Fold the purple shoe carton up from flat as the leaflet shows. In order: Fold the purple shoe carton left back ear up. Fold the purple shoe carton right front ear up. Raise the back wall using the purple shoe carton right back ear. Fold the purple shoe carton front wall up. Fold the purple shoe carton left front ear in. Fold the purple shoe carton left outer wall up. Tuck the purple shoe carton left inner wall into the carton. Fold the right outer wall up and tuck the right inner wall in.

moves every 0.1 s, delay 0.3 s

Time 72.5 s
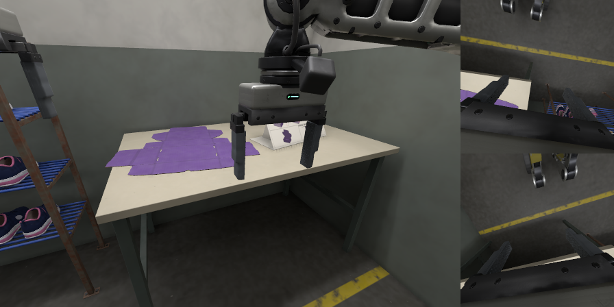C524 R517537317500600500405500469110e585494296 L419516315500600500405500469110e410482246 E482524

hold
R500498500 L500498500
R500494500e500494500 L500494500e500494500
R500488500e500487500 L500489500e499487500
R500483500e500481500 L500483500e499481500
R500478500e500479500 L500478500e500479500
R500473500e499477500 L500473500e502478501
R500474500e499478500 L500475500e502478501
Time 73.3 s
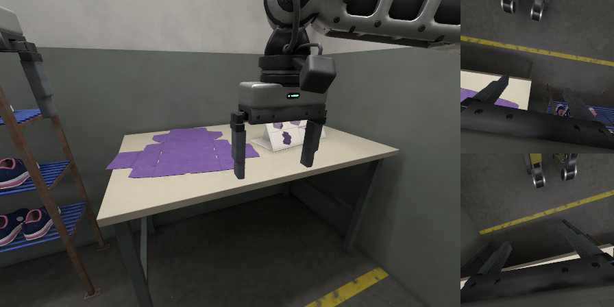C524 R517537317500600500405500469110e585494296 L419516315500600500405500469110e410482246 E482524

R500477500e499478500 L500477500e501479501
R500479500e500479500 L500478500e501479500
R500481500e500479500 L500480500e500479500
R500481500e500479500 L500481500e499479500
R500479500e500479500 L500480500e499479500
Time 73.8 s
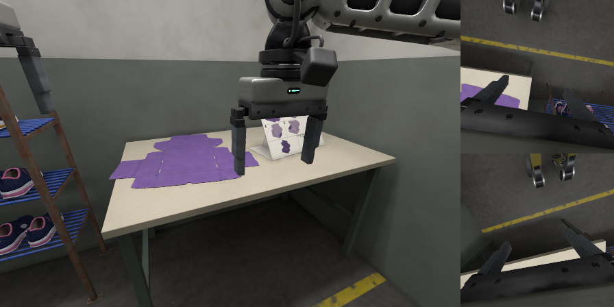C524 R517535317500600500405500469110e585494296 L419514315500600500405500469110e411482247 E482524

R500477500e500479500 L500478500e500479500
R500478500e500479500 L500478500e501479500
R500480500e500480500 L500480500e500480500
R500482500e500480500 L500481500e499480500
R500481500e500480500 L500480500e500480500
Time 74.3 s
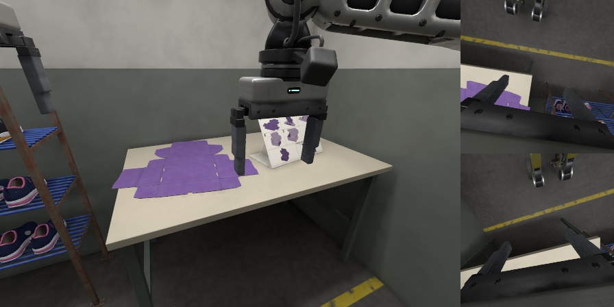C524 R517535317500600500405500469110e585494296 L419514315500600500405500469110e411482247 E482524

R500480500e500480500 L500480500e500480500
R500479500e500480500 L500480500e500480500
R500482500e500480500 L500483500e499480499
R500488500e501482501 L500488500e497481498
R500494500 L500493500e498489499
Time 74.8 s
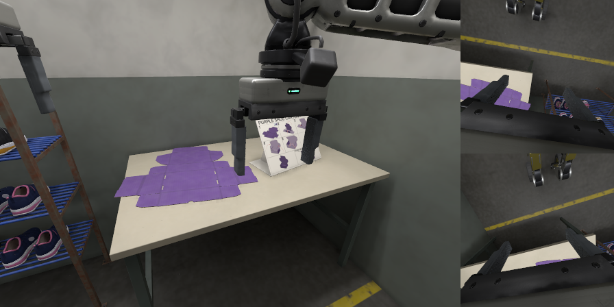C524 R517535317500600500405500469110e585494296 L419514315500600500405500469110e411482247 E482524

hold
hold
R500499500
L500500500
hold
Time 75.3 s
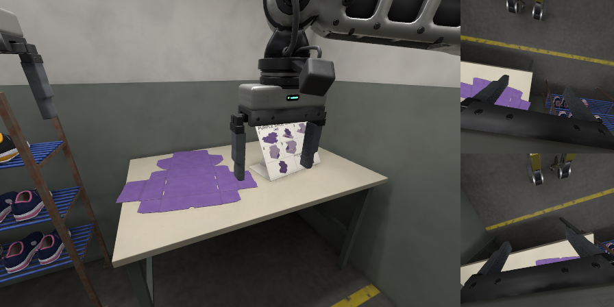C524 R517537317500600500405500469110e585494296 L419516315500600500405500469110e410482246 E482524

B504500497
B513500490
B525500479
L500501503 B537499469
B548498461
L501500502 B556498455
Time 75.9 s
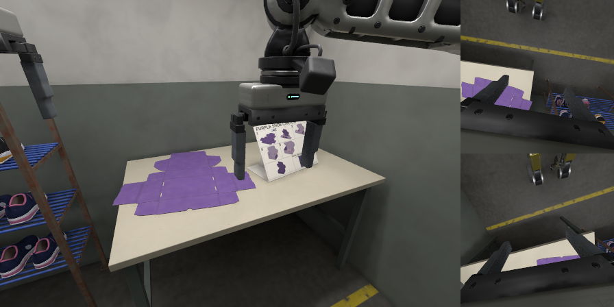C524 R517537317500600500405500469110e585494297 L419516315500600500405500469110e410482247 E482524

R501500501 B561497451
B563497448
B563497448
B560497451
R500500500 B555497456
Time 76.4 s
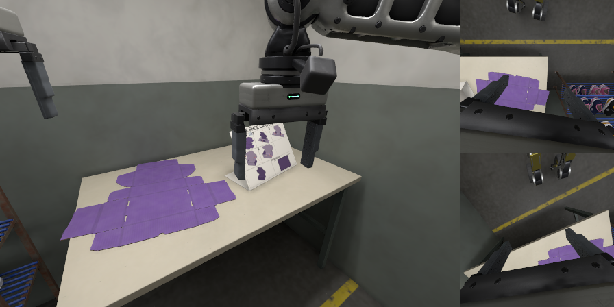C524 R517537317500600500405500469110e585494296 L419516315500600500405500469110e411482246 E482524

B547498462
B536499469
B525500478
B512500489
R499499498 L499499498 B508500501
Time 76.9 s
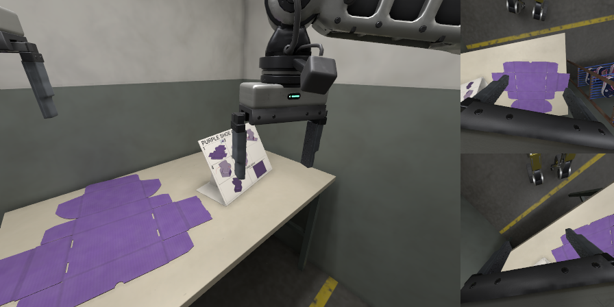C524 R517537317500600499405500469110e585494295 L419516315500600499405500469110e411482246 E482524

B517500513
B533501524
L498503504 B546501533
B553502537
L499500499 B552502536
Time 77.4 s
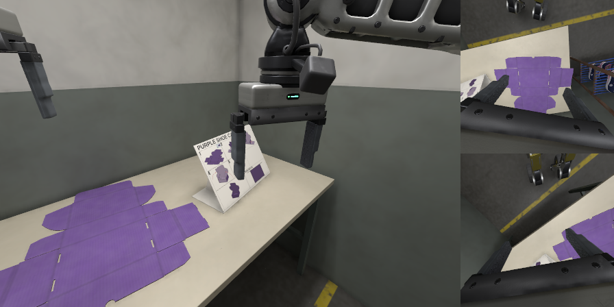C524 R517536317500600500405500469110e585494297 L419515315499600500405500469110e410482247 E482524

L499499499 B543501530
B530500521
B513500509
L503498498
B499500500
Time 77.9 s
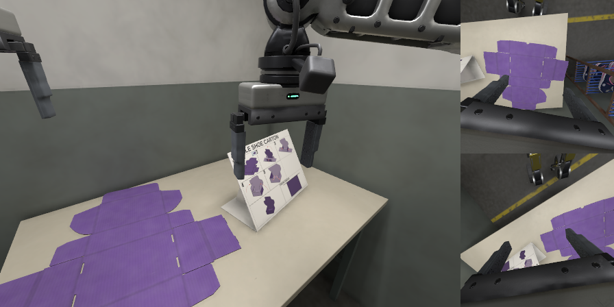C524 R517537317500600499405500469110e585494295 L418516315500600500405500469110e411482245 E482524

B501500502
L499502502 B503500503
B505500503
B506500503
B506500504
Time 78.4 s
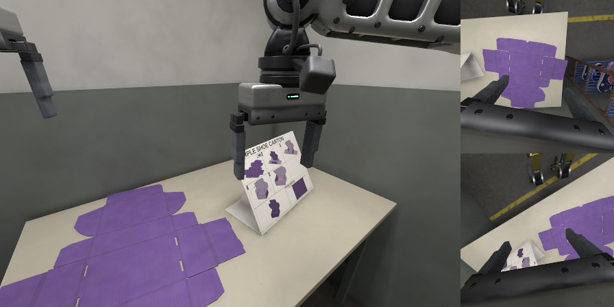C524 R517537317500600500405500469110e585494296 L419516315500600500405500469110e410482246 E482524

B506500505
R500500500 B507500505
B508500505
B509500506
B509500507
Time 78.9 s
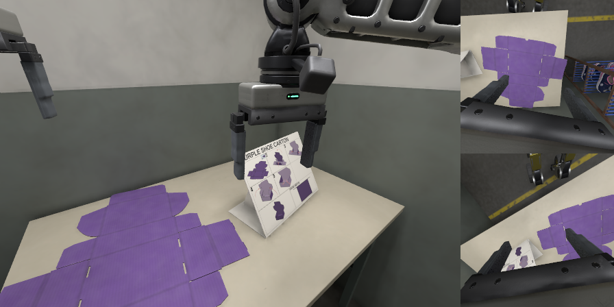C524 R517537317500600500405500469110e585494296 L419516315500600500405500469110e410482246 E482524

B510500507
B510500507
B510500507
B510500507
B511500507
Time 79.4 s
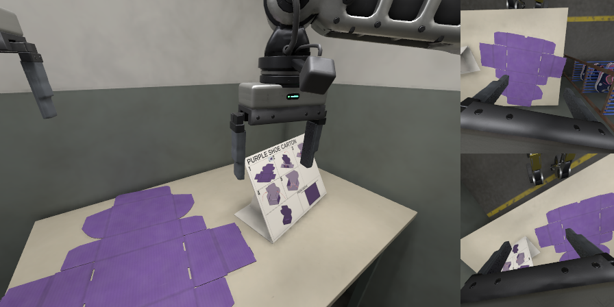C524 R517537317500600500405500469110e585494296 L419516315500600500405500469110e410482246 E482524

B511501508
B511501508
B510500508
B510500507
B510500507
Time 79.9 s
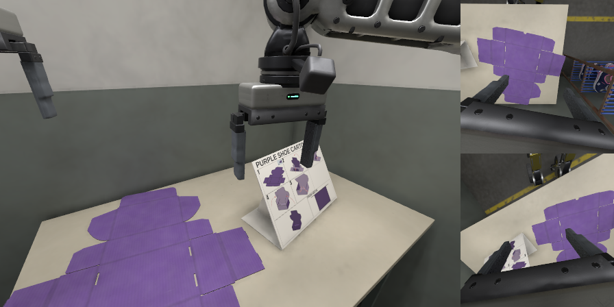C524 R517537317500600500405500469110e585494296 L419516315500600500405500469110e410482246 E482524

B510500507
B510500507
B509500506
B508500506
B508500506
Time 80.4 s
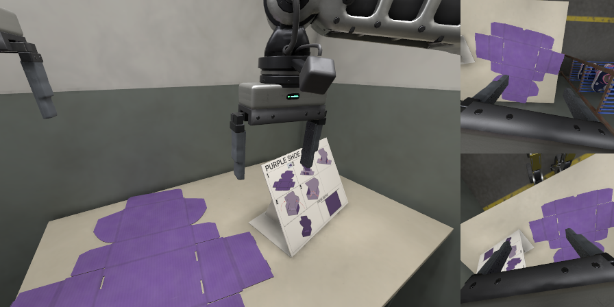C524 R517537317500600500405500469110e585494296 L419516315500600500405500469110e410482246 E482524

B507500505
B507500504
B506500504
B505500504
B504500503
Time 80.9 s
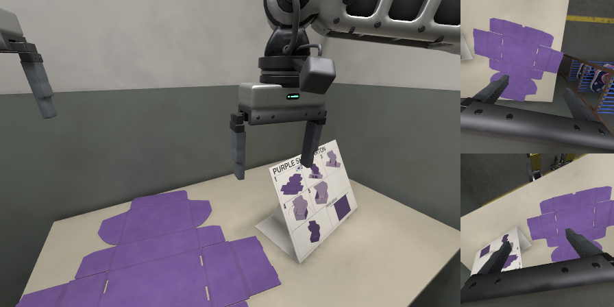C524 R517537317500600500405500469110e585494296 L419516315500600500405500469110e410482246 E482524

hold
B502500501
hold
hold
hold
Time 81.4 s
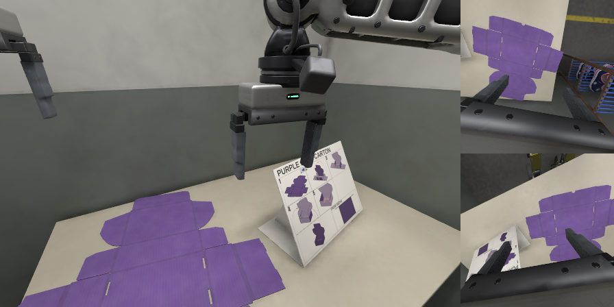C524 R517537317500600500405500469110e585494296 L419516315500600500405500469110e410482246 E482524

hold
hold
hold
hold
hold
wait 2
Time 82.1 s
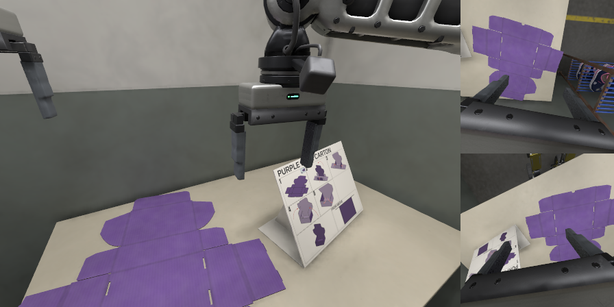C524 R517537317500600500405500469110e585494296 L419516315500600500405500469110e410482246 E482524

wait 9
E504505
E520526
E544557
E565585
E574596
E566586
E544558
hold
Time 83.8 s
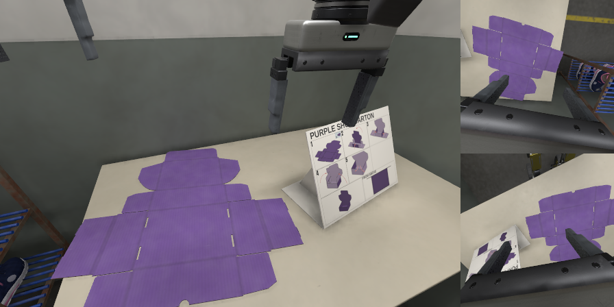C541 R537530312500600500400500492110e599488277 L441509333500600500400500492110e417475268 E495541

hold
hold
hold
hold
hold
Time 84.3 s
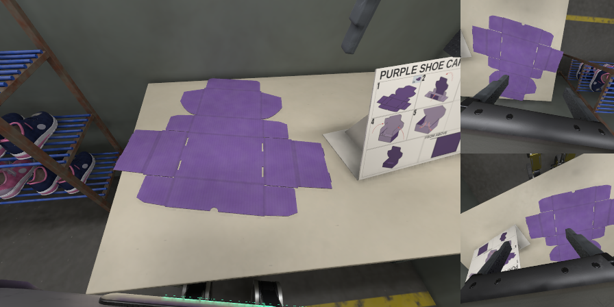C553 R550526308500600500400500507110e605483264 L458505343500600500400500507110e424471283 E504553

R492511507 L499515503e491508505
R484523515 L499531507500500499500e484514509
R478533522 L497543511500501498500e481519512
R475537524500501500496 L497548512500501498500e481522513
R474538524 L498550511e484523513
R474538525501501500496 L498550511500500498500e485525514
R474538525 L498550512500501498500e487526513
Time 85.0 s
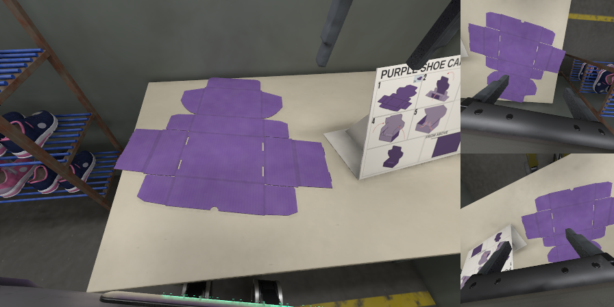C553 R542537315500600500400500507110e598485273 L457519346501600500400501508110e417479288 E504553

R474538525 L497551512500501498500e491523512
R475538525 L498551511e494521510
R474538525500501501500 L498550511500500498500e495524511
R474538525 L497550512
R474539525501501500496 L496550512500501499500
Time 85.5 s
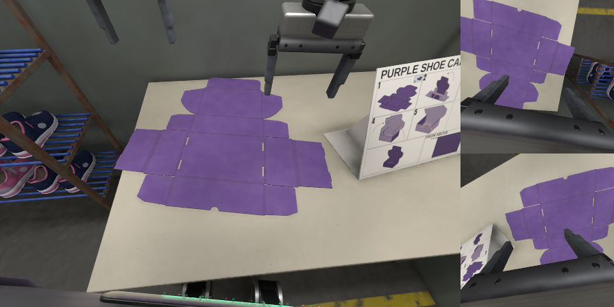C553 R528558329500600500400500508104e584492288 L456547353504600499400504509110e411492295 E504553

R475540524 L496550512500501499500
R476541522500500500500 L496550512e500531511
R480543519498500500500 L496550513
R482546516498500501500 L495550513
R485549512498500501500 L495549513501500500500
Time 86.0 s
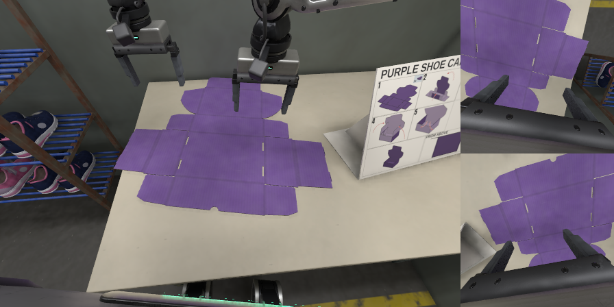C553 R514579342500600500400500510100e567506300 L454575359506600499401506510110e411507302 E504553

R488550509497500501500 L496548513
R491551507 L496539511
R494550505499500500500e477534500 L497528507
R497540502 L499514504
R499529501
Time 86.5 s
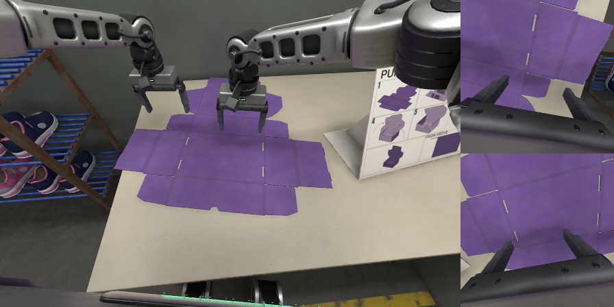C553 R506602348499600494400500510100e556522304 L452599365507600499401507510110e415520306 E504553

R502521500
R502515498
R502508498
hold
hold
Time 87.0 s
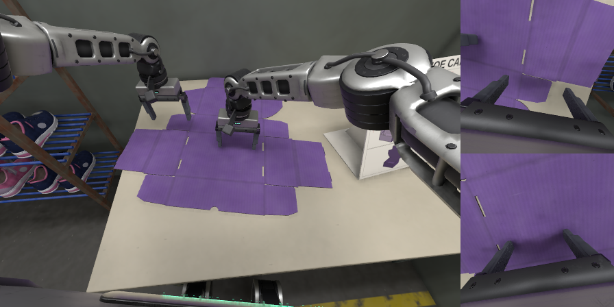C553 R505622349499600493400500510100e548536304 L451607368507600499401507510110e417525308 E504553

hold
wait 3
L500500502
hold
hold
hold
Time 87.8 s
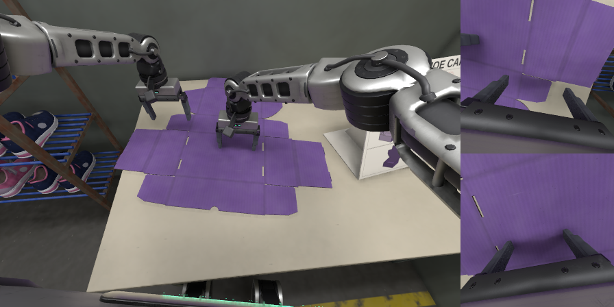C553 R505622350499600495400500510100e548536304 L451606368507600500401507510110e418526308 E504553

R501507493
R500507486
R499507476
R498507470
R498507472
R499507478497500500500
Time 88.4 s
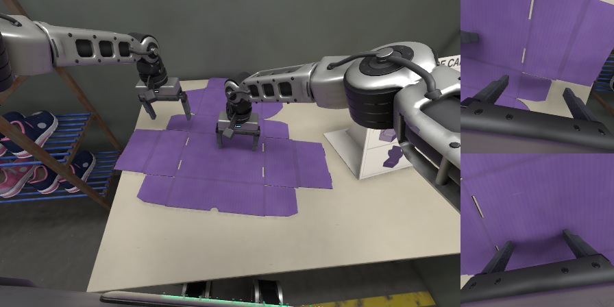C553 R505622347499600495400500510100e551534304 L451606368507600500401507510110e418526308 E504553

R500507485
hold
hold
R502510495 L501510502
R504513496498501500500 L502519503
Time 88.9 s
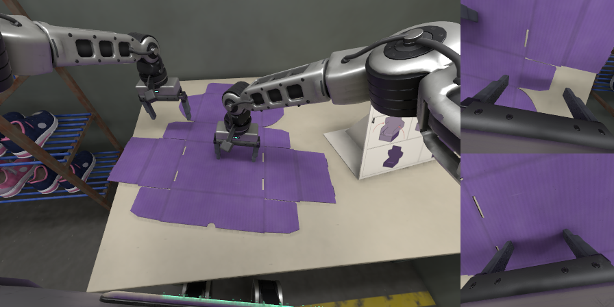C553 R504622338499600495401500510100e555530305 L451606368507600500401507510110e418526308 E504553

L503526503500501500500
L504529503
R504513496 L503525502
L503517502
L503511501
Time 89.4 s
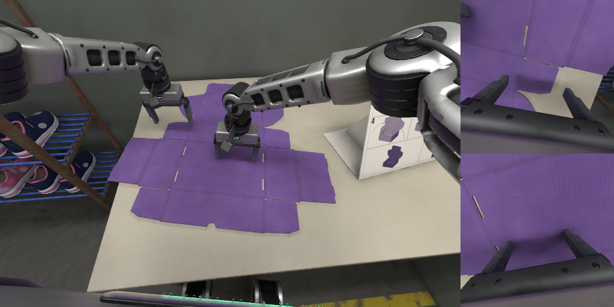C553 R504622338499600495401500510100e555531305 L452615369507600500401507511110e422533309 E504553

L505507501
L507505500
L509503500
L509502499
L505502500
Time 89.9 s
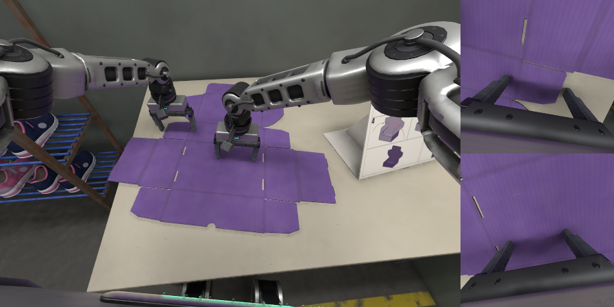C553 R504622338499600495401500510100e555531305 L454622369507600500401507511110e425536310 E504553

hold
hold
R503513497 L504495500
R503513498 L504488499
L506482499
L509480499e498485501
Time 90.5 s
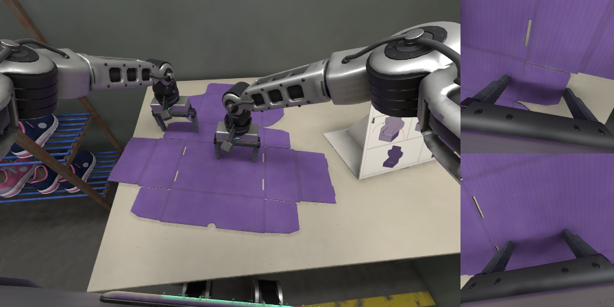C553 R504622338499600495401500510100e555531305 L455622369505600500401505511110e425536310 E504553

L513478499e500484501
L518477498e502484502
L523478497e507485503
L528480497
L532485496498500496500
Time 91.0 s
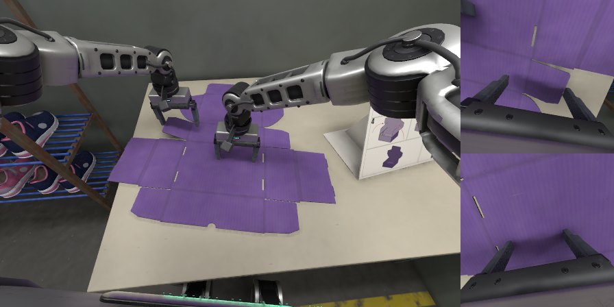C553 R504622338499600495401500510100e555531305 L458611369506600500401505511110e424527310 E504553

L534490496498500494484
L531497496498501492500
L527503497498501491462
L522512498498500490500
L518520498498500489460
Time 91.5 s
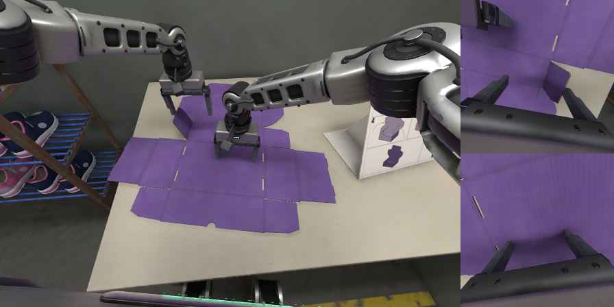C553 R504622339499600495401500510100e555531305 L471601368508600500401508510110e428523311 E504553

L510528499498500488460
L503531500499500489470
L503527501499500490500
L504523501499500492500
L505522501
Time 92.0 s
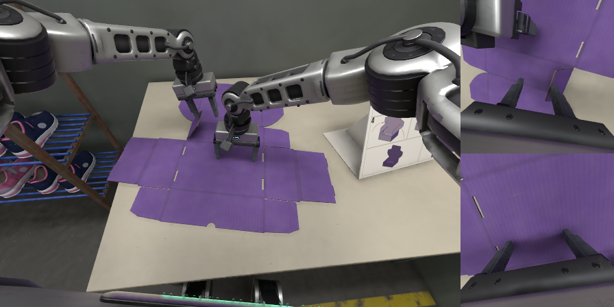C553 R504622338499600495401500510100e555531305 L481606366525597497404525511039e429531311 E504553

L505520501
L504513501
L500503501
L495491502500500503500
L489482503501500508500
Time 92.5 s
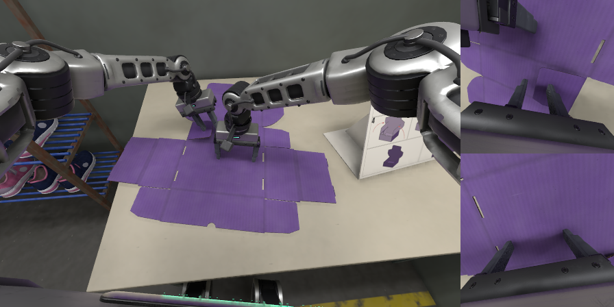C553 R504622338499600495401500510100e555531305 L483617366534594496406534510038e430539311 E504553

L482480503501500510500
L476483503501500511494
L473491504501500512500e497483500
L474497504501500512495e500486501
L476502504500500512500
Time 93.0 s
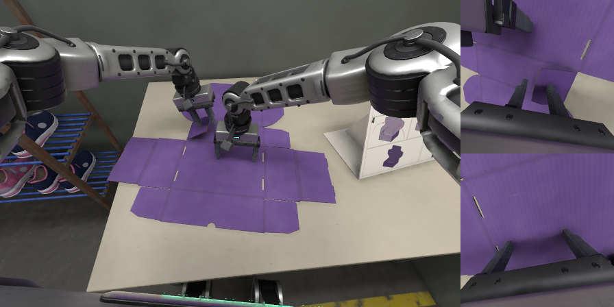C553 R504622338499600495401500510100e554531305 L477610366523597498403523511039e428530311 E504553

L478503504501500512500
L486503503501500508500
L495502502500500503500
hold
hold
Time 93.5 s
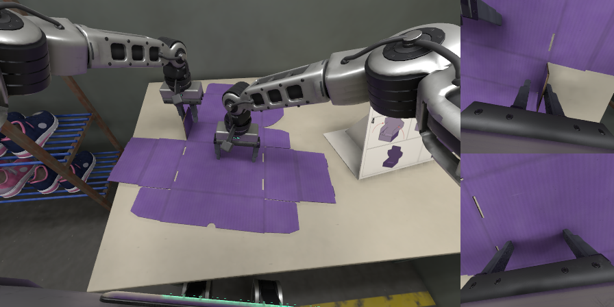C553 R504622338499600494401500510100e554531305 L464609368501600501401501511028e428526311 E504553

hold
hold
L500502501
L500503501
hold
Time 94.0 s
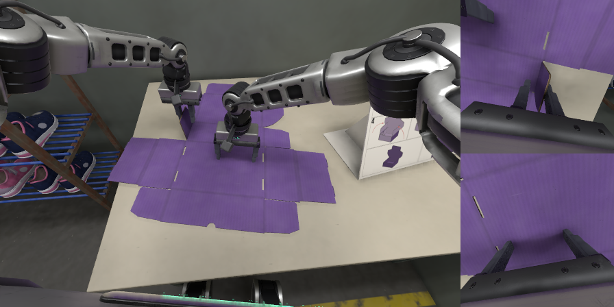C553 R504622338499600495401500510100e555531305 L464609368500600500401500511028e429526311 E504553

hold
hold
R505500497501501500500 L499500488500500500503
R508487493503501500500 L498499475499500500515
R514478482504501500500 L501496465
R519478471504501501504 L507495460499500500522
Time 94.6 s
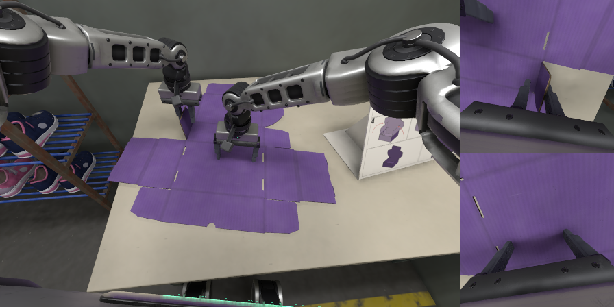C553 R504622338499600495401500510100e555531305 L464609367500600500401500511028e429527311 E504553

R523489464 L517498461498500500500
R524497461500500502500e535487492 L526500465497500500524
R524500460e538498491 L531503468496500501500
R525500460500500502504e539504489 L532507471496500501511
R524501459500500502500e539508487 L526518478497500500500
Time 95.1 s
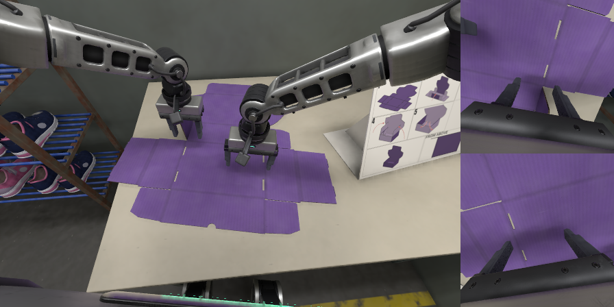C553 R515614322498600501401498511104e571517302 L470608346500600498401500511089e420518308 E504553

R524502460500500502500e537509485 L517529485
R523505461e535514484 L508530492499500500500
R521509463499500501500e532517484 L502525497
R512514477e517518491 L498521499
R503518491e505520497 L496519498e501506500
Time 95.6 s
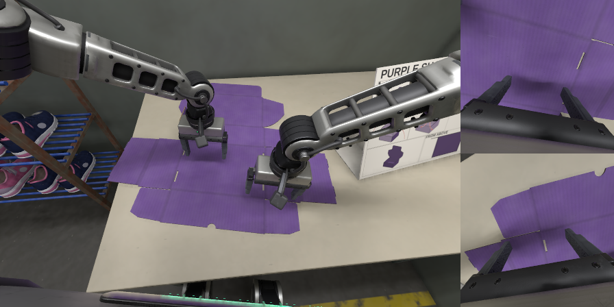C553 R528615300494600501401494511108e592521294 L482618335499600494401499511100e429523311 E504553

R497515499500500500500e499518500 L496515498e499509501
R495510502e500514500
R492505503 L496515498498500500500
R491502502
R490502502
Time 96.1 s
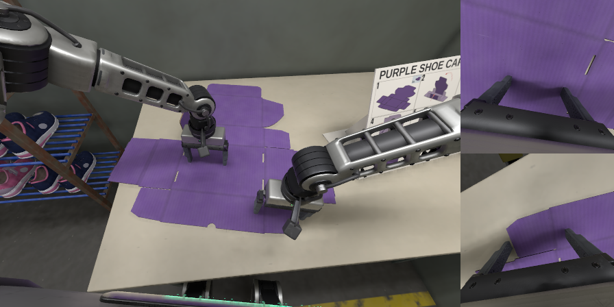C553 R530622294493600501401493511109e596531292 L481623336499600495401500511099e429526311 E504553

R491501502
hold
hold
R495494502 L497514498
R495487501 L497513498
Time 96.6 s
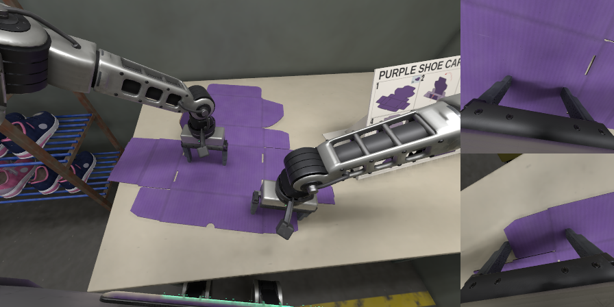C553 R529623294496600501401496512110e593532294 L481623336499600495401500511099e429526312 E504553

R494482501
R491479502500500502500
R487476502
R482475503
R476477503
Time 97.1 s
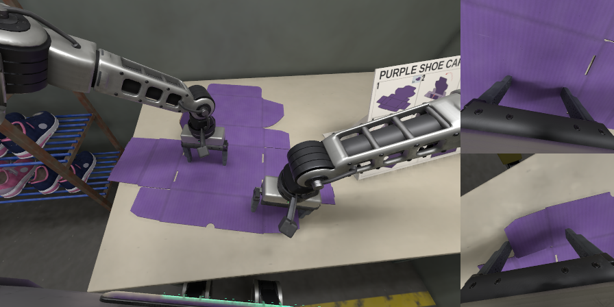C553 R528616294495600501401495512110e595528293 L481623336499600495401500511099e429526311 E504553

R472479504
R468484504500500505500
R466490505500500507485e482496508
R468496504500500509500e486500506
R472504504501500510477e492508504
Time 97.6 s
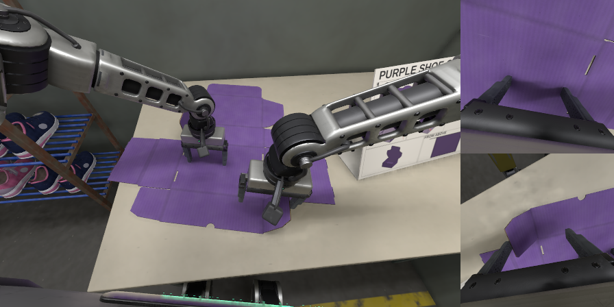C553 R517603295495600501401495512110e587522297 L481623336499600495401500511099e429526312 E504553

R478512503501500511500e500517501
R483517503501500512478e504520499
R492524502500500511500
R495526502501500510489
R495524501501500509500
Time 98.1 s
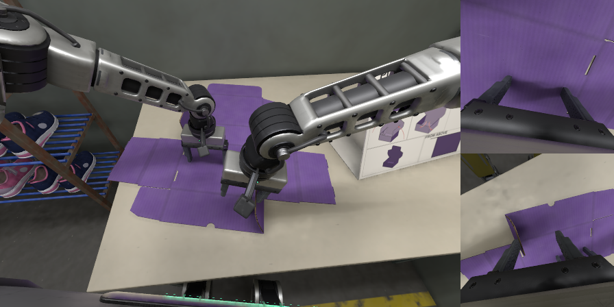C553 R504602297480598503403480511050e583524300 L481622336499600495401500511099e429526311 E504553

R496522502501500508500
R496521502
R495520502
R496512502
R499502501
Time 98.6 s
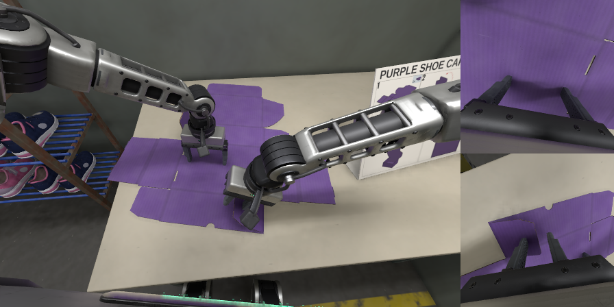C553 R502614297467594504406466511039e587534297 L481622336499600495401500511099e429526311 E504553

R504491497499500497500
R510481492499500493500
R517479490499500490500
R522483490498500489494
R525490490498500488500
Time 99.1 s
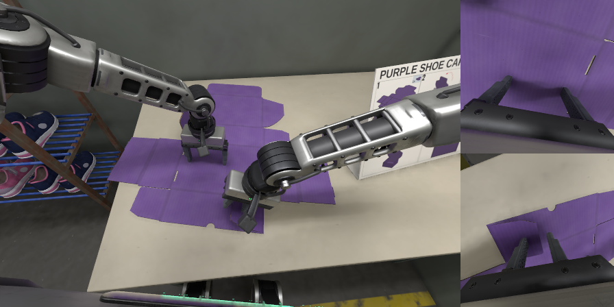C553 R503614295471596504405471511039e585534298 L481623336499600495401500511099e429526311 E504553

R526496490498500488487
R527499491498500487500e497486501
R526500493498500487500
R516500496499500492500
R505501500
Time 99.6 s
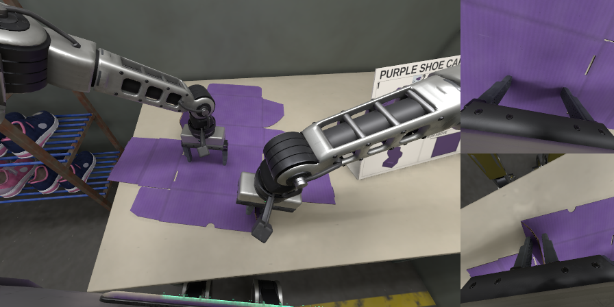C553 R516609289493600501401493512021e586525298 L481623336499600495401500511099e429526311 E504553

hold
R500501502499500500480
hold
hold
hold
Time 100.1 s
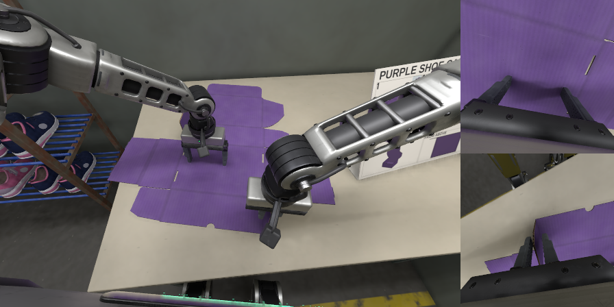C553 R521609288500600500401500512003e586524298 L481623336499600495401500511099e429526311 E504553

R501501501500500499500
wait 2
R500497506500500499506
R500494511
R501490520
R502489528502501500506
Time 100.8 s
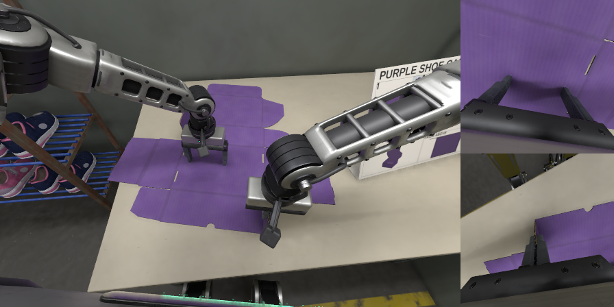C553 R521609288499600499401499511002e586524298 L481623336499600495401500511099e429526311 E504553

R502491534502501500500
R502495537
R502500539 L497513496
R503507540
R503515538
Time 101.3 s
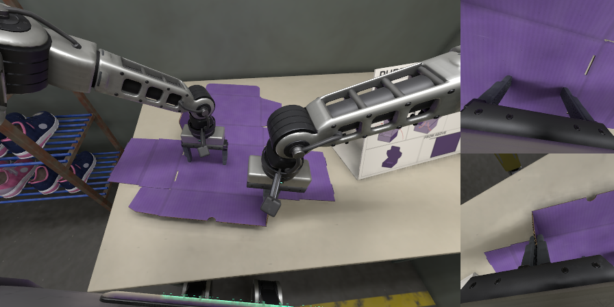C553 R522604300501600497401501511003e588521297 L481623336499600495400500510099e429526312 E504553

R503520534
R502526529501501500506
R502528523501501500500
R501522513
R501517506
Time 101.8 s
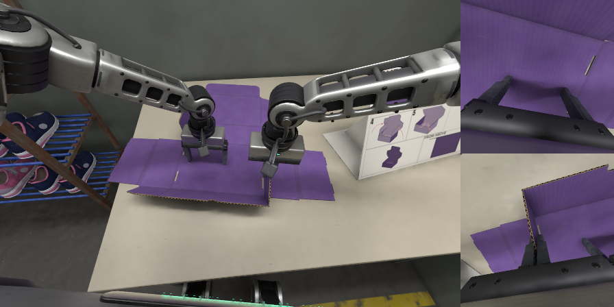C553 R524608317500600499401501512004e586524298 L481623336499600496400500510099e429526312 E504553

hold
hold
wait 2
R500501499500500500527
R501495502500500500540
R505494516500500501540
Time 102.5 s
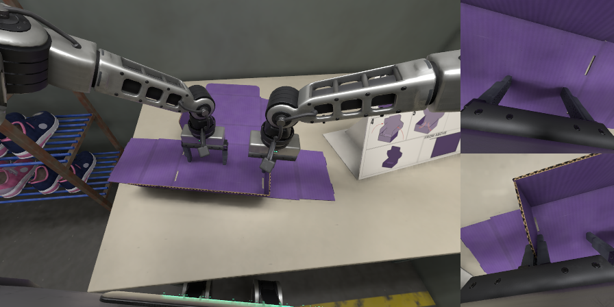C553 R524612321500600500401500512003e585527298 L481623336499600495400500510099e429526311 E504553

R509496531500499502538
R513500541500499502500
R516503548500499502517
R517507550500499502500
R517510549500500502515
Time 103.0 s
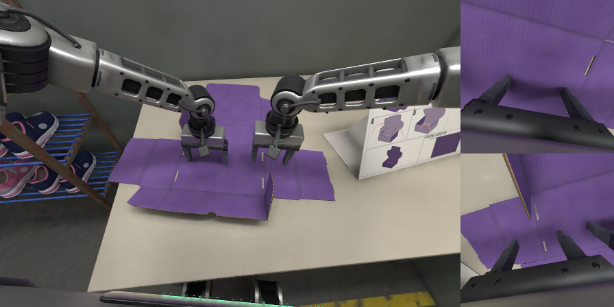C553 R528610332497600500401497510078e586527298 L481623336499600495400500510099e429526311 E504553

R517514548501500502500
R515517545501500502500
R508520529
R501521513
R497517505
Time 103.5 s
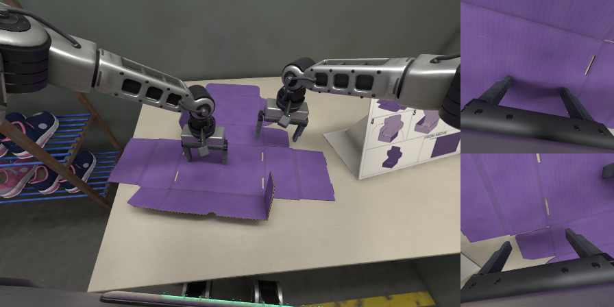C553 R537616358493600500401493510109e578537301 L481623336499600495400500510099e429526311 E504553

R495510502
R492505502
R491503502
R492502501
hold
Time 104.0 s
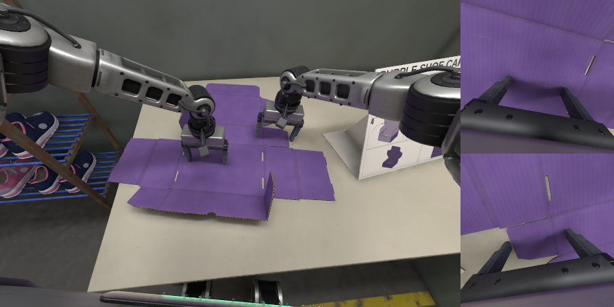C553 R536623361493600501401493510109e572542302 L481623336499600495400500510099e429526311 E504553

R493501501
hold
R493500501
R495494502
R496487502
R494482502
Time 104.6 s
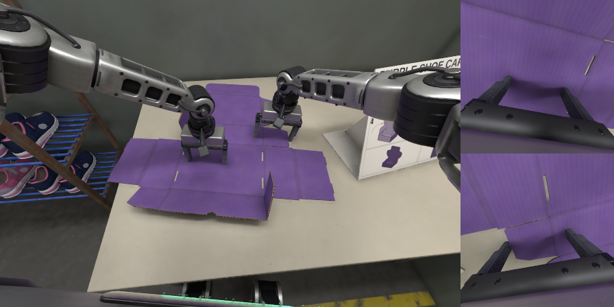C553 R536623361495600501401495510110e570542302 L481623336499600495400500510099e429526311 E504553

R491480502
R487478503
R482476503
R476476504
R472479504
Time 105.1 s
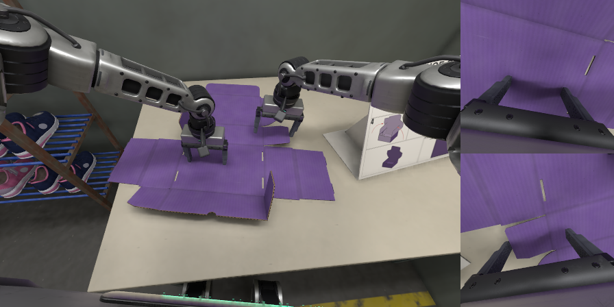C553 R535615361494600501401494510110e572537302 L481623336499600495400500510099e429526311 E504553

R468485504501499504500
R466490504501499506485e483494504
R468496504501499508500e486499503
R472504504500499509477
R479512504501499510500
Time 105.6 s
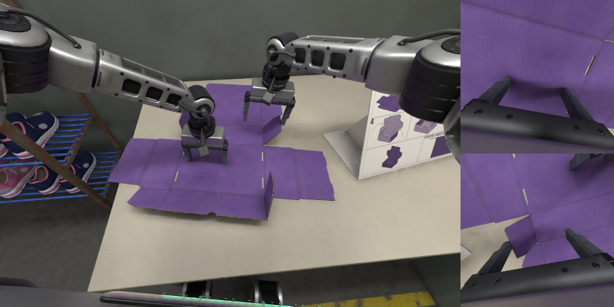C553 R525603363494600501401494511110e567532304 L481623336499600496400500510099e429526312 E504553

R483517503501499510478
R491524503501500510500
R494527502501500510490
R496526501501500509500
R496523501501500507500
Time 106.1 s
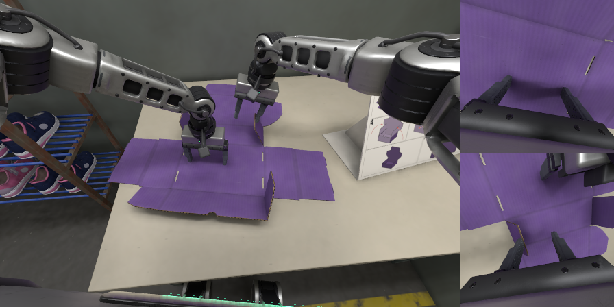C553 R510604364478597502403478509050e562536304 L481623336499600495400500510099e429527311 E504553

R496522501500500504500
R495520502
R496512502
R499502502
R505491504500500496500
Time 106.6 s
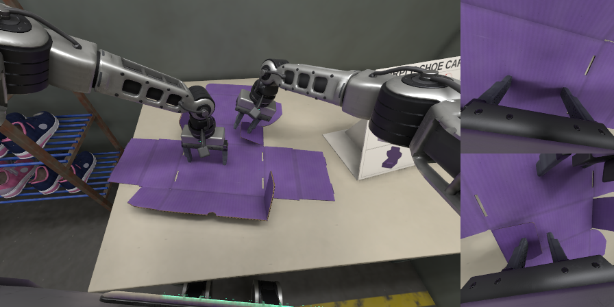C553 R508617364466594503406466509039e560545302 L481623336499600495400500510099e429527311 E504553

R512482507499500492500
R519480508499500490500
R524483508499500489494
R527490507499500489500
R527496507498500489483
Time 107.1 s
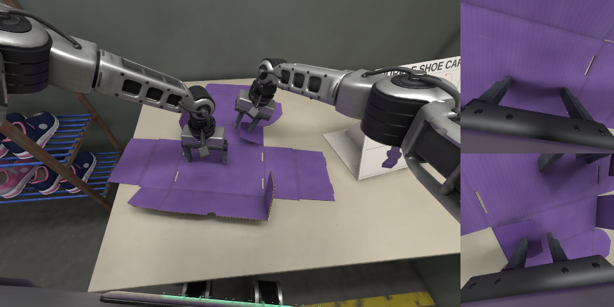C553 R511613366474596503404473509040e559541304 L481623336499600495400500510099e429527311 E504553

R528500505498500487500
R527500503499500487500
R517500502499500492500
hold
R500502501
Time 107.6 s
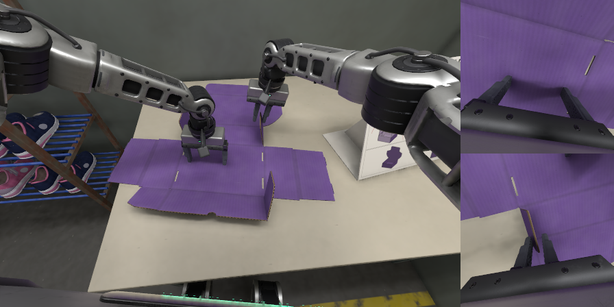C553 R525609368493600501401493510020e557538304 L481623336499600495400500510099e429527311 E504553

R500502501500500500480
hold
hold
hold
hold
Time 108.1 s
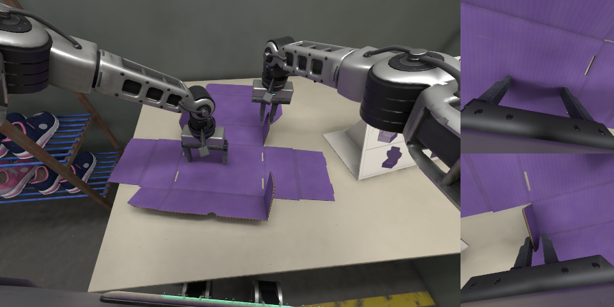C553 R529609369500600500400500510006e556537304 L481623336499600495400500510099e429527311 E504553

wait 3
R501502502
R501503502
hold
hold
R499499498500500499504
R498496493
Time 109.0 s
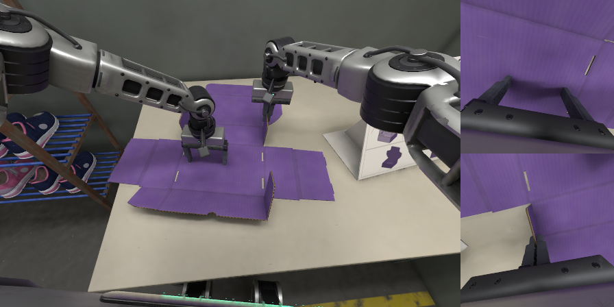C553 R529609369499600500400499509002e556537304 L481623336499600495400500510099e429527312 E504553

R497491485
R496488477
R496490471497499500504
R495493468497499501504
R494498466496499501504e520488496 Le501508501
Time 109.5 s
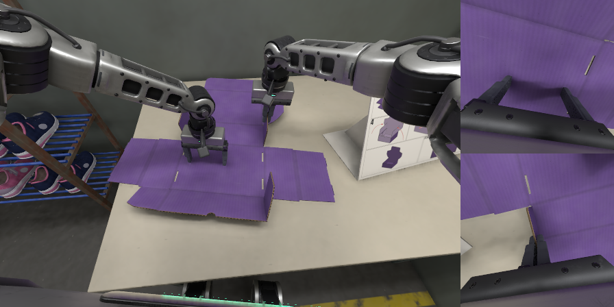C553 R529606364501600503401500511002e566532304 L481623336499600495401500511099e429526311 E504553

R494503465
R493510464
R494516465
R495524466
R495530469496498501500
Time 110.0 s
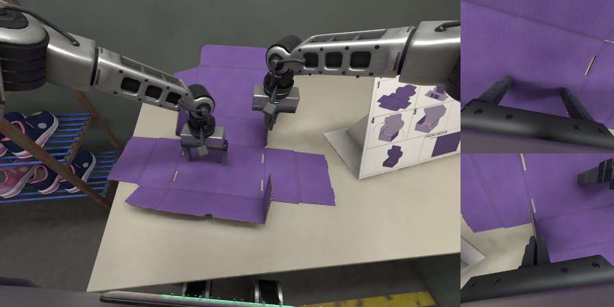C553 R527602349501600504401500511003e577525301 L481622336499600495401500512099e429526312 E504553

R496536474
R497537480
R498529489
R500502503499500500500 L500502503499500500500
hold
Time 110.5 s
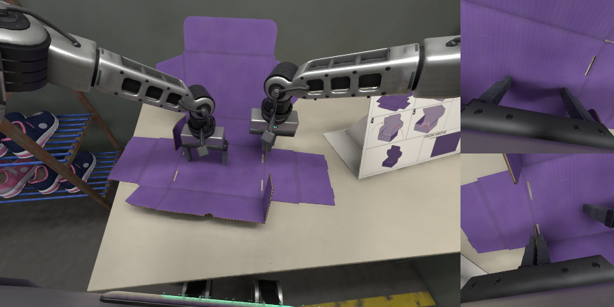C553 R526610337500600503401500510003e581526301 L481622336499600495401500512099e429526312 E504553

L500503502
hold
hold
R499504498499500500507 L497509498e497509500
R498507496497500500500 L495513497498499500500e493516498
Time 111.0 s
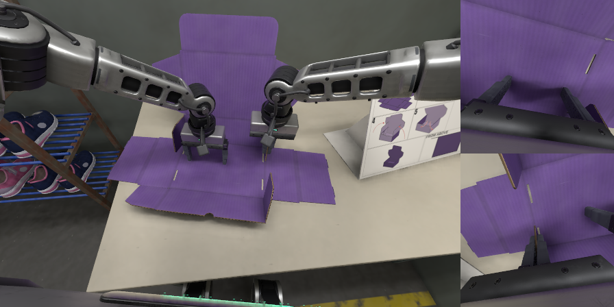C553 R526610336500600502401500511003e582526300 L481622336499600495401500512099e429525311 E504553

R498513493 L495514497e495517499
R498521490 L495515497e497512499
R498528491497500501507 Le498508499
R500529497498500500500
R500527501
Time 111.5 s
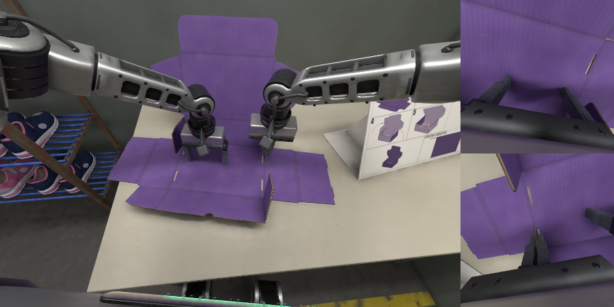C553 R525612335500600502401500512003e581527300 L481622337499600495401500512099e428528311 E504553

R500522504499500500527
R500516504
R501513499497499500540
R501513497
R501513496497499500540
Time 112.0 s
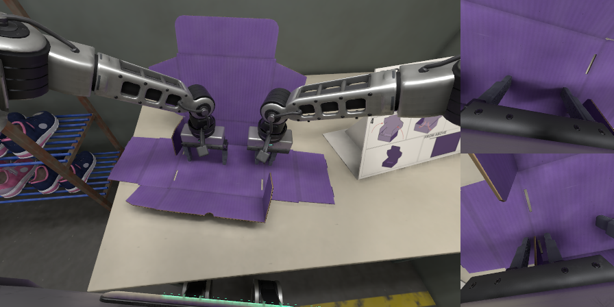C553 R525621334500600503401500512030e580533301 L481623337499600496401500512099e428529312 E504553

R501512495496500500535
R502511495 L495512497
R503511496 L496499497
R504512497 L497482496499499500500
R504512498 L501464492501500499500
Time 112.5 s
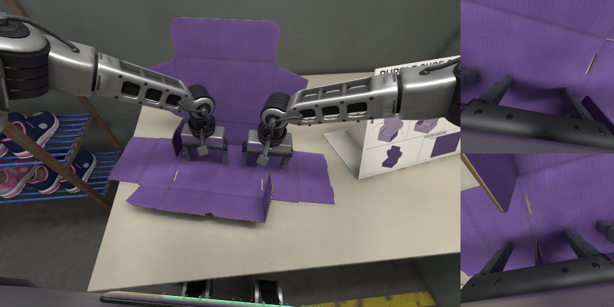C553 R524622332499600503401499512105e581533300 L481623337499600496401500512099e428529311 E504553

R504513497497500500500 L503457484502500499500
R504514497 L502467470502500499500
R504515497 L501478457e488475492
R505515497 L500485451501500500500
R505516497 L500487450
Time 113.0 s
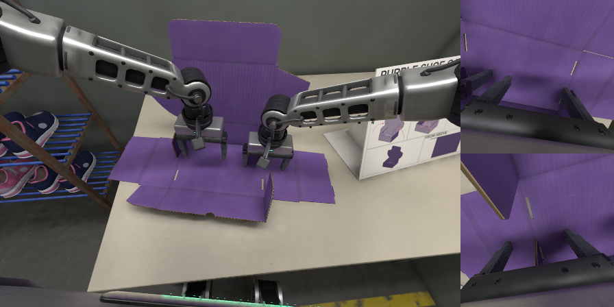C553 R525622331500600503401500512104e581533300 L481607328500600498401500512100e421517308 E504553

L500492450
L501498450500500500500
L501507450e510499504
L501517453e518508508
L501531464
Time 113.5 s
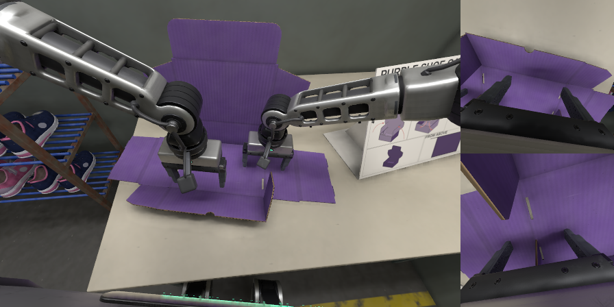C553 R525622331500600503401500512104e581533300 L481600300501600500401501512100e419509306 E504553

L501540477
L501538489
L501529498e504529503
L500516502
hold
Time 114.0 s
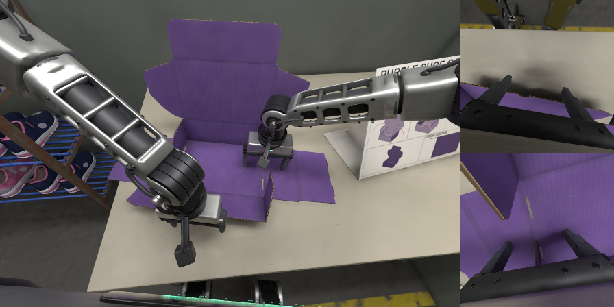C553 R525622331500600503401500512104e581533300 L481616282500600500401500512100e428521311 E504553

L501501501
hold
R505516496 L501500502
R504515496 L501497506
L501493510
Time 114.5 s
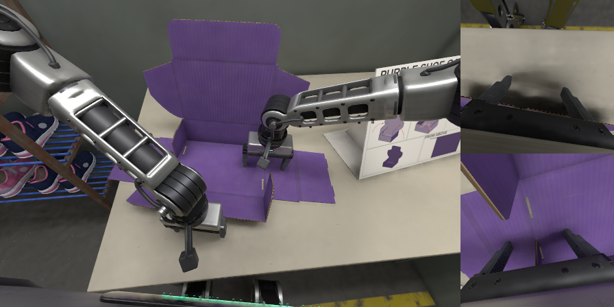C553 R525622331500600503401500512104e581533300 L481620283501600500401501512100e427525311 E504553

R503515496 L502486514
L502480518
L503477523
L503479529
L504486534
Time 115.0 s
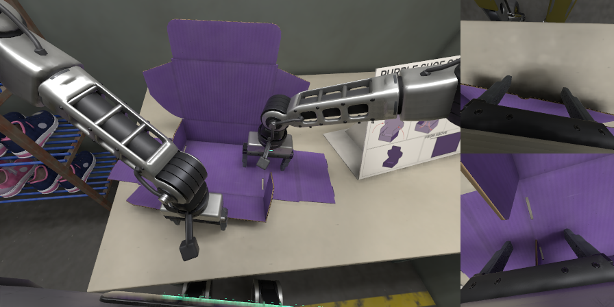C553 R525622331500600503401500512104e581533300 L482614288501600500401501512099e425519310 E504553

L504496536
L503508533
L503518527
L502533518500499500500
L501540512
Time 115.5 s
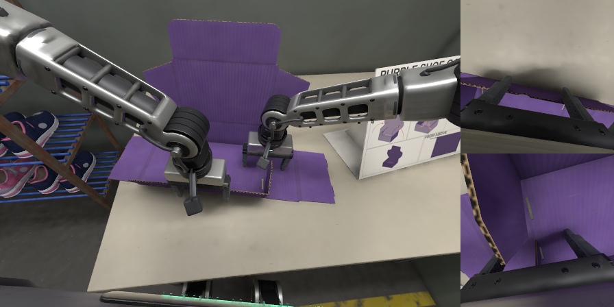C553 R525622331500600504401500512104e581533300 L483607302500600500401500512100e422514309 E504553

L499535509
L497525507e500524501
L498514503e498518500
L498510500
hold
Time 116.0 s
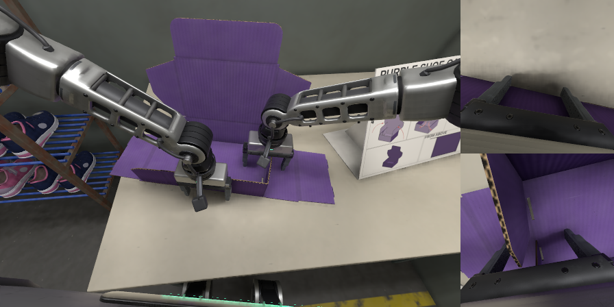C553 R525622331500600503401500512105e581533300 L484621306501600501401501513100e424523310 E504553

hold
L499504500498499501500
L499499500498501501500
L500497504
L501497508
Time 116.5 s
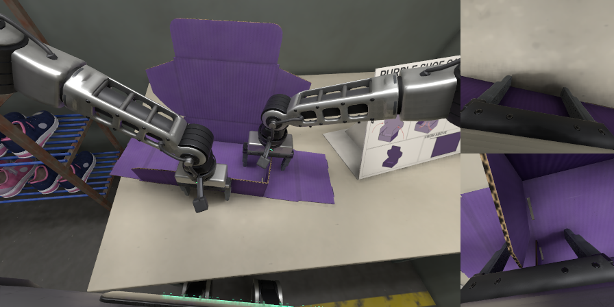C553 R525622332500600503401500512105e581533300 L483621307500600502401500513100e423526310 E504553

L501504507
L501512503
L500512501
hold
hold
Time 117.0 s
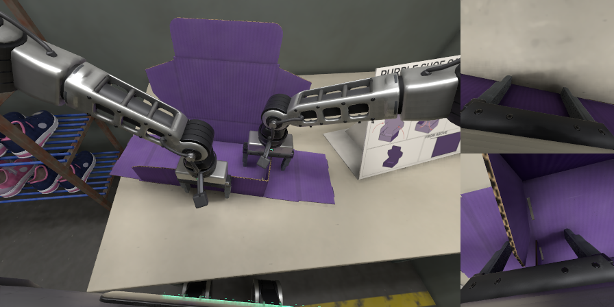C553 R525622331500600503401500512105e581533300 L484621309500600501401500515100e424526310 E504553

R500509497493501501506
R499505499491503501500
R499504502493509501500
R499505503495516500500
R499507501496520500500
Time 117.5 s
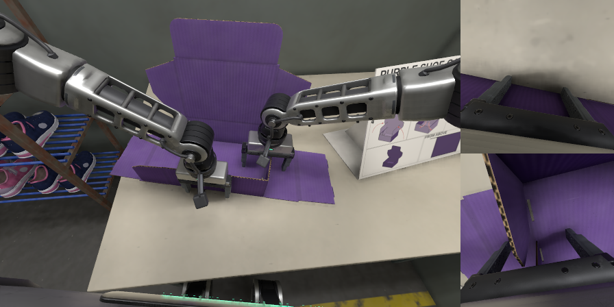C553 R525622331500600499401500514110e580534301 L484621309500600502401500515100e423526310 E504553

R499508501497520500500
R499508501497520500500
R499507502497520499500
R498506501497520500500
R498506501498520500500
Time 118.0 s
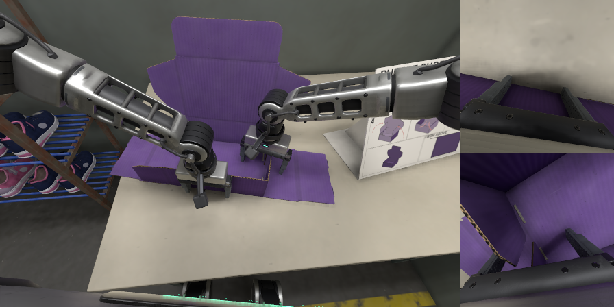C553 R523622332500600497411501545110e579534301 L484621309500600502401500515100e423526310 E504553

R498506501498520500500
R498506501498519500500
R499505502498520499500e496500501
R500506503499519498500e494499502
R500508502501513499500
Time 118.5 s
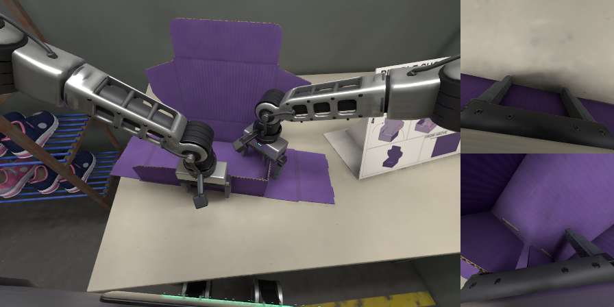C553 R521622331499600496432502573110e578535301 L484621309500600502401500515100e423526310 E504553

R501509500503506499500 L499508499
R503512498502502499500 L498501498
R501515495 L493491496498499500465
R501516494 L479480496
L465474499500500500460
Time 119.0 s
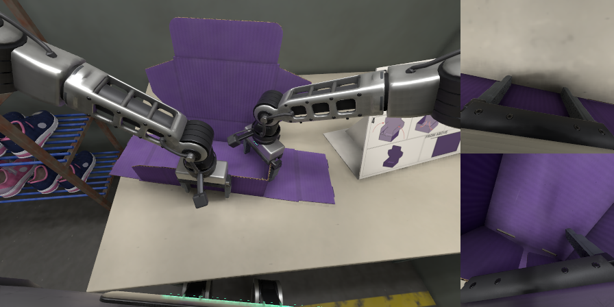C553 R521622332500600500447500585110e577533301 L483620308500600501401500514100e423525310 E504553

L455478503500500500465e451488475
L451484506499500500461e446498468
L448491507e446507462
L448496508e453509460
L451499511500500501500e464511463
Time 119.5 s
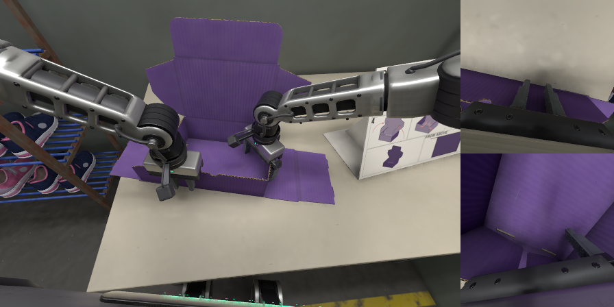C553 R521622332500600500447500585110e577533301 L464610308501600500401501514000e401520299 E504553

L458500516e474509470
L476501523e493503491
L496501529
L512500532
L521500530
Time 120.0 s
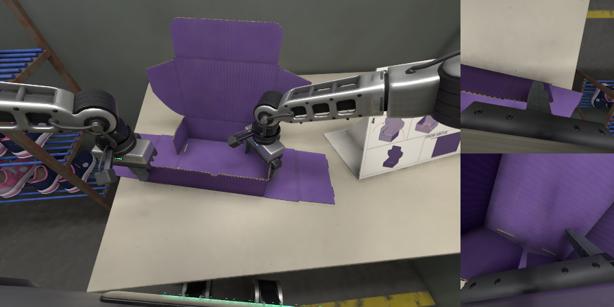C553 R521622332500600500447500585110e577533301 L441608316501600500401501514000e384524283 E504553

L530500524
L536501516
L536501507
R501516494500500500500 L534502498
L531501489
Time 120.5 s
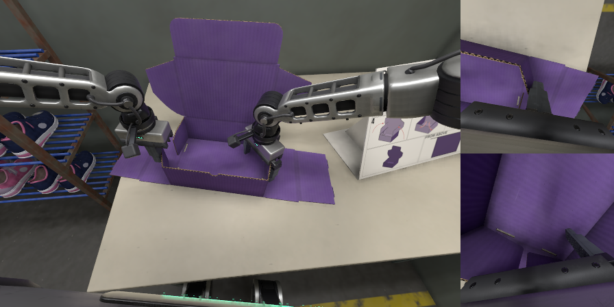C553 R521622332500600500447500585110e577533301 L454608329500600500401500514000e397524296 E504553

L528501482e516497510
L522501477
L515501476
L508501485
L501501498
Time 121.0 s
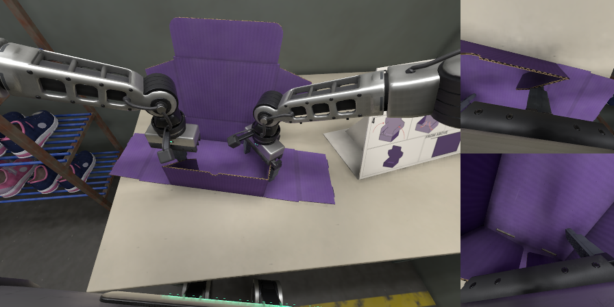C553 R521622332500600500447500585110e577533301 L469608322500600500401500514000e406523302 E504553

R501516494 L493501514
L484501527
L476501527
L471501520
L468501511
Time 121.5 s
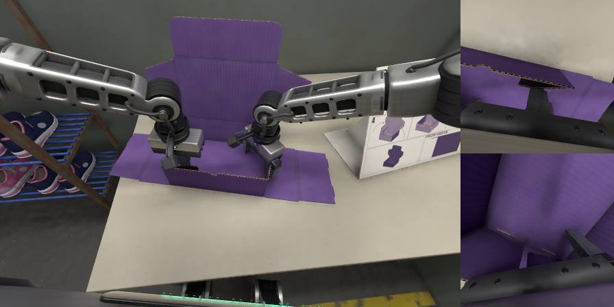C553 R521622332500600500447500585110e577533301 L468608324500600500401500514000e405523302 E504553

L469501504
L480501501
hold
hold
hold
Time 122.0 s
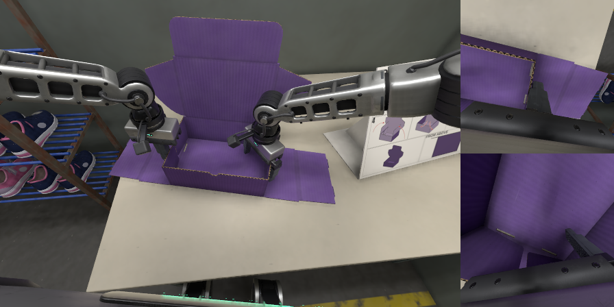C553 R521622332500600500447500585110e577533301 L453608329501600500401501514000e396524295 E504553

R501515496 L486502504
R501515498 L471503507e487498488
L465505510
L465506513
L460509515
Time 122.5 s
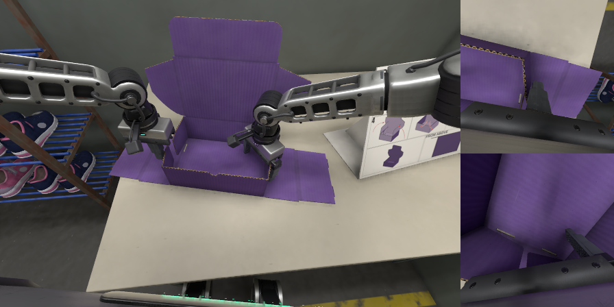C553 R521622332500600500447500585110e577533302 L447608330500600500401500514000e393523292 E504553

L455510517500500499500
L452510517
L452511517
L453513518
L457516516e500506500
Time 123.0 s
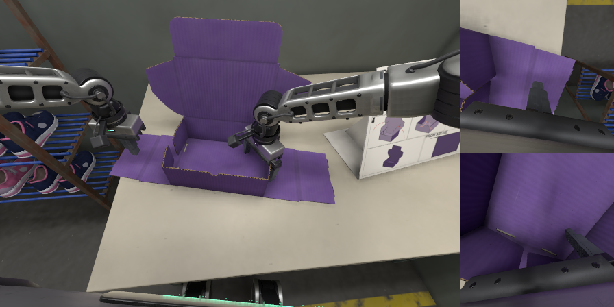C553 R521622332500600500447500585110e577533302 L424612338502600500401502514000e386526285 E504553

L473520511500499500500
L492522505
L502517502
L505509501
L508504500
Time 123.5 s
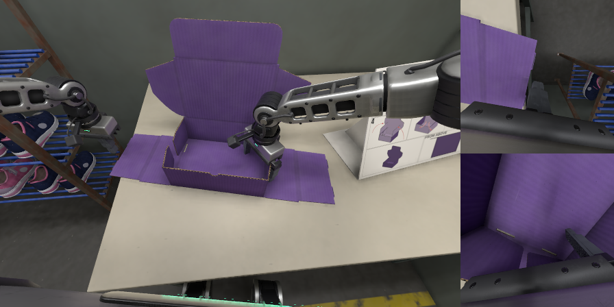C553 R521622332500600500447500585110e577533302 L407622344502600500401502513000e386531285 E504553

L510502499
L507501500
hold
hold
L504495501
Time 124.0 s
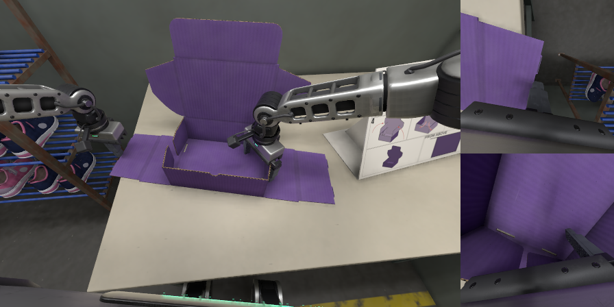C553 R521622332500600500447500585110e577533302 L409624344501600500401501513000e387532286 E504553

L504488501
L506481501
L509478501
L513476500499501497500
L518476500499501495500
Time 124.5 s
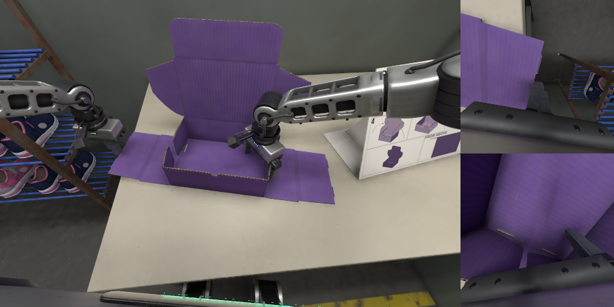C553 R521622332500600500447500585110e577533302 L410619344501600500401501513000e386530285 E504553

L523477499499500493500
L527480498499500492500
L530485498498500490500e501495501
L532492498498500488500e501498501
L529504498498500489500e502504503
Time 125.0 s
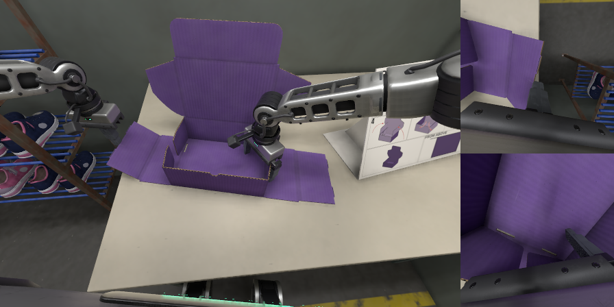C553 R521623332500600500447500585110e577533302 L417607343507600499401507514000e384526283 E504553

L525516498498500490510e503509504
L516530499499500493506e505513506
L506536500500500496505e505515506
L500520501
L498498501499500499519
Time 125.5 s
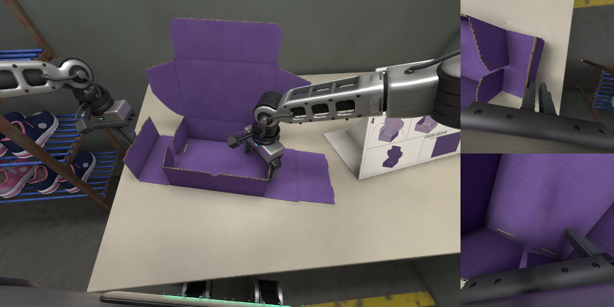C553 R521622332500600500447500585110e576533302 L431610341526597496404526513010e386528285 E504553

L502481501
L507474500500500500519
L515472500500500499500
L522475499500500498514
L529480498
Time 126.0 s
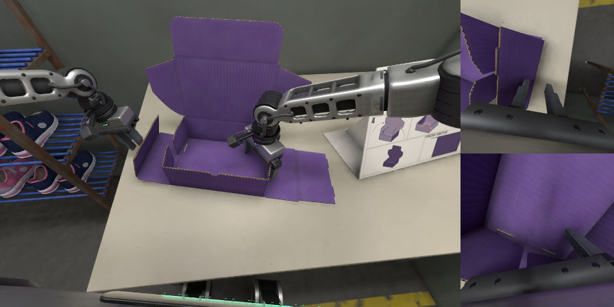C553 R521622332500600500447500585110e577533302 L432608341527596496405528513050e385528284 E504553

L533485497499500499504
L536492497e511494513
L538499497500500498492e512494513
L538504497e514498515
L535506497499500500493
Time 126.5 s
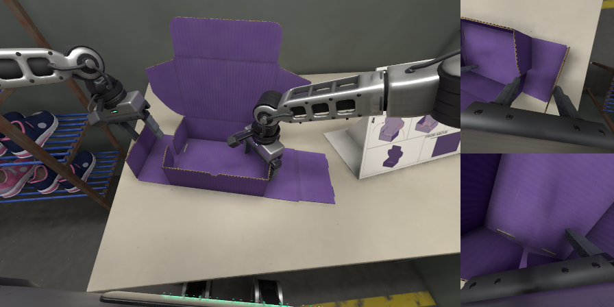C553 R521622332500600500447500585110e576533302 L447599339529596496405530513068e388525287 E504553

L524512498500500502500
L512521499501500505500
L504524501501500508500
L502524502501500510494
L500522501501500512500
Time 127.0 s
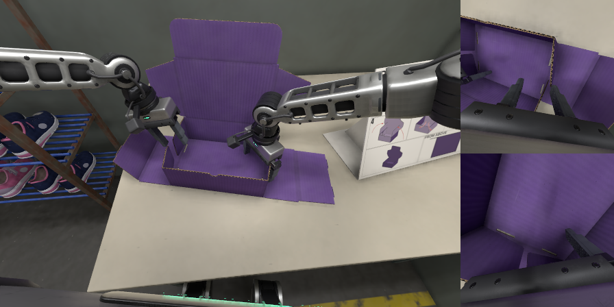C553 R521623332500600500447500585110e576533302 L462604337527596497405527513054e396525295 E504553

L499520501501500512488
L497517502502500511500
L496513502502500510478
L495509502501500507500
L495506502500500503486
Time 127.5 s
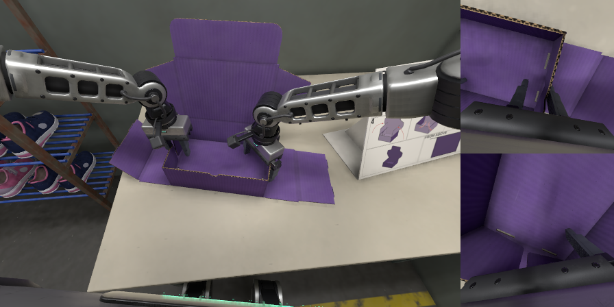C553 R521623332500600500447500585110e576533302 L462615337506600499401506514036e405527302 E504553

L495504502
hold
hold
hold
R501514498 L500502501500500499512
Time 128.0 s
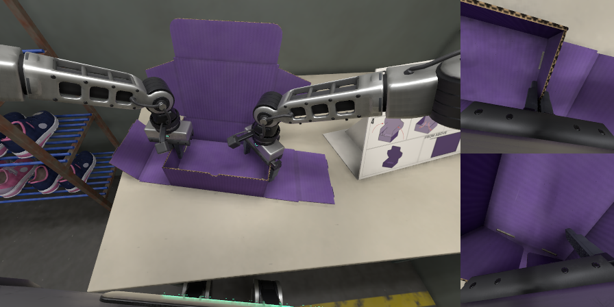C553 R521623332500600500447500585110e576534302 L460617337500600500401500514002e407527303 E504553

L500497500500500499518e499494499
L500480499
L499462499500500500496
R501513498 L496458497
L492463494499500500484
L480479488
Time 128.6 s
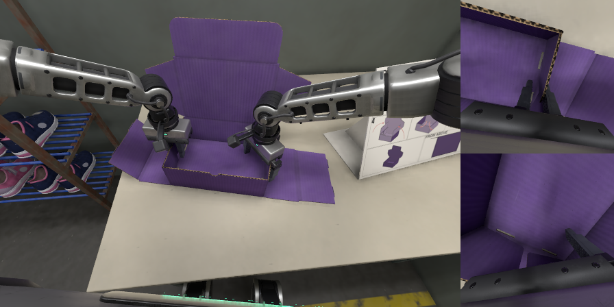C553 R521622332500600500447500585110e577533301 L460613336500600500401500514020e406523302 E504553

L469497483
L472519481
L485532483e491510493
L509527495
L530513508
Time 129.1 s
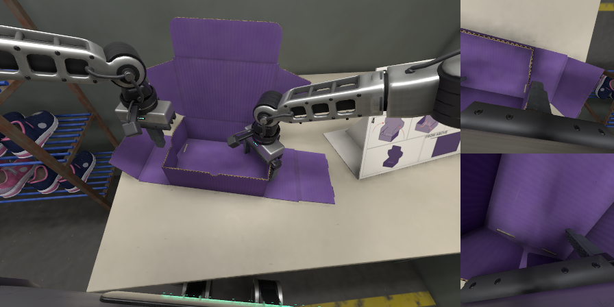C553 R521622332500600500447500585110e577533301 L449599330501600500401501514000e393518292 E504553

L538505508
L536502500
L532501490
L529501483
L522501478
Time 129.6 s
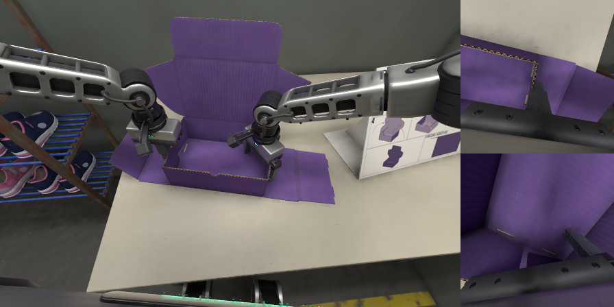C553 R521622332500600500447500585110e576533301 L459608328500600500401500514000e403521300 E504553

L515501477
L508500483
L504500491
hold
L501501498
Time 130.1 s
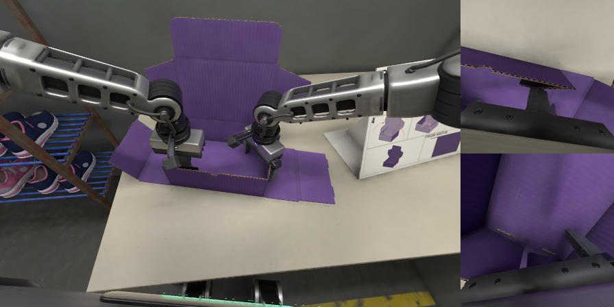C553 R521622332500600500447500585110e577533301 L471608318500600500401500514000e408521303 E504553

hold
L500501501
L496501512
L489501524e497498498
L479501528
L472501525
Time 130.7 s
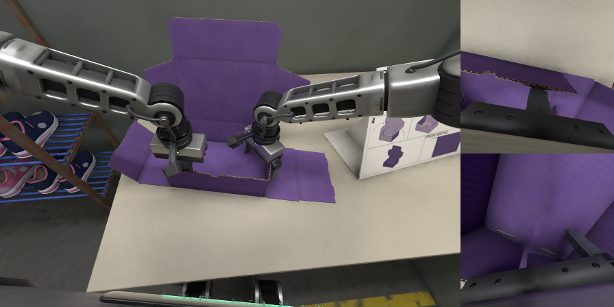C553 R521622332500600500446500584110e576533301 L471608317500600500401500514000e408521303 E504553

L466501516
L463500509
L461495509
L460490513
L461485517500500499500e480494481
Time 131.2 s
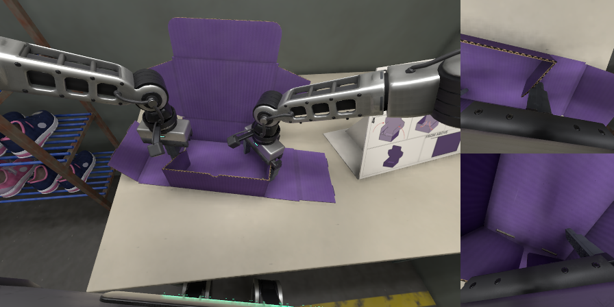C553 R521622332500600500446500584110e577533301 L457608329501600500401501514000e399521297 E504553

L463481520e484493483
L464480520500500499500e487495485
L463482519499500498500e488498486
L460488517e489500487
L459498512500500499500e490503488
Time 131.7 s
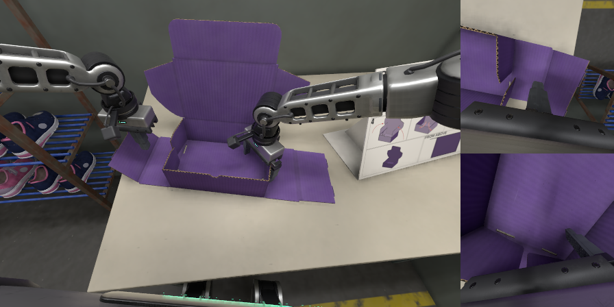C553 R521622332500600500446500584110e577533302 L436600337502600500401502514000e388518287 E504553

L465514508500500499500
L475527505
L488530503
L498524502
L502514501
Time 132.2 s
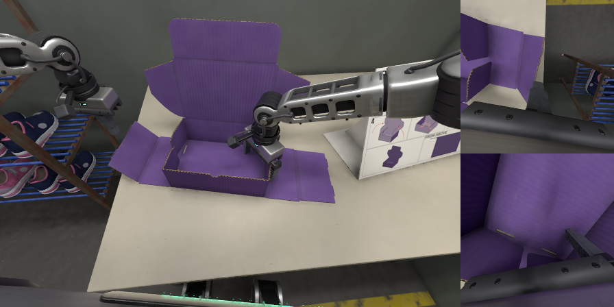C553 R521622332500600500446500584110e577533301 L416600343505600499401506514000e384521282 E504553

hold
hold
hold
hold
hold
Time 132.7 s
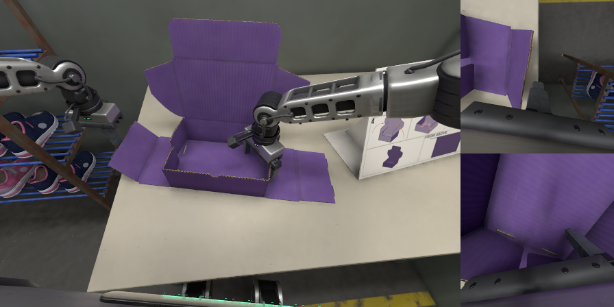C553 R521622332500600500446500584110e576533301 L415608343505600500401505514000e385524283 E504553

hold
L500500501
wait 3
L512499501499500498500
L524496501498500495500
L528493500498500491500
L526494498498500488500
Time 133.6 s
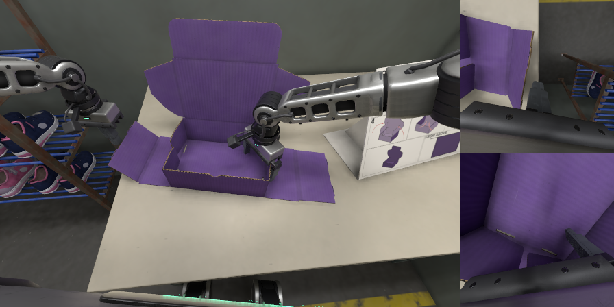C553 R521622332500600500446500584110e577533301 L415608343505600499401505514000e385524284 E504553

L523503498498500489500
L521515498499500491510
L513528500499500493506e505510507
L504535500499500496507
L499518501
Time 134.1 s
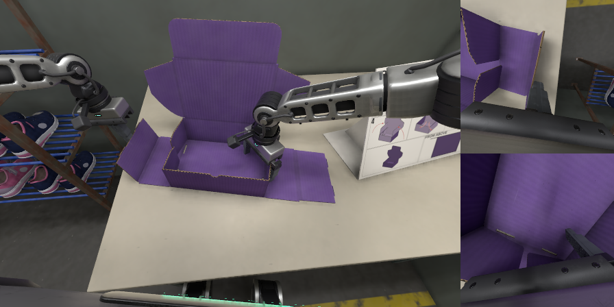C553 R521622332500600500446500584110e577533302 L429607342522597496404523513000e386526285 E504553

L498495501500500500519
L501479501
L507472500500500500519
L515472500500500499500
L522475499500500498514
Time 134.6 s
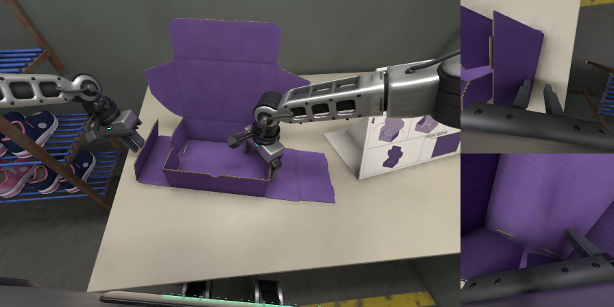C553 R521622332500600500446500584110e577533301 L431613342527596496405528513031e387528286 E504553

L528480498
L533485497499500499504
L537492496499500499500e511493512
L538498496499500498492e513496514
L538503496e515498515
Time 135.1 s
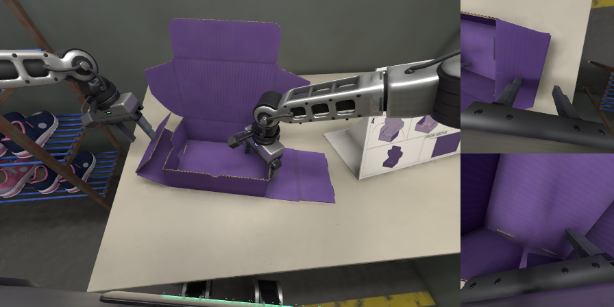C553 R521622332500600500446500584110e577533302 L441600340529596496405529513067e388523287 E504553

L535507496500500499494
L524513497500500502500
L513520499501500506500
L506529500501500508500
L505537500500501509494
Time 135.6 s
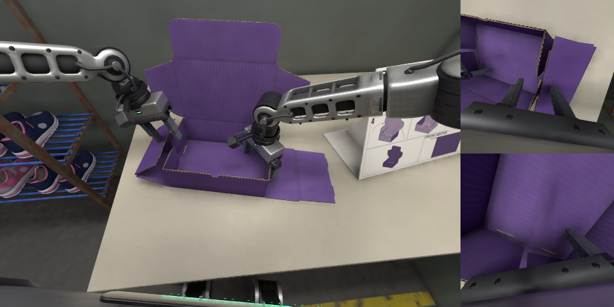C553 R521622332500600500446500584110e576533301 L459599338530595495406531513054e394522293 E504553

R501513498 L504545500499501509500
R500503503499500500500 L500503504499500499500 B500500500
hold
hold
hold
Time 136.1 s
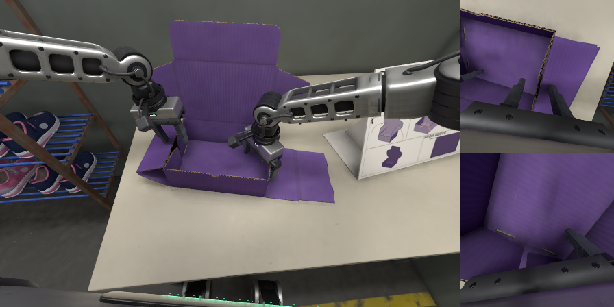C553 R521623333500600500446500584110e576534302 L461601338516599498402516513048e400519299 E504553

hold
hold
R502510497501499501500 L495494500500500495512
R503515496 L490487500499500491530
R503516495 L485482500499500487500
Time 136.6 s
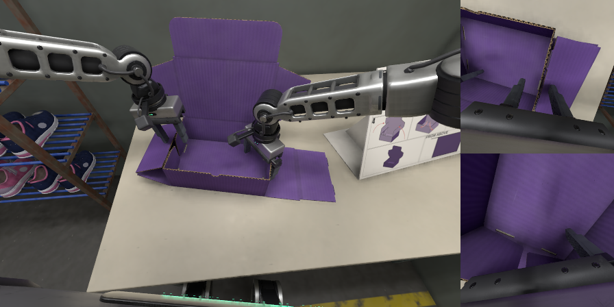C553 R521622333500600499447501585110e576533301 L461601338517598498402518513048e399520297 E504553

L481482501498500485517
L477482503498500485500
L474484504498500485510
L469488505498500486500
L466493505498500487505
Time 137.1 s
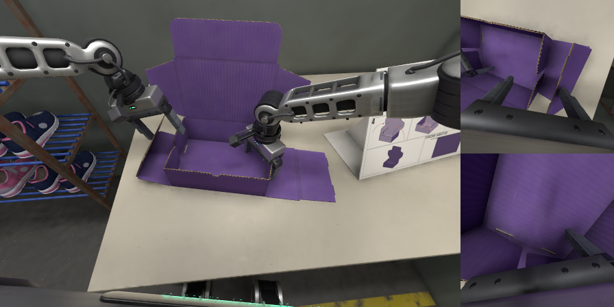C553 R522623333500600500446500584110e577534301 L454593338537593496408538512095e387522286 E504553

Re501507499 L473496505498500490500e492513488
Re501506499 L483499503499500494500e495520492
L488500503499501496500e498528494
L488501502499500497500e499528494
L492501502e499516494
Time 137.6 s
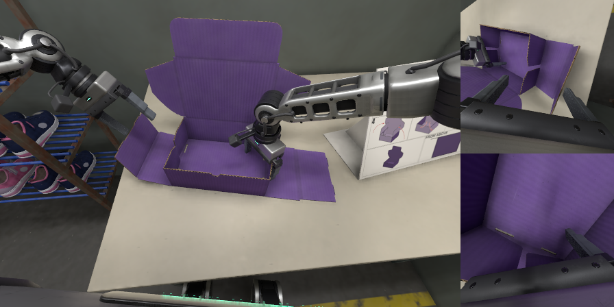C553 R522622333500600500446500584110e577533301 L439587340558581494419558510110e381529278 E504553

hold
hold
hold
R501515496 L500507503497497498500
R501515497 L499513505494495495500e504513502
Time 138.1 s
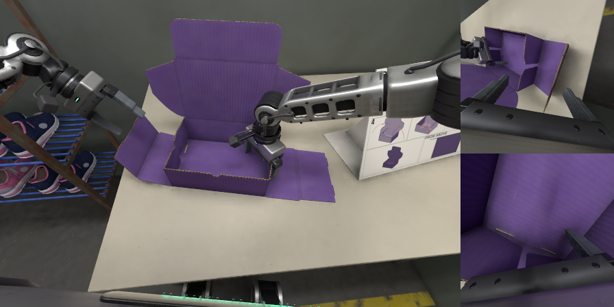C553 R522623333500600500446500584110e577533301 L434588341561579493422561510110e381537276 E504553

L498519506492493493500e506521502
L499524507492492492500e509527504
L503530507492492491500e513534504
L508535506492493491500e519542503
L513534503494495493500e518536502
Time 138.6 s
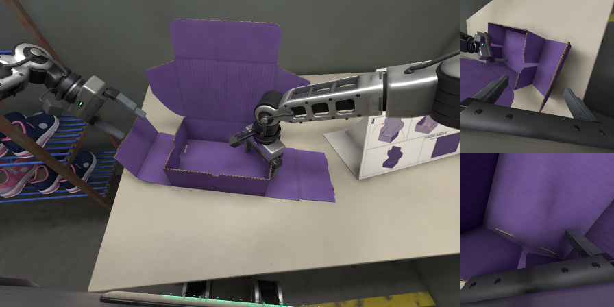C553 R522623333500600500446500584110e577533301 L434594342568573492426568498110e383545277 E504553

L517527500497497496500e513524502
L521514499499499499500
L522504498
L518493499
L512485500
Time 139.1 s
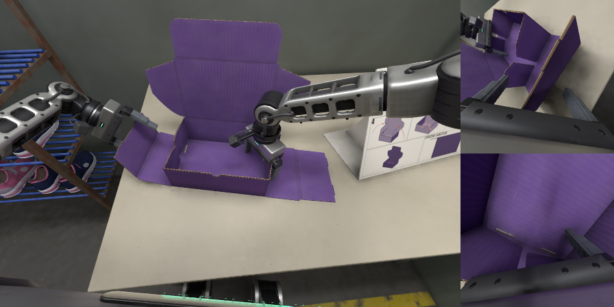C553 R522623333500600500446500584110e577533301 L439608344577563491436575484110e390560278 E504553

L510480500501501500500
L512478499501502499500
L515478497503503498500
L518479496504504497500
L521481495505504497500
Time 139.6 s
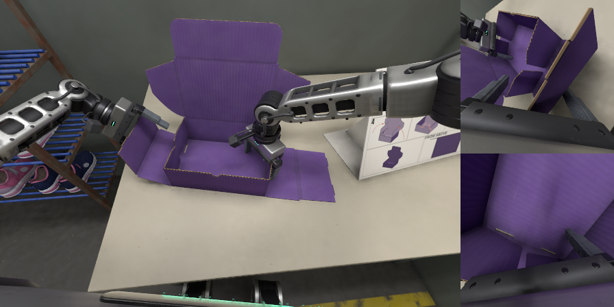C553 R522623333500600500446500584110e577533302 L448603342576564491436575485110e389559278 E504553

L523484494506505497500
L523489494507506497500
L521493495507506498500
L517497496505504499500
L512500497504503499500
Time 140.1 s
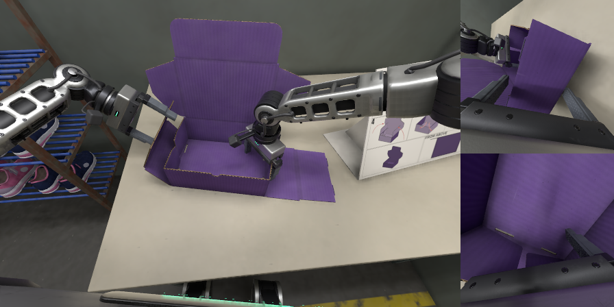C553 R522623333500600500446500584110e576533302 L458592339578561491438579498110e389558277 E504553

L507501499
hold
hold
hold
R501514497 L497507502500500503472
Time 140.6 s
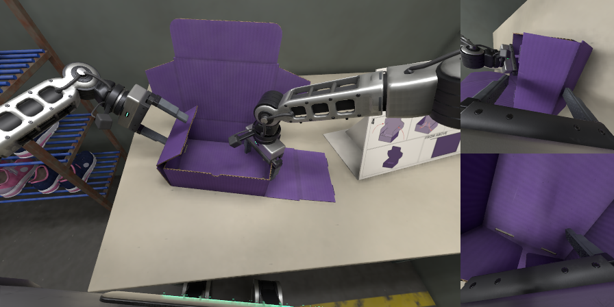C553 R522623333500600500446500584110e576533302 L465591337579561491440579508110e389559278 E504553

R501513497 L494513502500500506460
L496513502501500510500
L499510502502500513496
L501508501502500515500
L501507500501500517493
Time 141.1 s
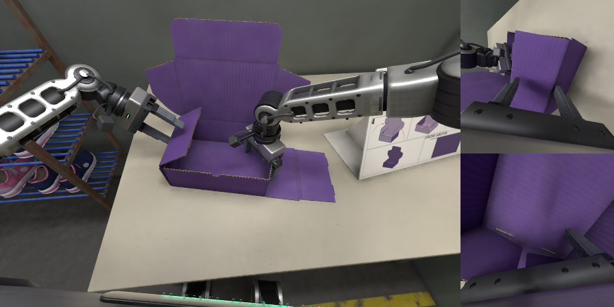C553 R522623333500600500446500584110e577533301 L463594337573568491433574509070e389558278 E504553

L501507501502500517500
L501507501502500517494
L500506501502499516500
L499506501502499515500
L499507502501500514500
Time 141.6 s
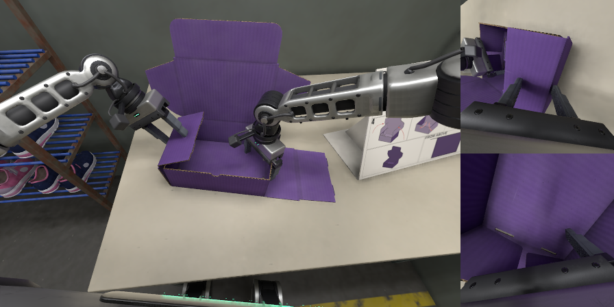C553 R522623333500600500446500584110e576533301 L463598337549587494414549511053e392555284 E504553

L499509501501500513500
L499513501501500508500
L499517501500500504500
L500521501500500505500
L502523501501500509494
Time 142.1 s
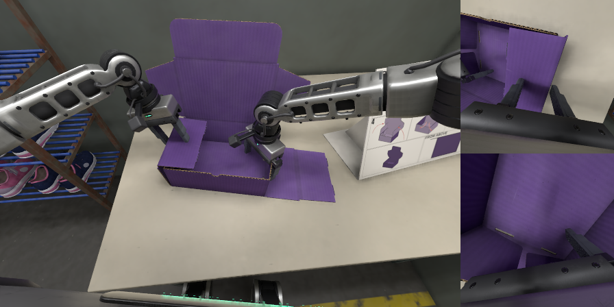C553 R522623333500600500446500584110e576533301 L462602337527596498405527512053e396554288 E504553

L501523501501500511500
L497523501501500513488
L497518502501500512500
L495514502501500511477
L493511502501500507500
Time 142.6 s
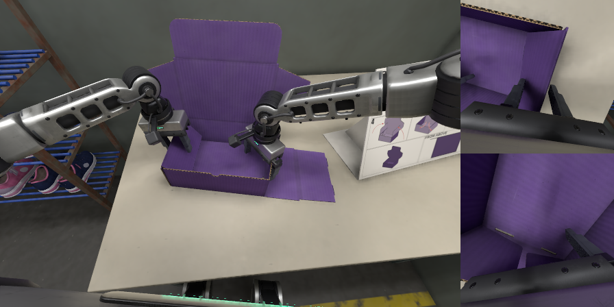C553 R522623333500600500446500584110e576533301 L463613337512599499401512512036e401557291 E504553

L495509501500500502491
L495508501499500501485
L497508501
hold
hold
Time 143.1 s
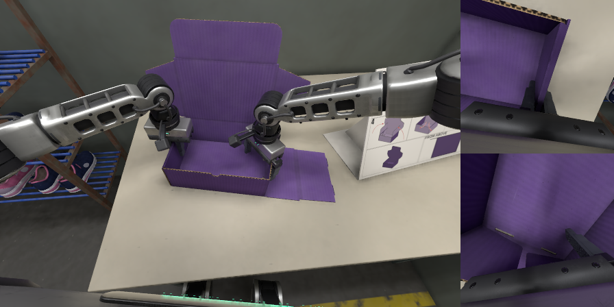C553 R522623333500600500446500584110e576533302 L460616338501600501401501513009e403557293 E504553

hold
R501514498 L499512500499499499508
R500515499 L500516500
L501521500
L501522500499500499508
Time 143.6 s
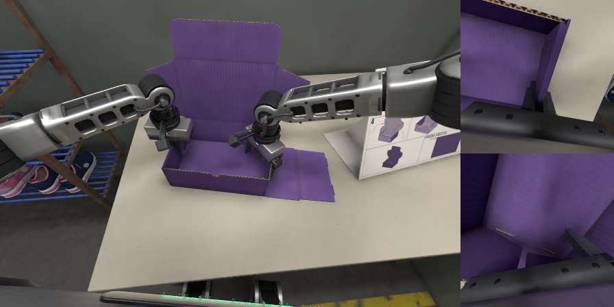C553 R521623334500600500446500584110e576534302 L460616338500600501401500513008e403557294 E504553

L501522500
L501521500
L501518500499500499500
L500518500499500500531
L497517500500500504500
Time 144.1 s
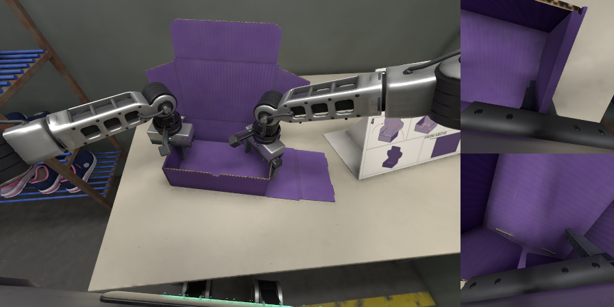C553 R522623334500600500446500584110e576534302 L460621339500600501401500512009e404559294 E504553

L494517501501500509500
L495517501500500508500
L498518500
hold
hold
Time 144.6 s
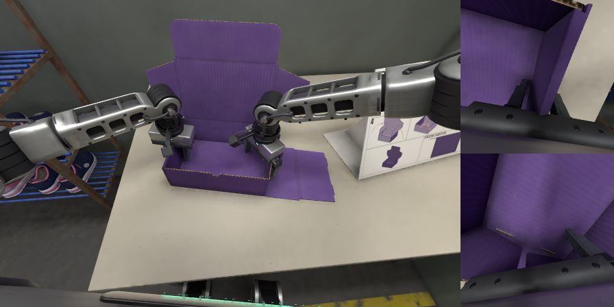C553 R522623334500600500446500584110e576534302 L459621339492600502401492512040e406559295 E504553

L503504500500500497490
L506492499499500494482
L505489500499500494500
L502490502500499495478
L500496502
L500499502
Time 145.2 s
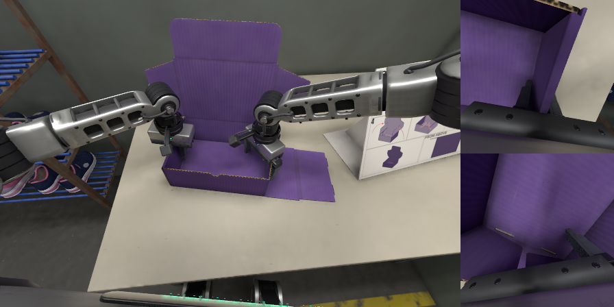C553 R522623333500600500446500584110e576533302 L460619338498600500401498513022e404558293 E504553

hold
L500500502
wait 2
R500514499 L500503502500500498508
L501507502
L501511502501500499508
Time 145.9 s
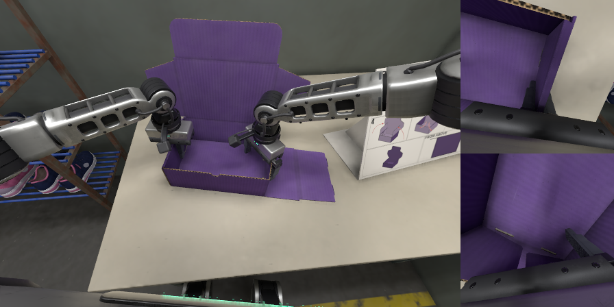C553 R521623333500600500446500584110e576533302 L460618338500600500401500512008e404558293 E504553

L501516502
L501520501
L501521500498500499508
L501519499
L500518500499500500531
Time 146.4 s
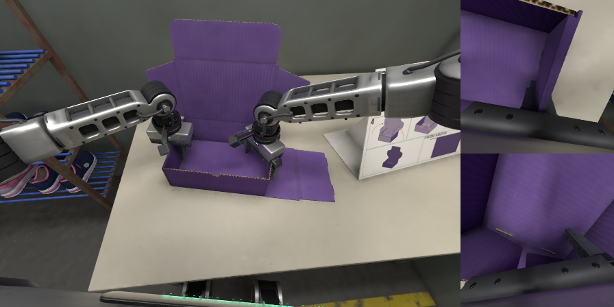C553 R522623334500600500446500584110e576534302 L460620339500600502401500512009e404559293 E504553

L497517500500500505500
L493516501501500510500
L495517500500500508500
L498517500
hold
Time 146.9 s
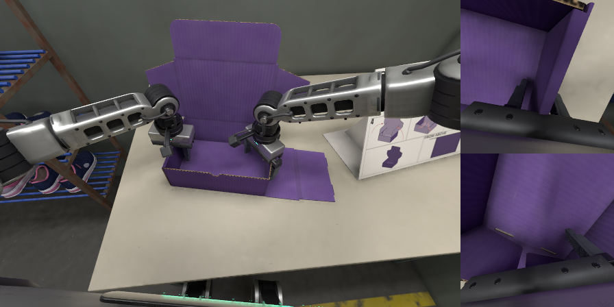C553 R521623334500600500446500584110e576534302 L459621339494600502401493512040e406559295 E504553

hold
R497504499 L500514500499500498500
R495494499500499501497 L499512500499500496500
R497480498500495501500
R503466499501491500493
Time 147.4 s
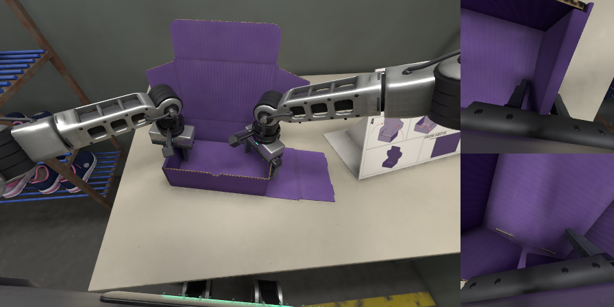C553 R521623333500600500446500584110e576534302 L459621339494600501401494513040e405559294 E504553

R508459497500488500500
R512457495500485500482
R519464494500483500500
R526475494499483500476
R533488493499482500500
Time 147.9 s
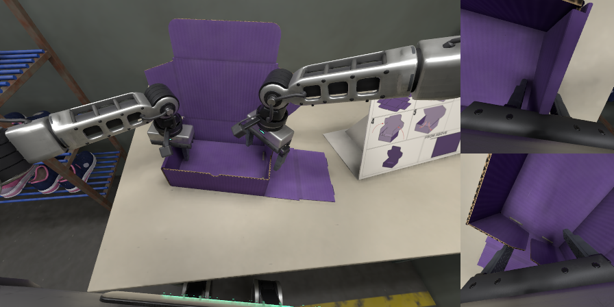C553 R524605331500600501431499573083e583523299 L459621338496600501401496513040e405559293 E504553

R537498492499482500476
R541505491499482499500
R544510492500483499485
R545517492500484500500e529504475
R545523492499486500490
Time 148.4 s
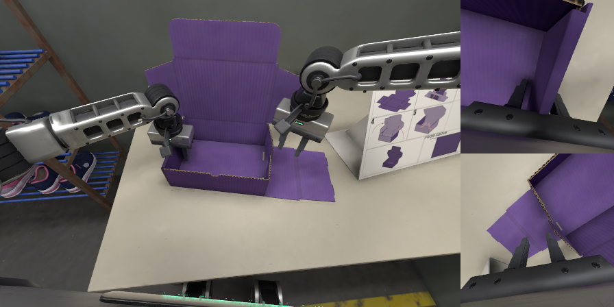C553 R542598326499600500411499546035e600519289 L459621338496600501401495513040e405559293 E504553

R544526493500488500500
R543529493500489501491
R541532493500489501500
R536533495500491500500
R522530497500494499500
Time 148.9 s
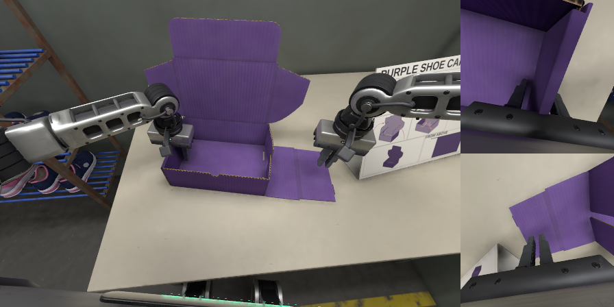C553 R564608322498600501403498524000e612522278 L459621338496600502401495513040e405559293 E504553

R507525500
R498517502
R495509502
R491506502
R487506502e495500507
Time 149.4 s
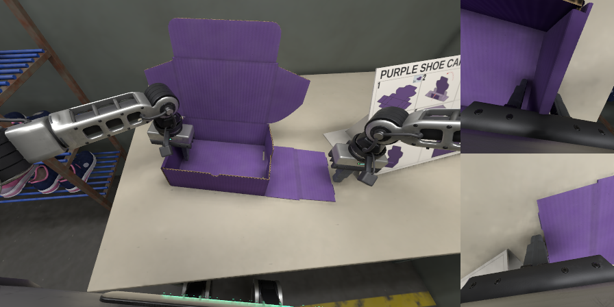C553 R577623319498600500401498512000e616530272 L459621338496600502401495513040e405559294 E504553

R486506502500500502500e495500507
hold
hold
hold
R494499501
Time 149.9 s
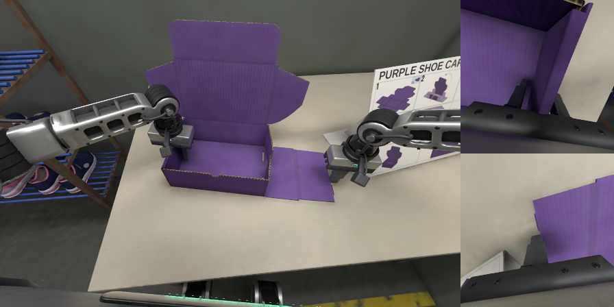C553 R575623320500600500401500512000e615529275 L459621339496600501401495513040e405559294 E504553

R495492501 L497514500
R494483502
R491477503
R486475503500500503500
R482475504501500506500 L498514500
R477476504501500507500
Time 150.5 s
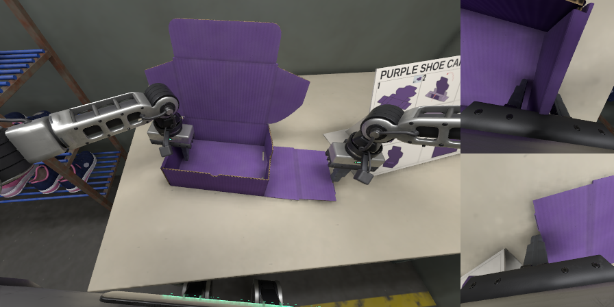C553 R575619320499600500401499512000e616527273 L459621339496600501401496513040e405559294 E504553

R472479505501500508500
R467485505501500511500
R465493505502499513500
R470504505501500511500e497504505
R475514504501500510500e495508508
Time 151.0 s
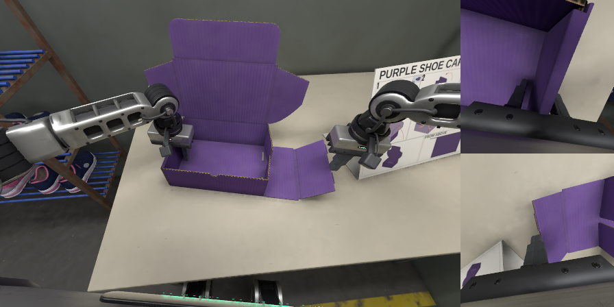C553 R567607321492600501401492513000e617524272 L459621339496600501401496513040e405559294 E504553

R484529503500500507500e494515508
R491538503500500504500e493518509
R497534501500500502500e495514506
R500518501500500501511
R502502500500500500500
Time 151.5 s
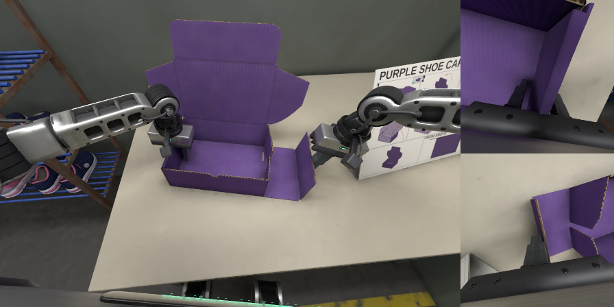C553 R554613322473596503404473512000e614530276 L459622339496600501401496513040e405559294 E504553

R502488501500500500521
R498477501
R492471502500500501521
R485470503
R479473504500500501500
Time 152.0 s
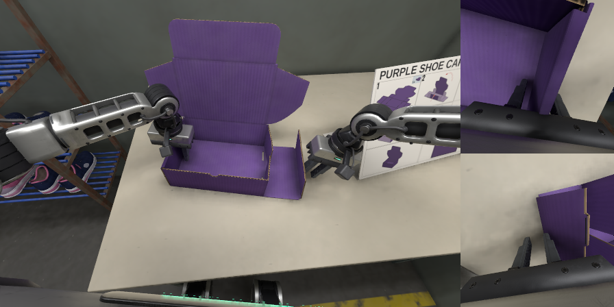C553 R555616322472596504405472512030e615529274 L459621339496600502401496513040e405559293 E504553

R484484503500500501500
R494494502
hold
hold
hold
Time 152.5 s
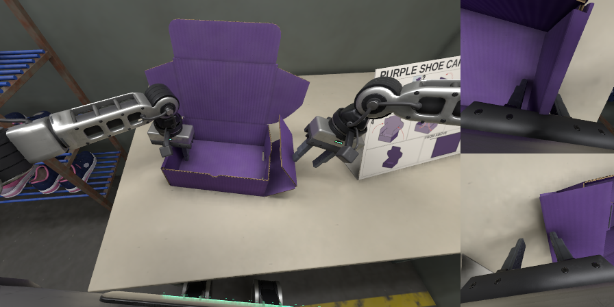C553 R549604323471596504405471512051e614526275 L459622339496600501401496513040e405559294 E504553

R484492504499499500513 L497514498
R468485507499499500517 L496514497
R460488508500500500500e477492525
R460496508500501501492e478495523 L497514497
R462502507e477501522 L497514497500500500500
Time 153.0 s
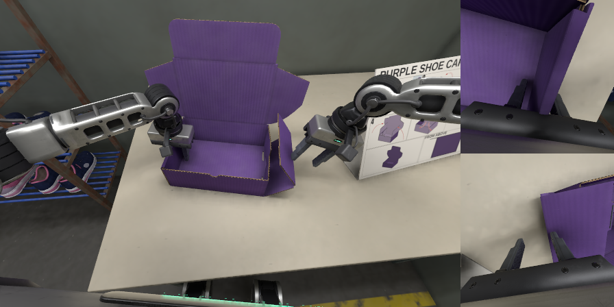C553 R544601323470595503405470511068e611525279 L459621339496600502401496513040e404559293 E504553

R465506506500500500495e475502521
R476513505500500497500
R486521505499500494500
R494526505499500492500
R499526506499500489493
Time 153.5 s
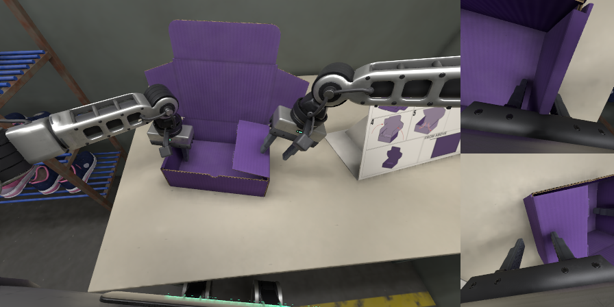C553 R524600327470595504405470512055e598523291 L459621338496600501401496512040e404559293 E504553

R501524506498500488500
R502521506498500488488
R504517505499500488500
R507514504499500489478
R509511502499500492500
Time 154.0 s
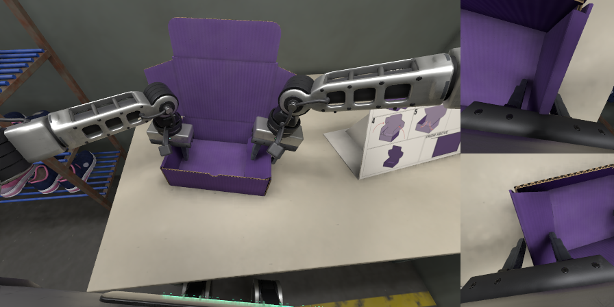C553 R522611329487599501402487512037e585527298 L459621338496600501401496512040e405559293 E504553

R505508502500500498491
R504508501500500499492
R502507502500500500495
R502507502500500500495
hold
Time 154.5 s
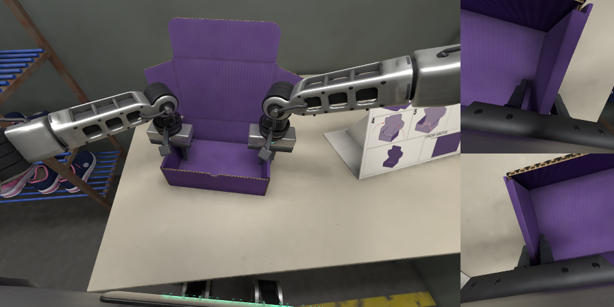C553 R525615330500600500401500512010e581527300 L459621339496600501401496512040e405559294 E504553

R501507502
hold
R501508502500500500508
R500511502 L497515498
R499515502500500500508 L497516498
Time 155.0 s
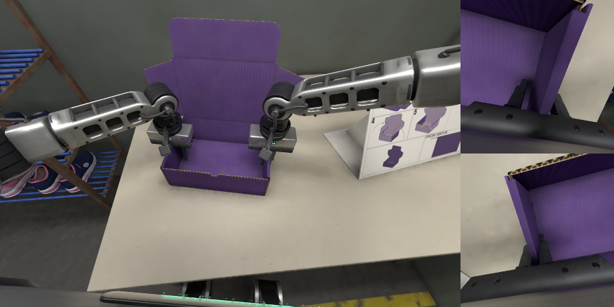C553 R525615330500600500401500512009e581527300 L459621339496600501401496512040e405559294 E504553

R499517501
R499519500499500501508
R499520500
R499519500
R499518500
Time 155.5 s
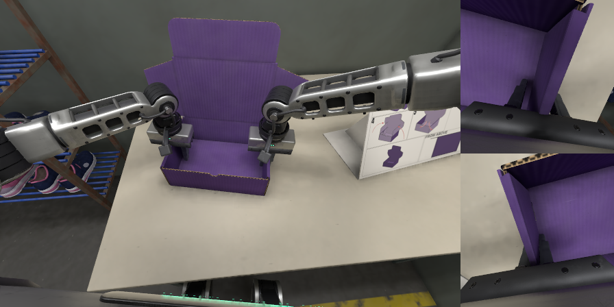C553 R525618330500600501401500512010e580529301 L459621339496600501401496512040e404559294 E504553

R500518500500499500530
R503518500499499495500
R507517499498500489500
R505518499499500491500
hold
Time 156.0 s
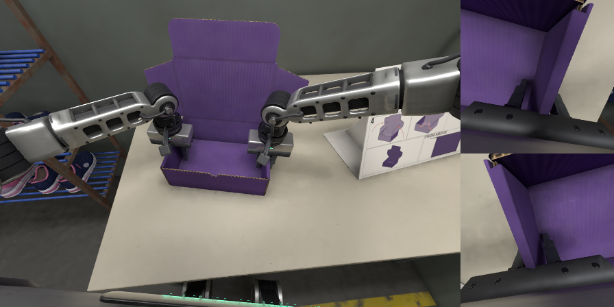C553 R525621331500600500401500512040e579531301 L459621339496600501401496512040e405559294 E504553

hold
R497504500500501501490
R494492501500501504482e506491498
R495489501501500505500
R498491501501500504478
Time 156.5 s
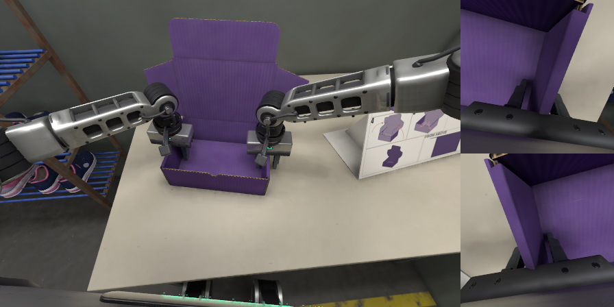C553 R526621331508600499401508512040e577530302 L459621339496600501401496512040e405559294 E504553

R501497501500500502500
hold
R500500502
hold
hold
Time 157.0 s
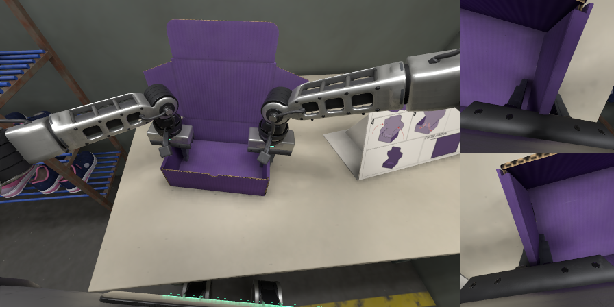C553 R525618330501600500401501512009e580529300 L459622338496600501401496512040e405559293 E504553

hold
R500503501500500502508
R499507502
R499510502500500501500
R499513501500500500508
R499518501
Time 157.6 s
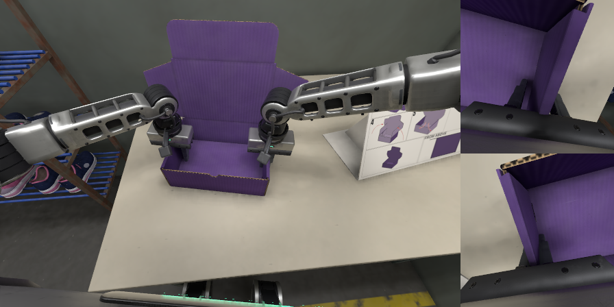C553 R525619330500600500401500512009e580530300 L459622338497600501401496512040e405559293 E504553

R499519500
R499518500
R499518500499500500531
R502517500499500495500
R506517500498500490500
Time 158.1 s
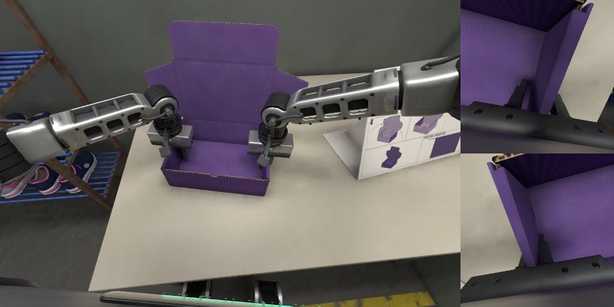C553 R525622331500600500401500513010e580531301 L459622339496600501401496512040e405559294 E504553

R505517500498500491500
R502518500
hold
hold
hold
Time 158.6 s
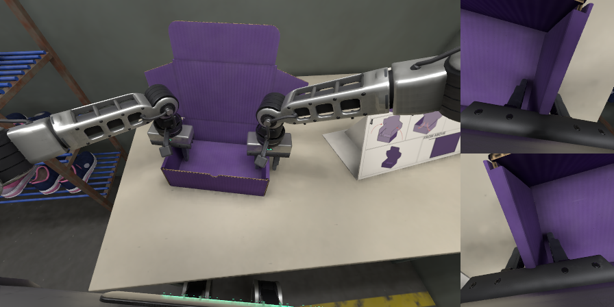C553 R526622331508600499401508512041e577531302 L459622339496600501401496512040e405559294 E504553

L499504498500500500505
R500516500499500498505 L500492499500500499511
R498506501500500501500 L501474500501500497500
R496492501500500504506 L500459500501500497509
R496475500500500503500 L499454498
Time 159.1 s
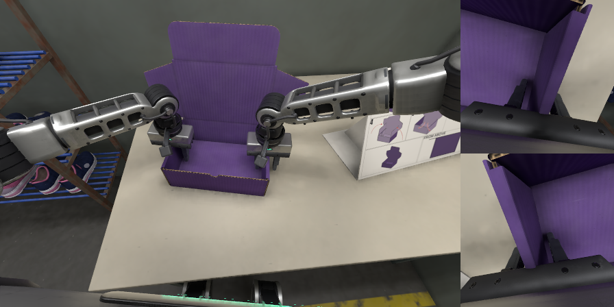C553 R526622330507600499401508512044e577531302 L459621338496600500401496512051e404558294 E504553

R497459498500500502509 L497455494500500499517
R499454496 L493457490500500498500
R502455494500500501516e511472493 L488459487499500499522
R505457489e514472490 L483462484
R509459485500500501522 L481466482500500500511
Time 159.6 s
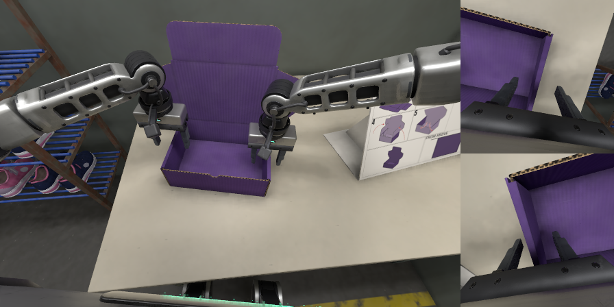C553 R525609329501600500401501512061e583522299 L458599336500600501401500512077e398549293 E504553

R512461480 L483473484
R514465478499500500512 L487482488
R513474481 L494492494
R509482486 L498498499
R505491492 L500500500
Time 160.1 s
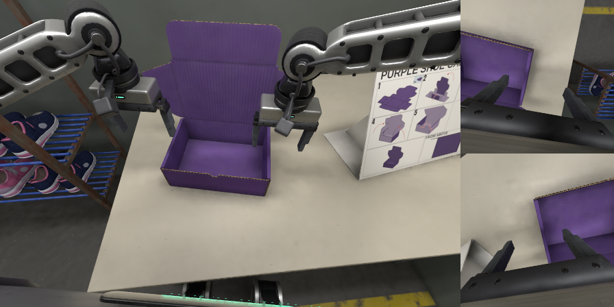C553 R529585321500600500401500512110e593509291 L449580327501600501401501512110e390542287 E504553

hold
hold
hold
hold
hold
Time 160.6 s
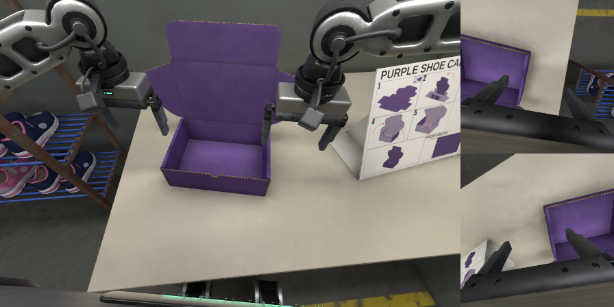C553 R533578316500600500401500512110e597506288 L448578326501600501401501512110e389541287 E504553

R499500500 L500501499
hold
hold
R500500500
hold
hold
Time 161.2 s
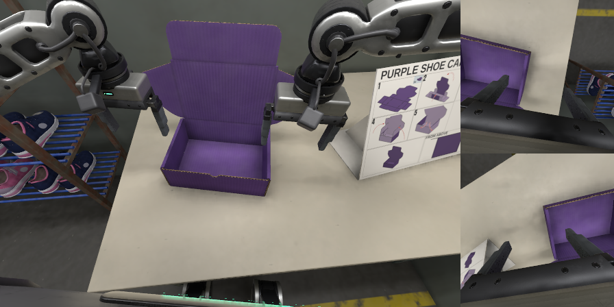C553 R532578316500600499401500512110e597506288 L448578326501600501401501512110e389541287 E504553

hold
hold
hold
hold
hold
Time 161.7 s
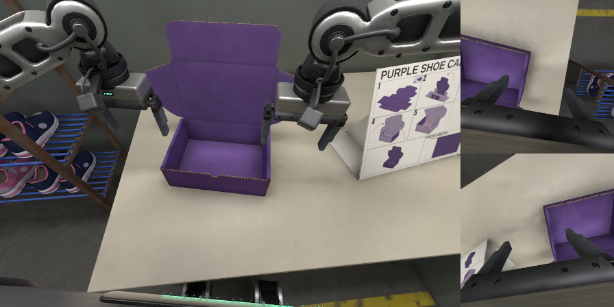C553 R532578316500600499401500512110e597506288 L448579326501600501401501512110e389541287 E504553

hold
hold
hold
hold
hold
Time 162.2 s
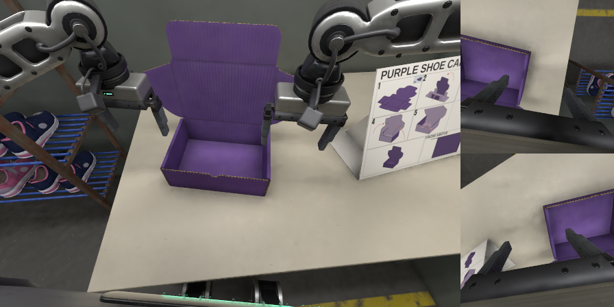C553 R532578316500600499401500512110e597506288 L448579326501600501401501512110e389541287 E504553

done
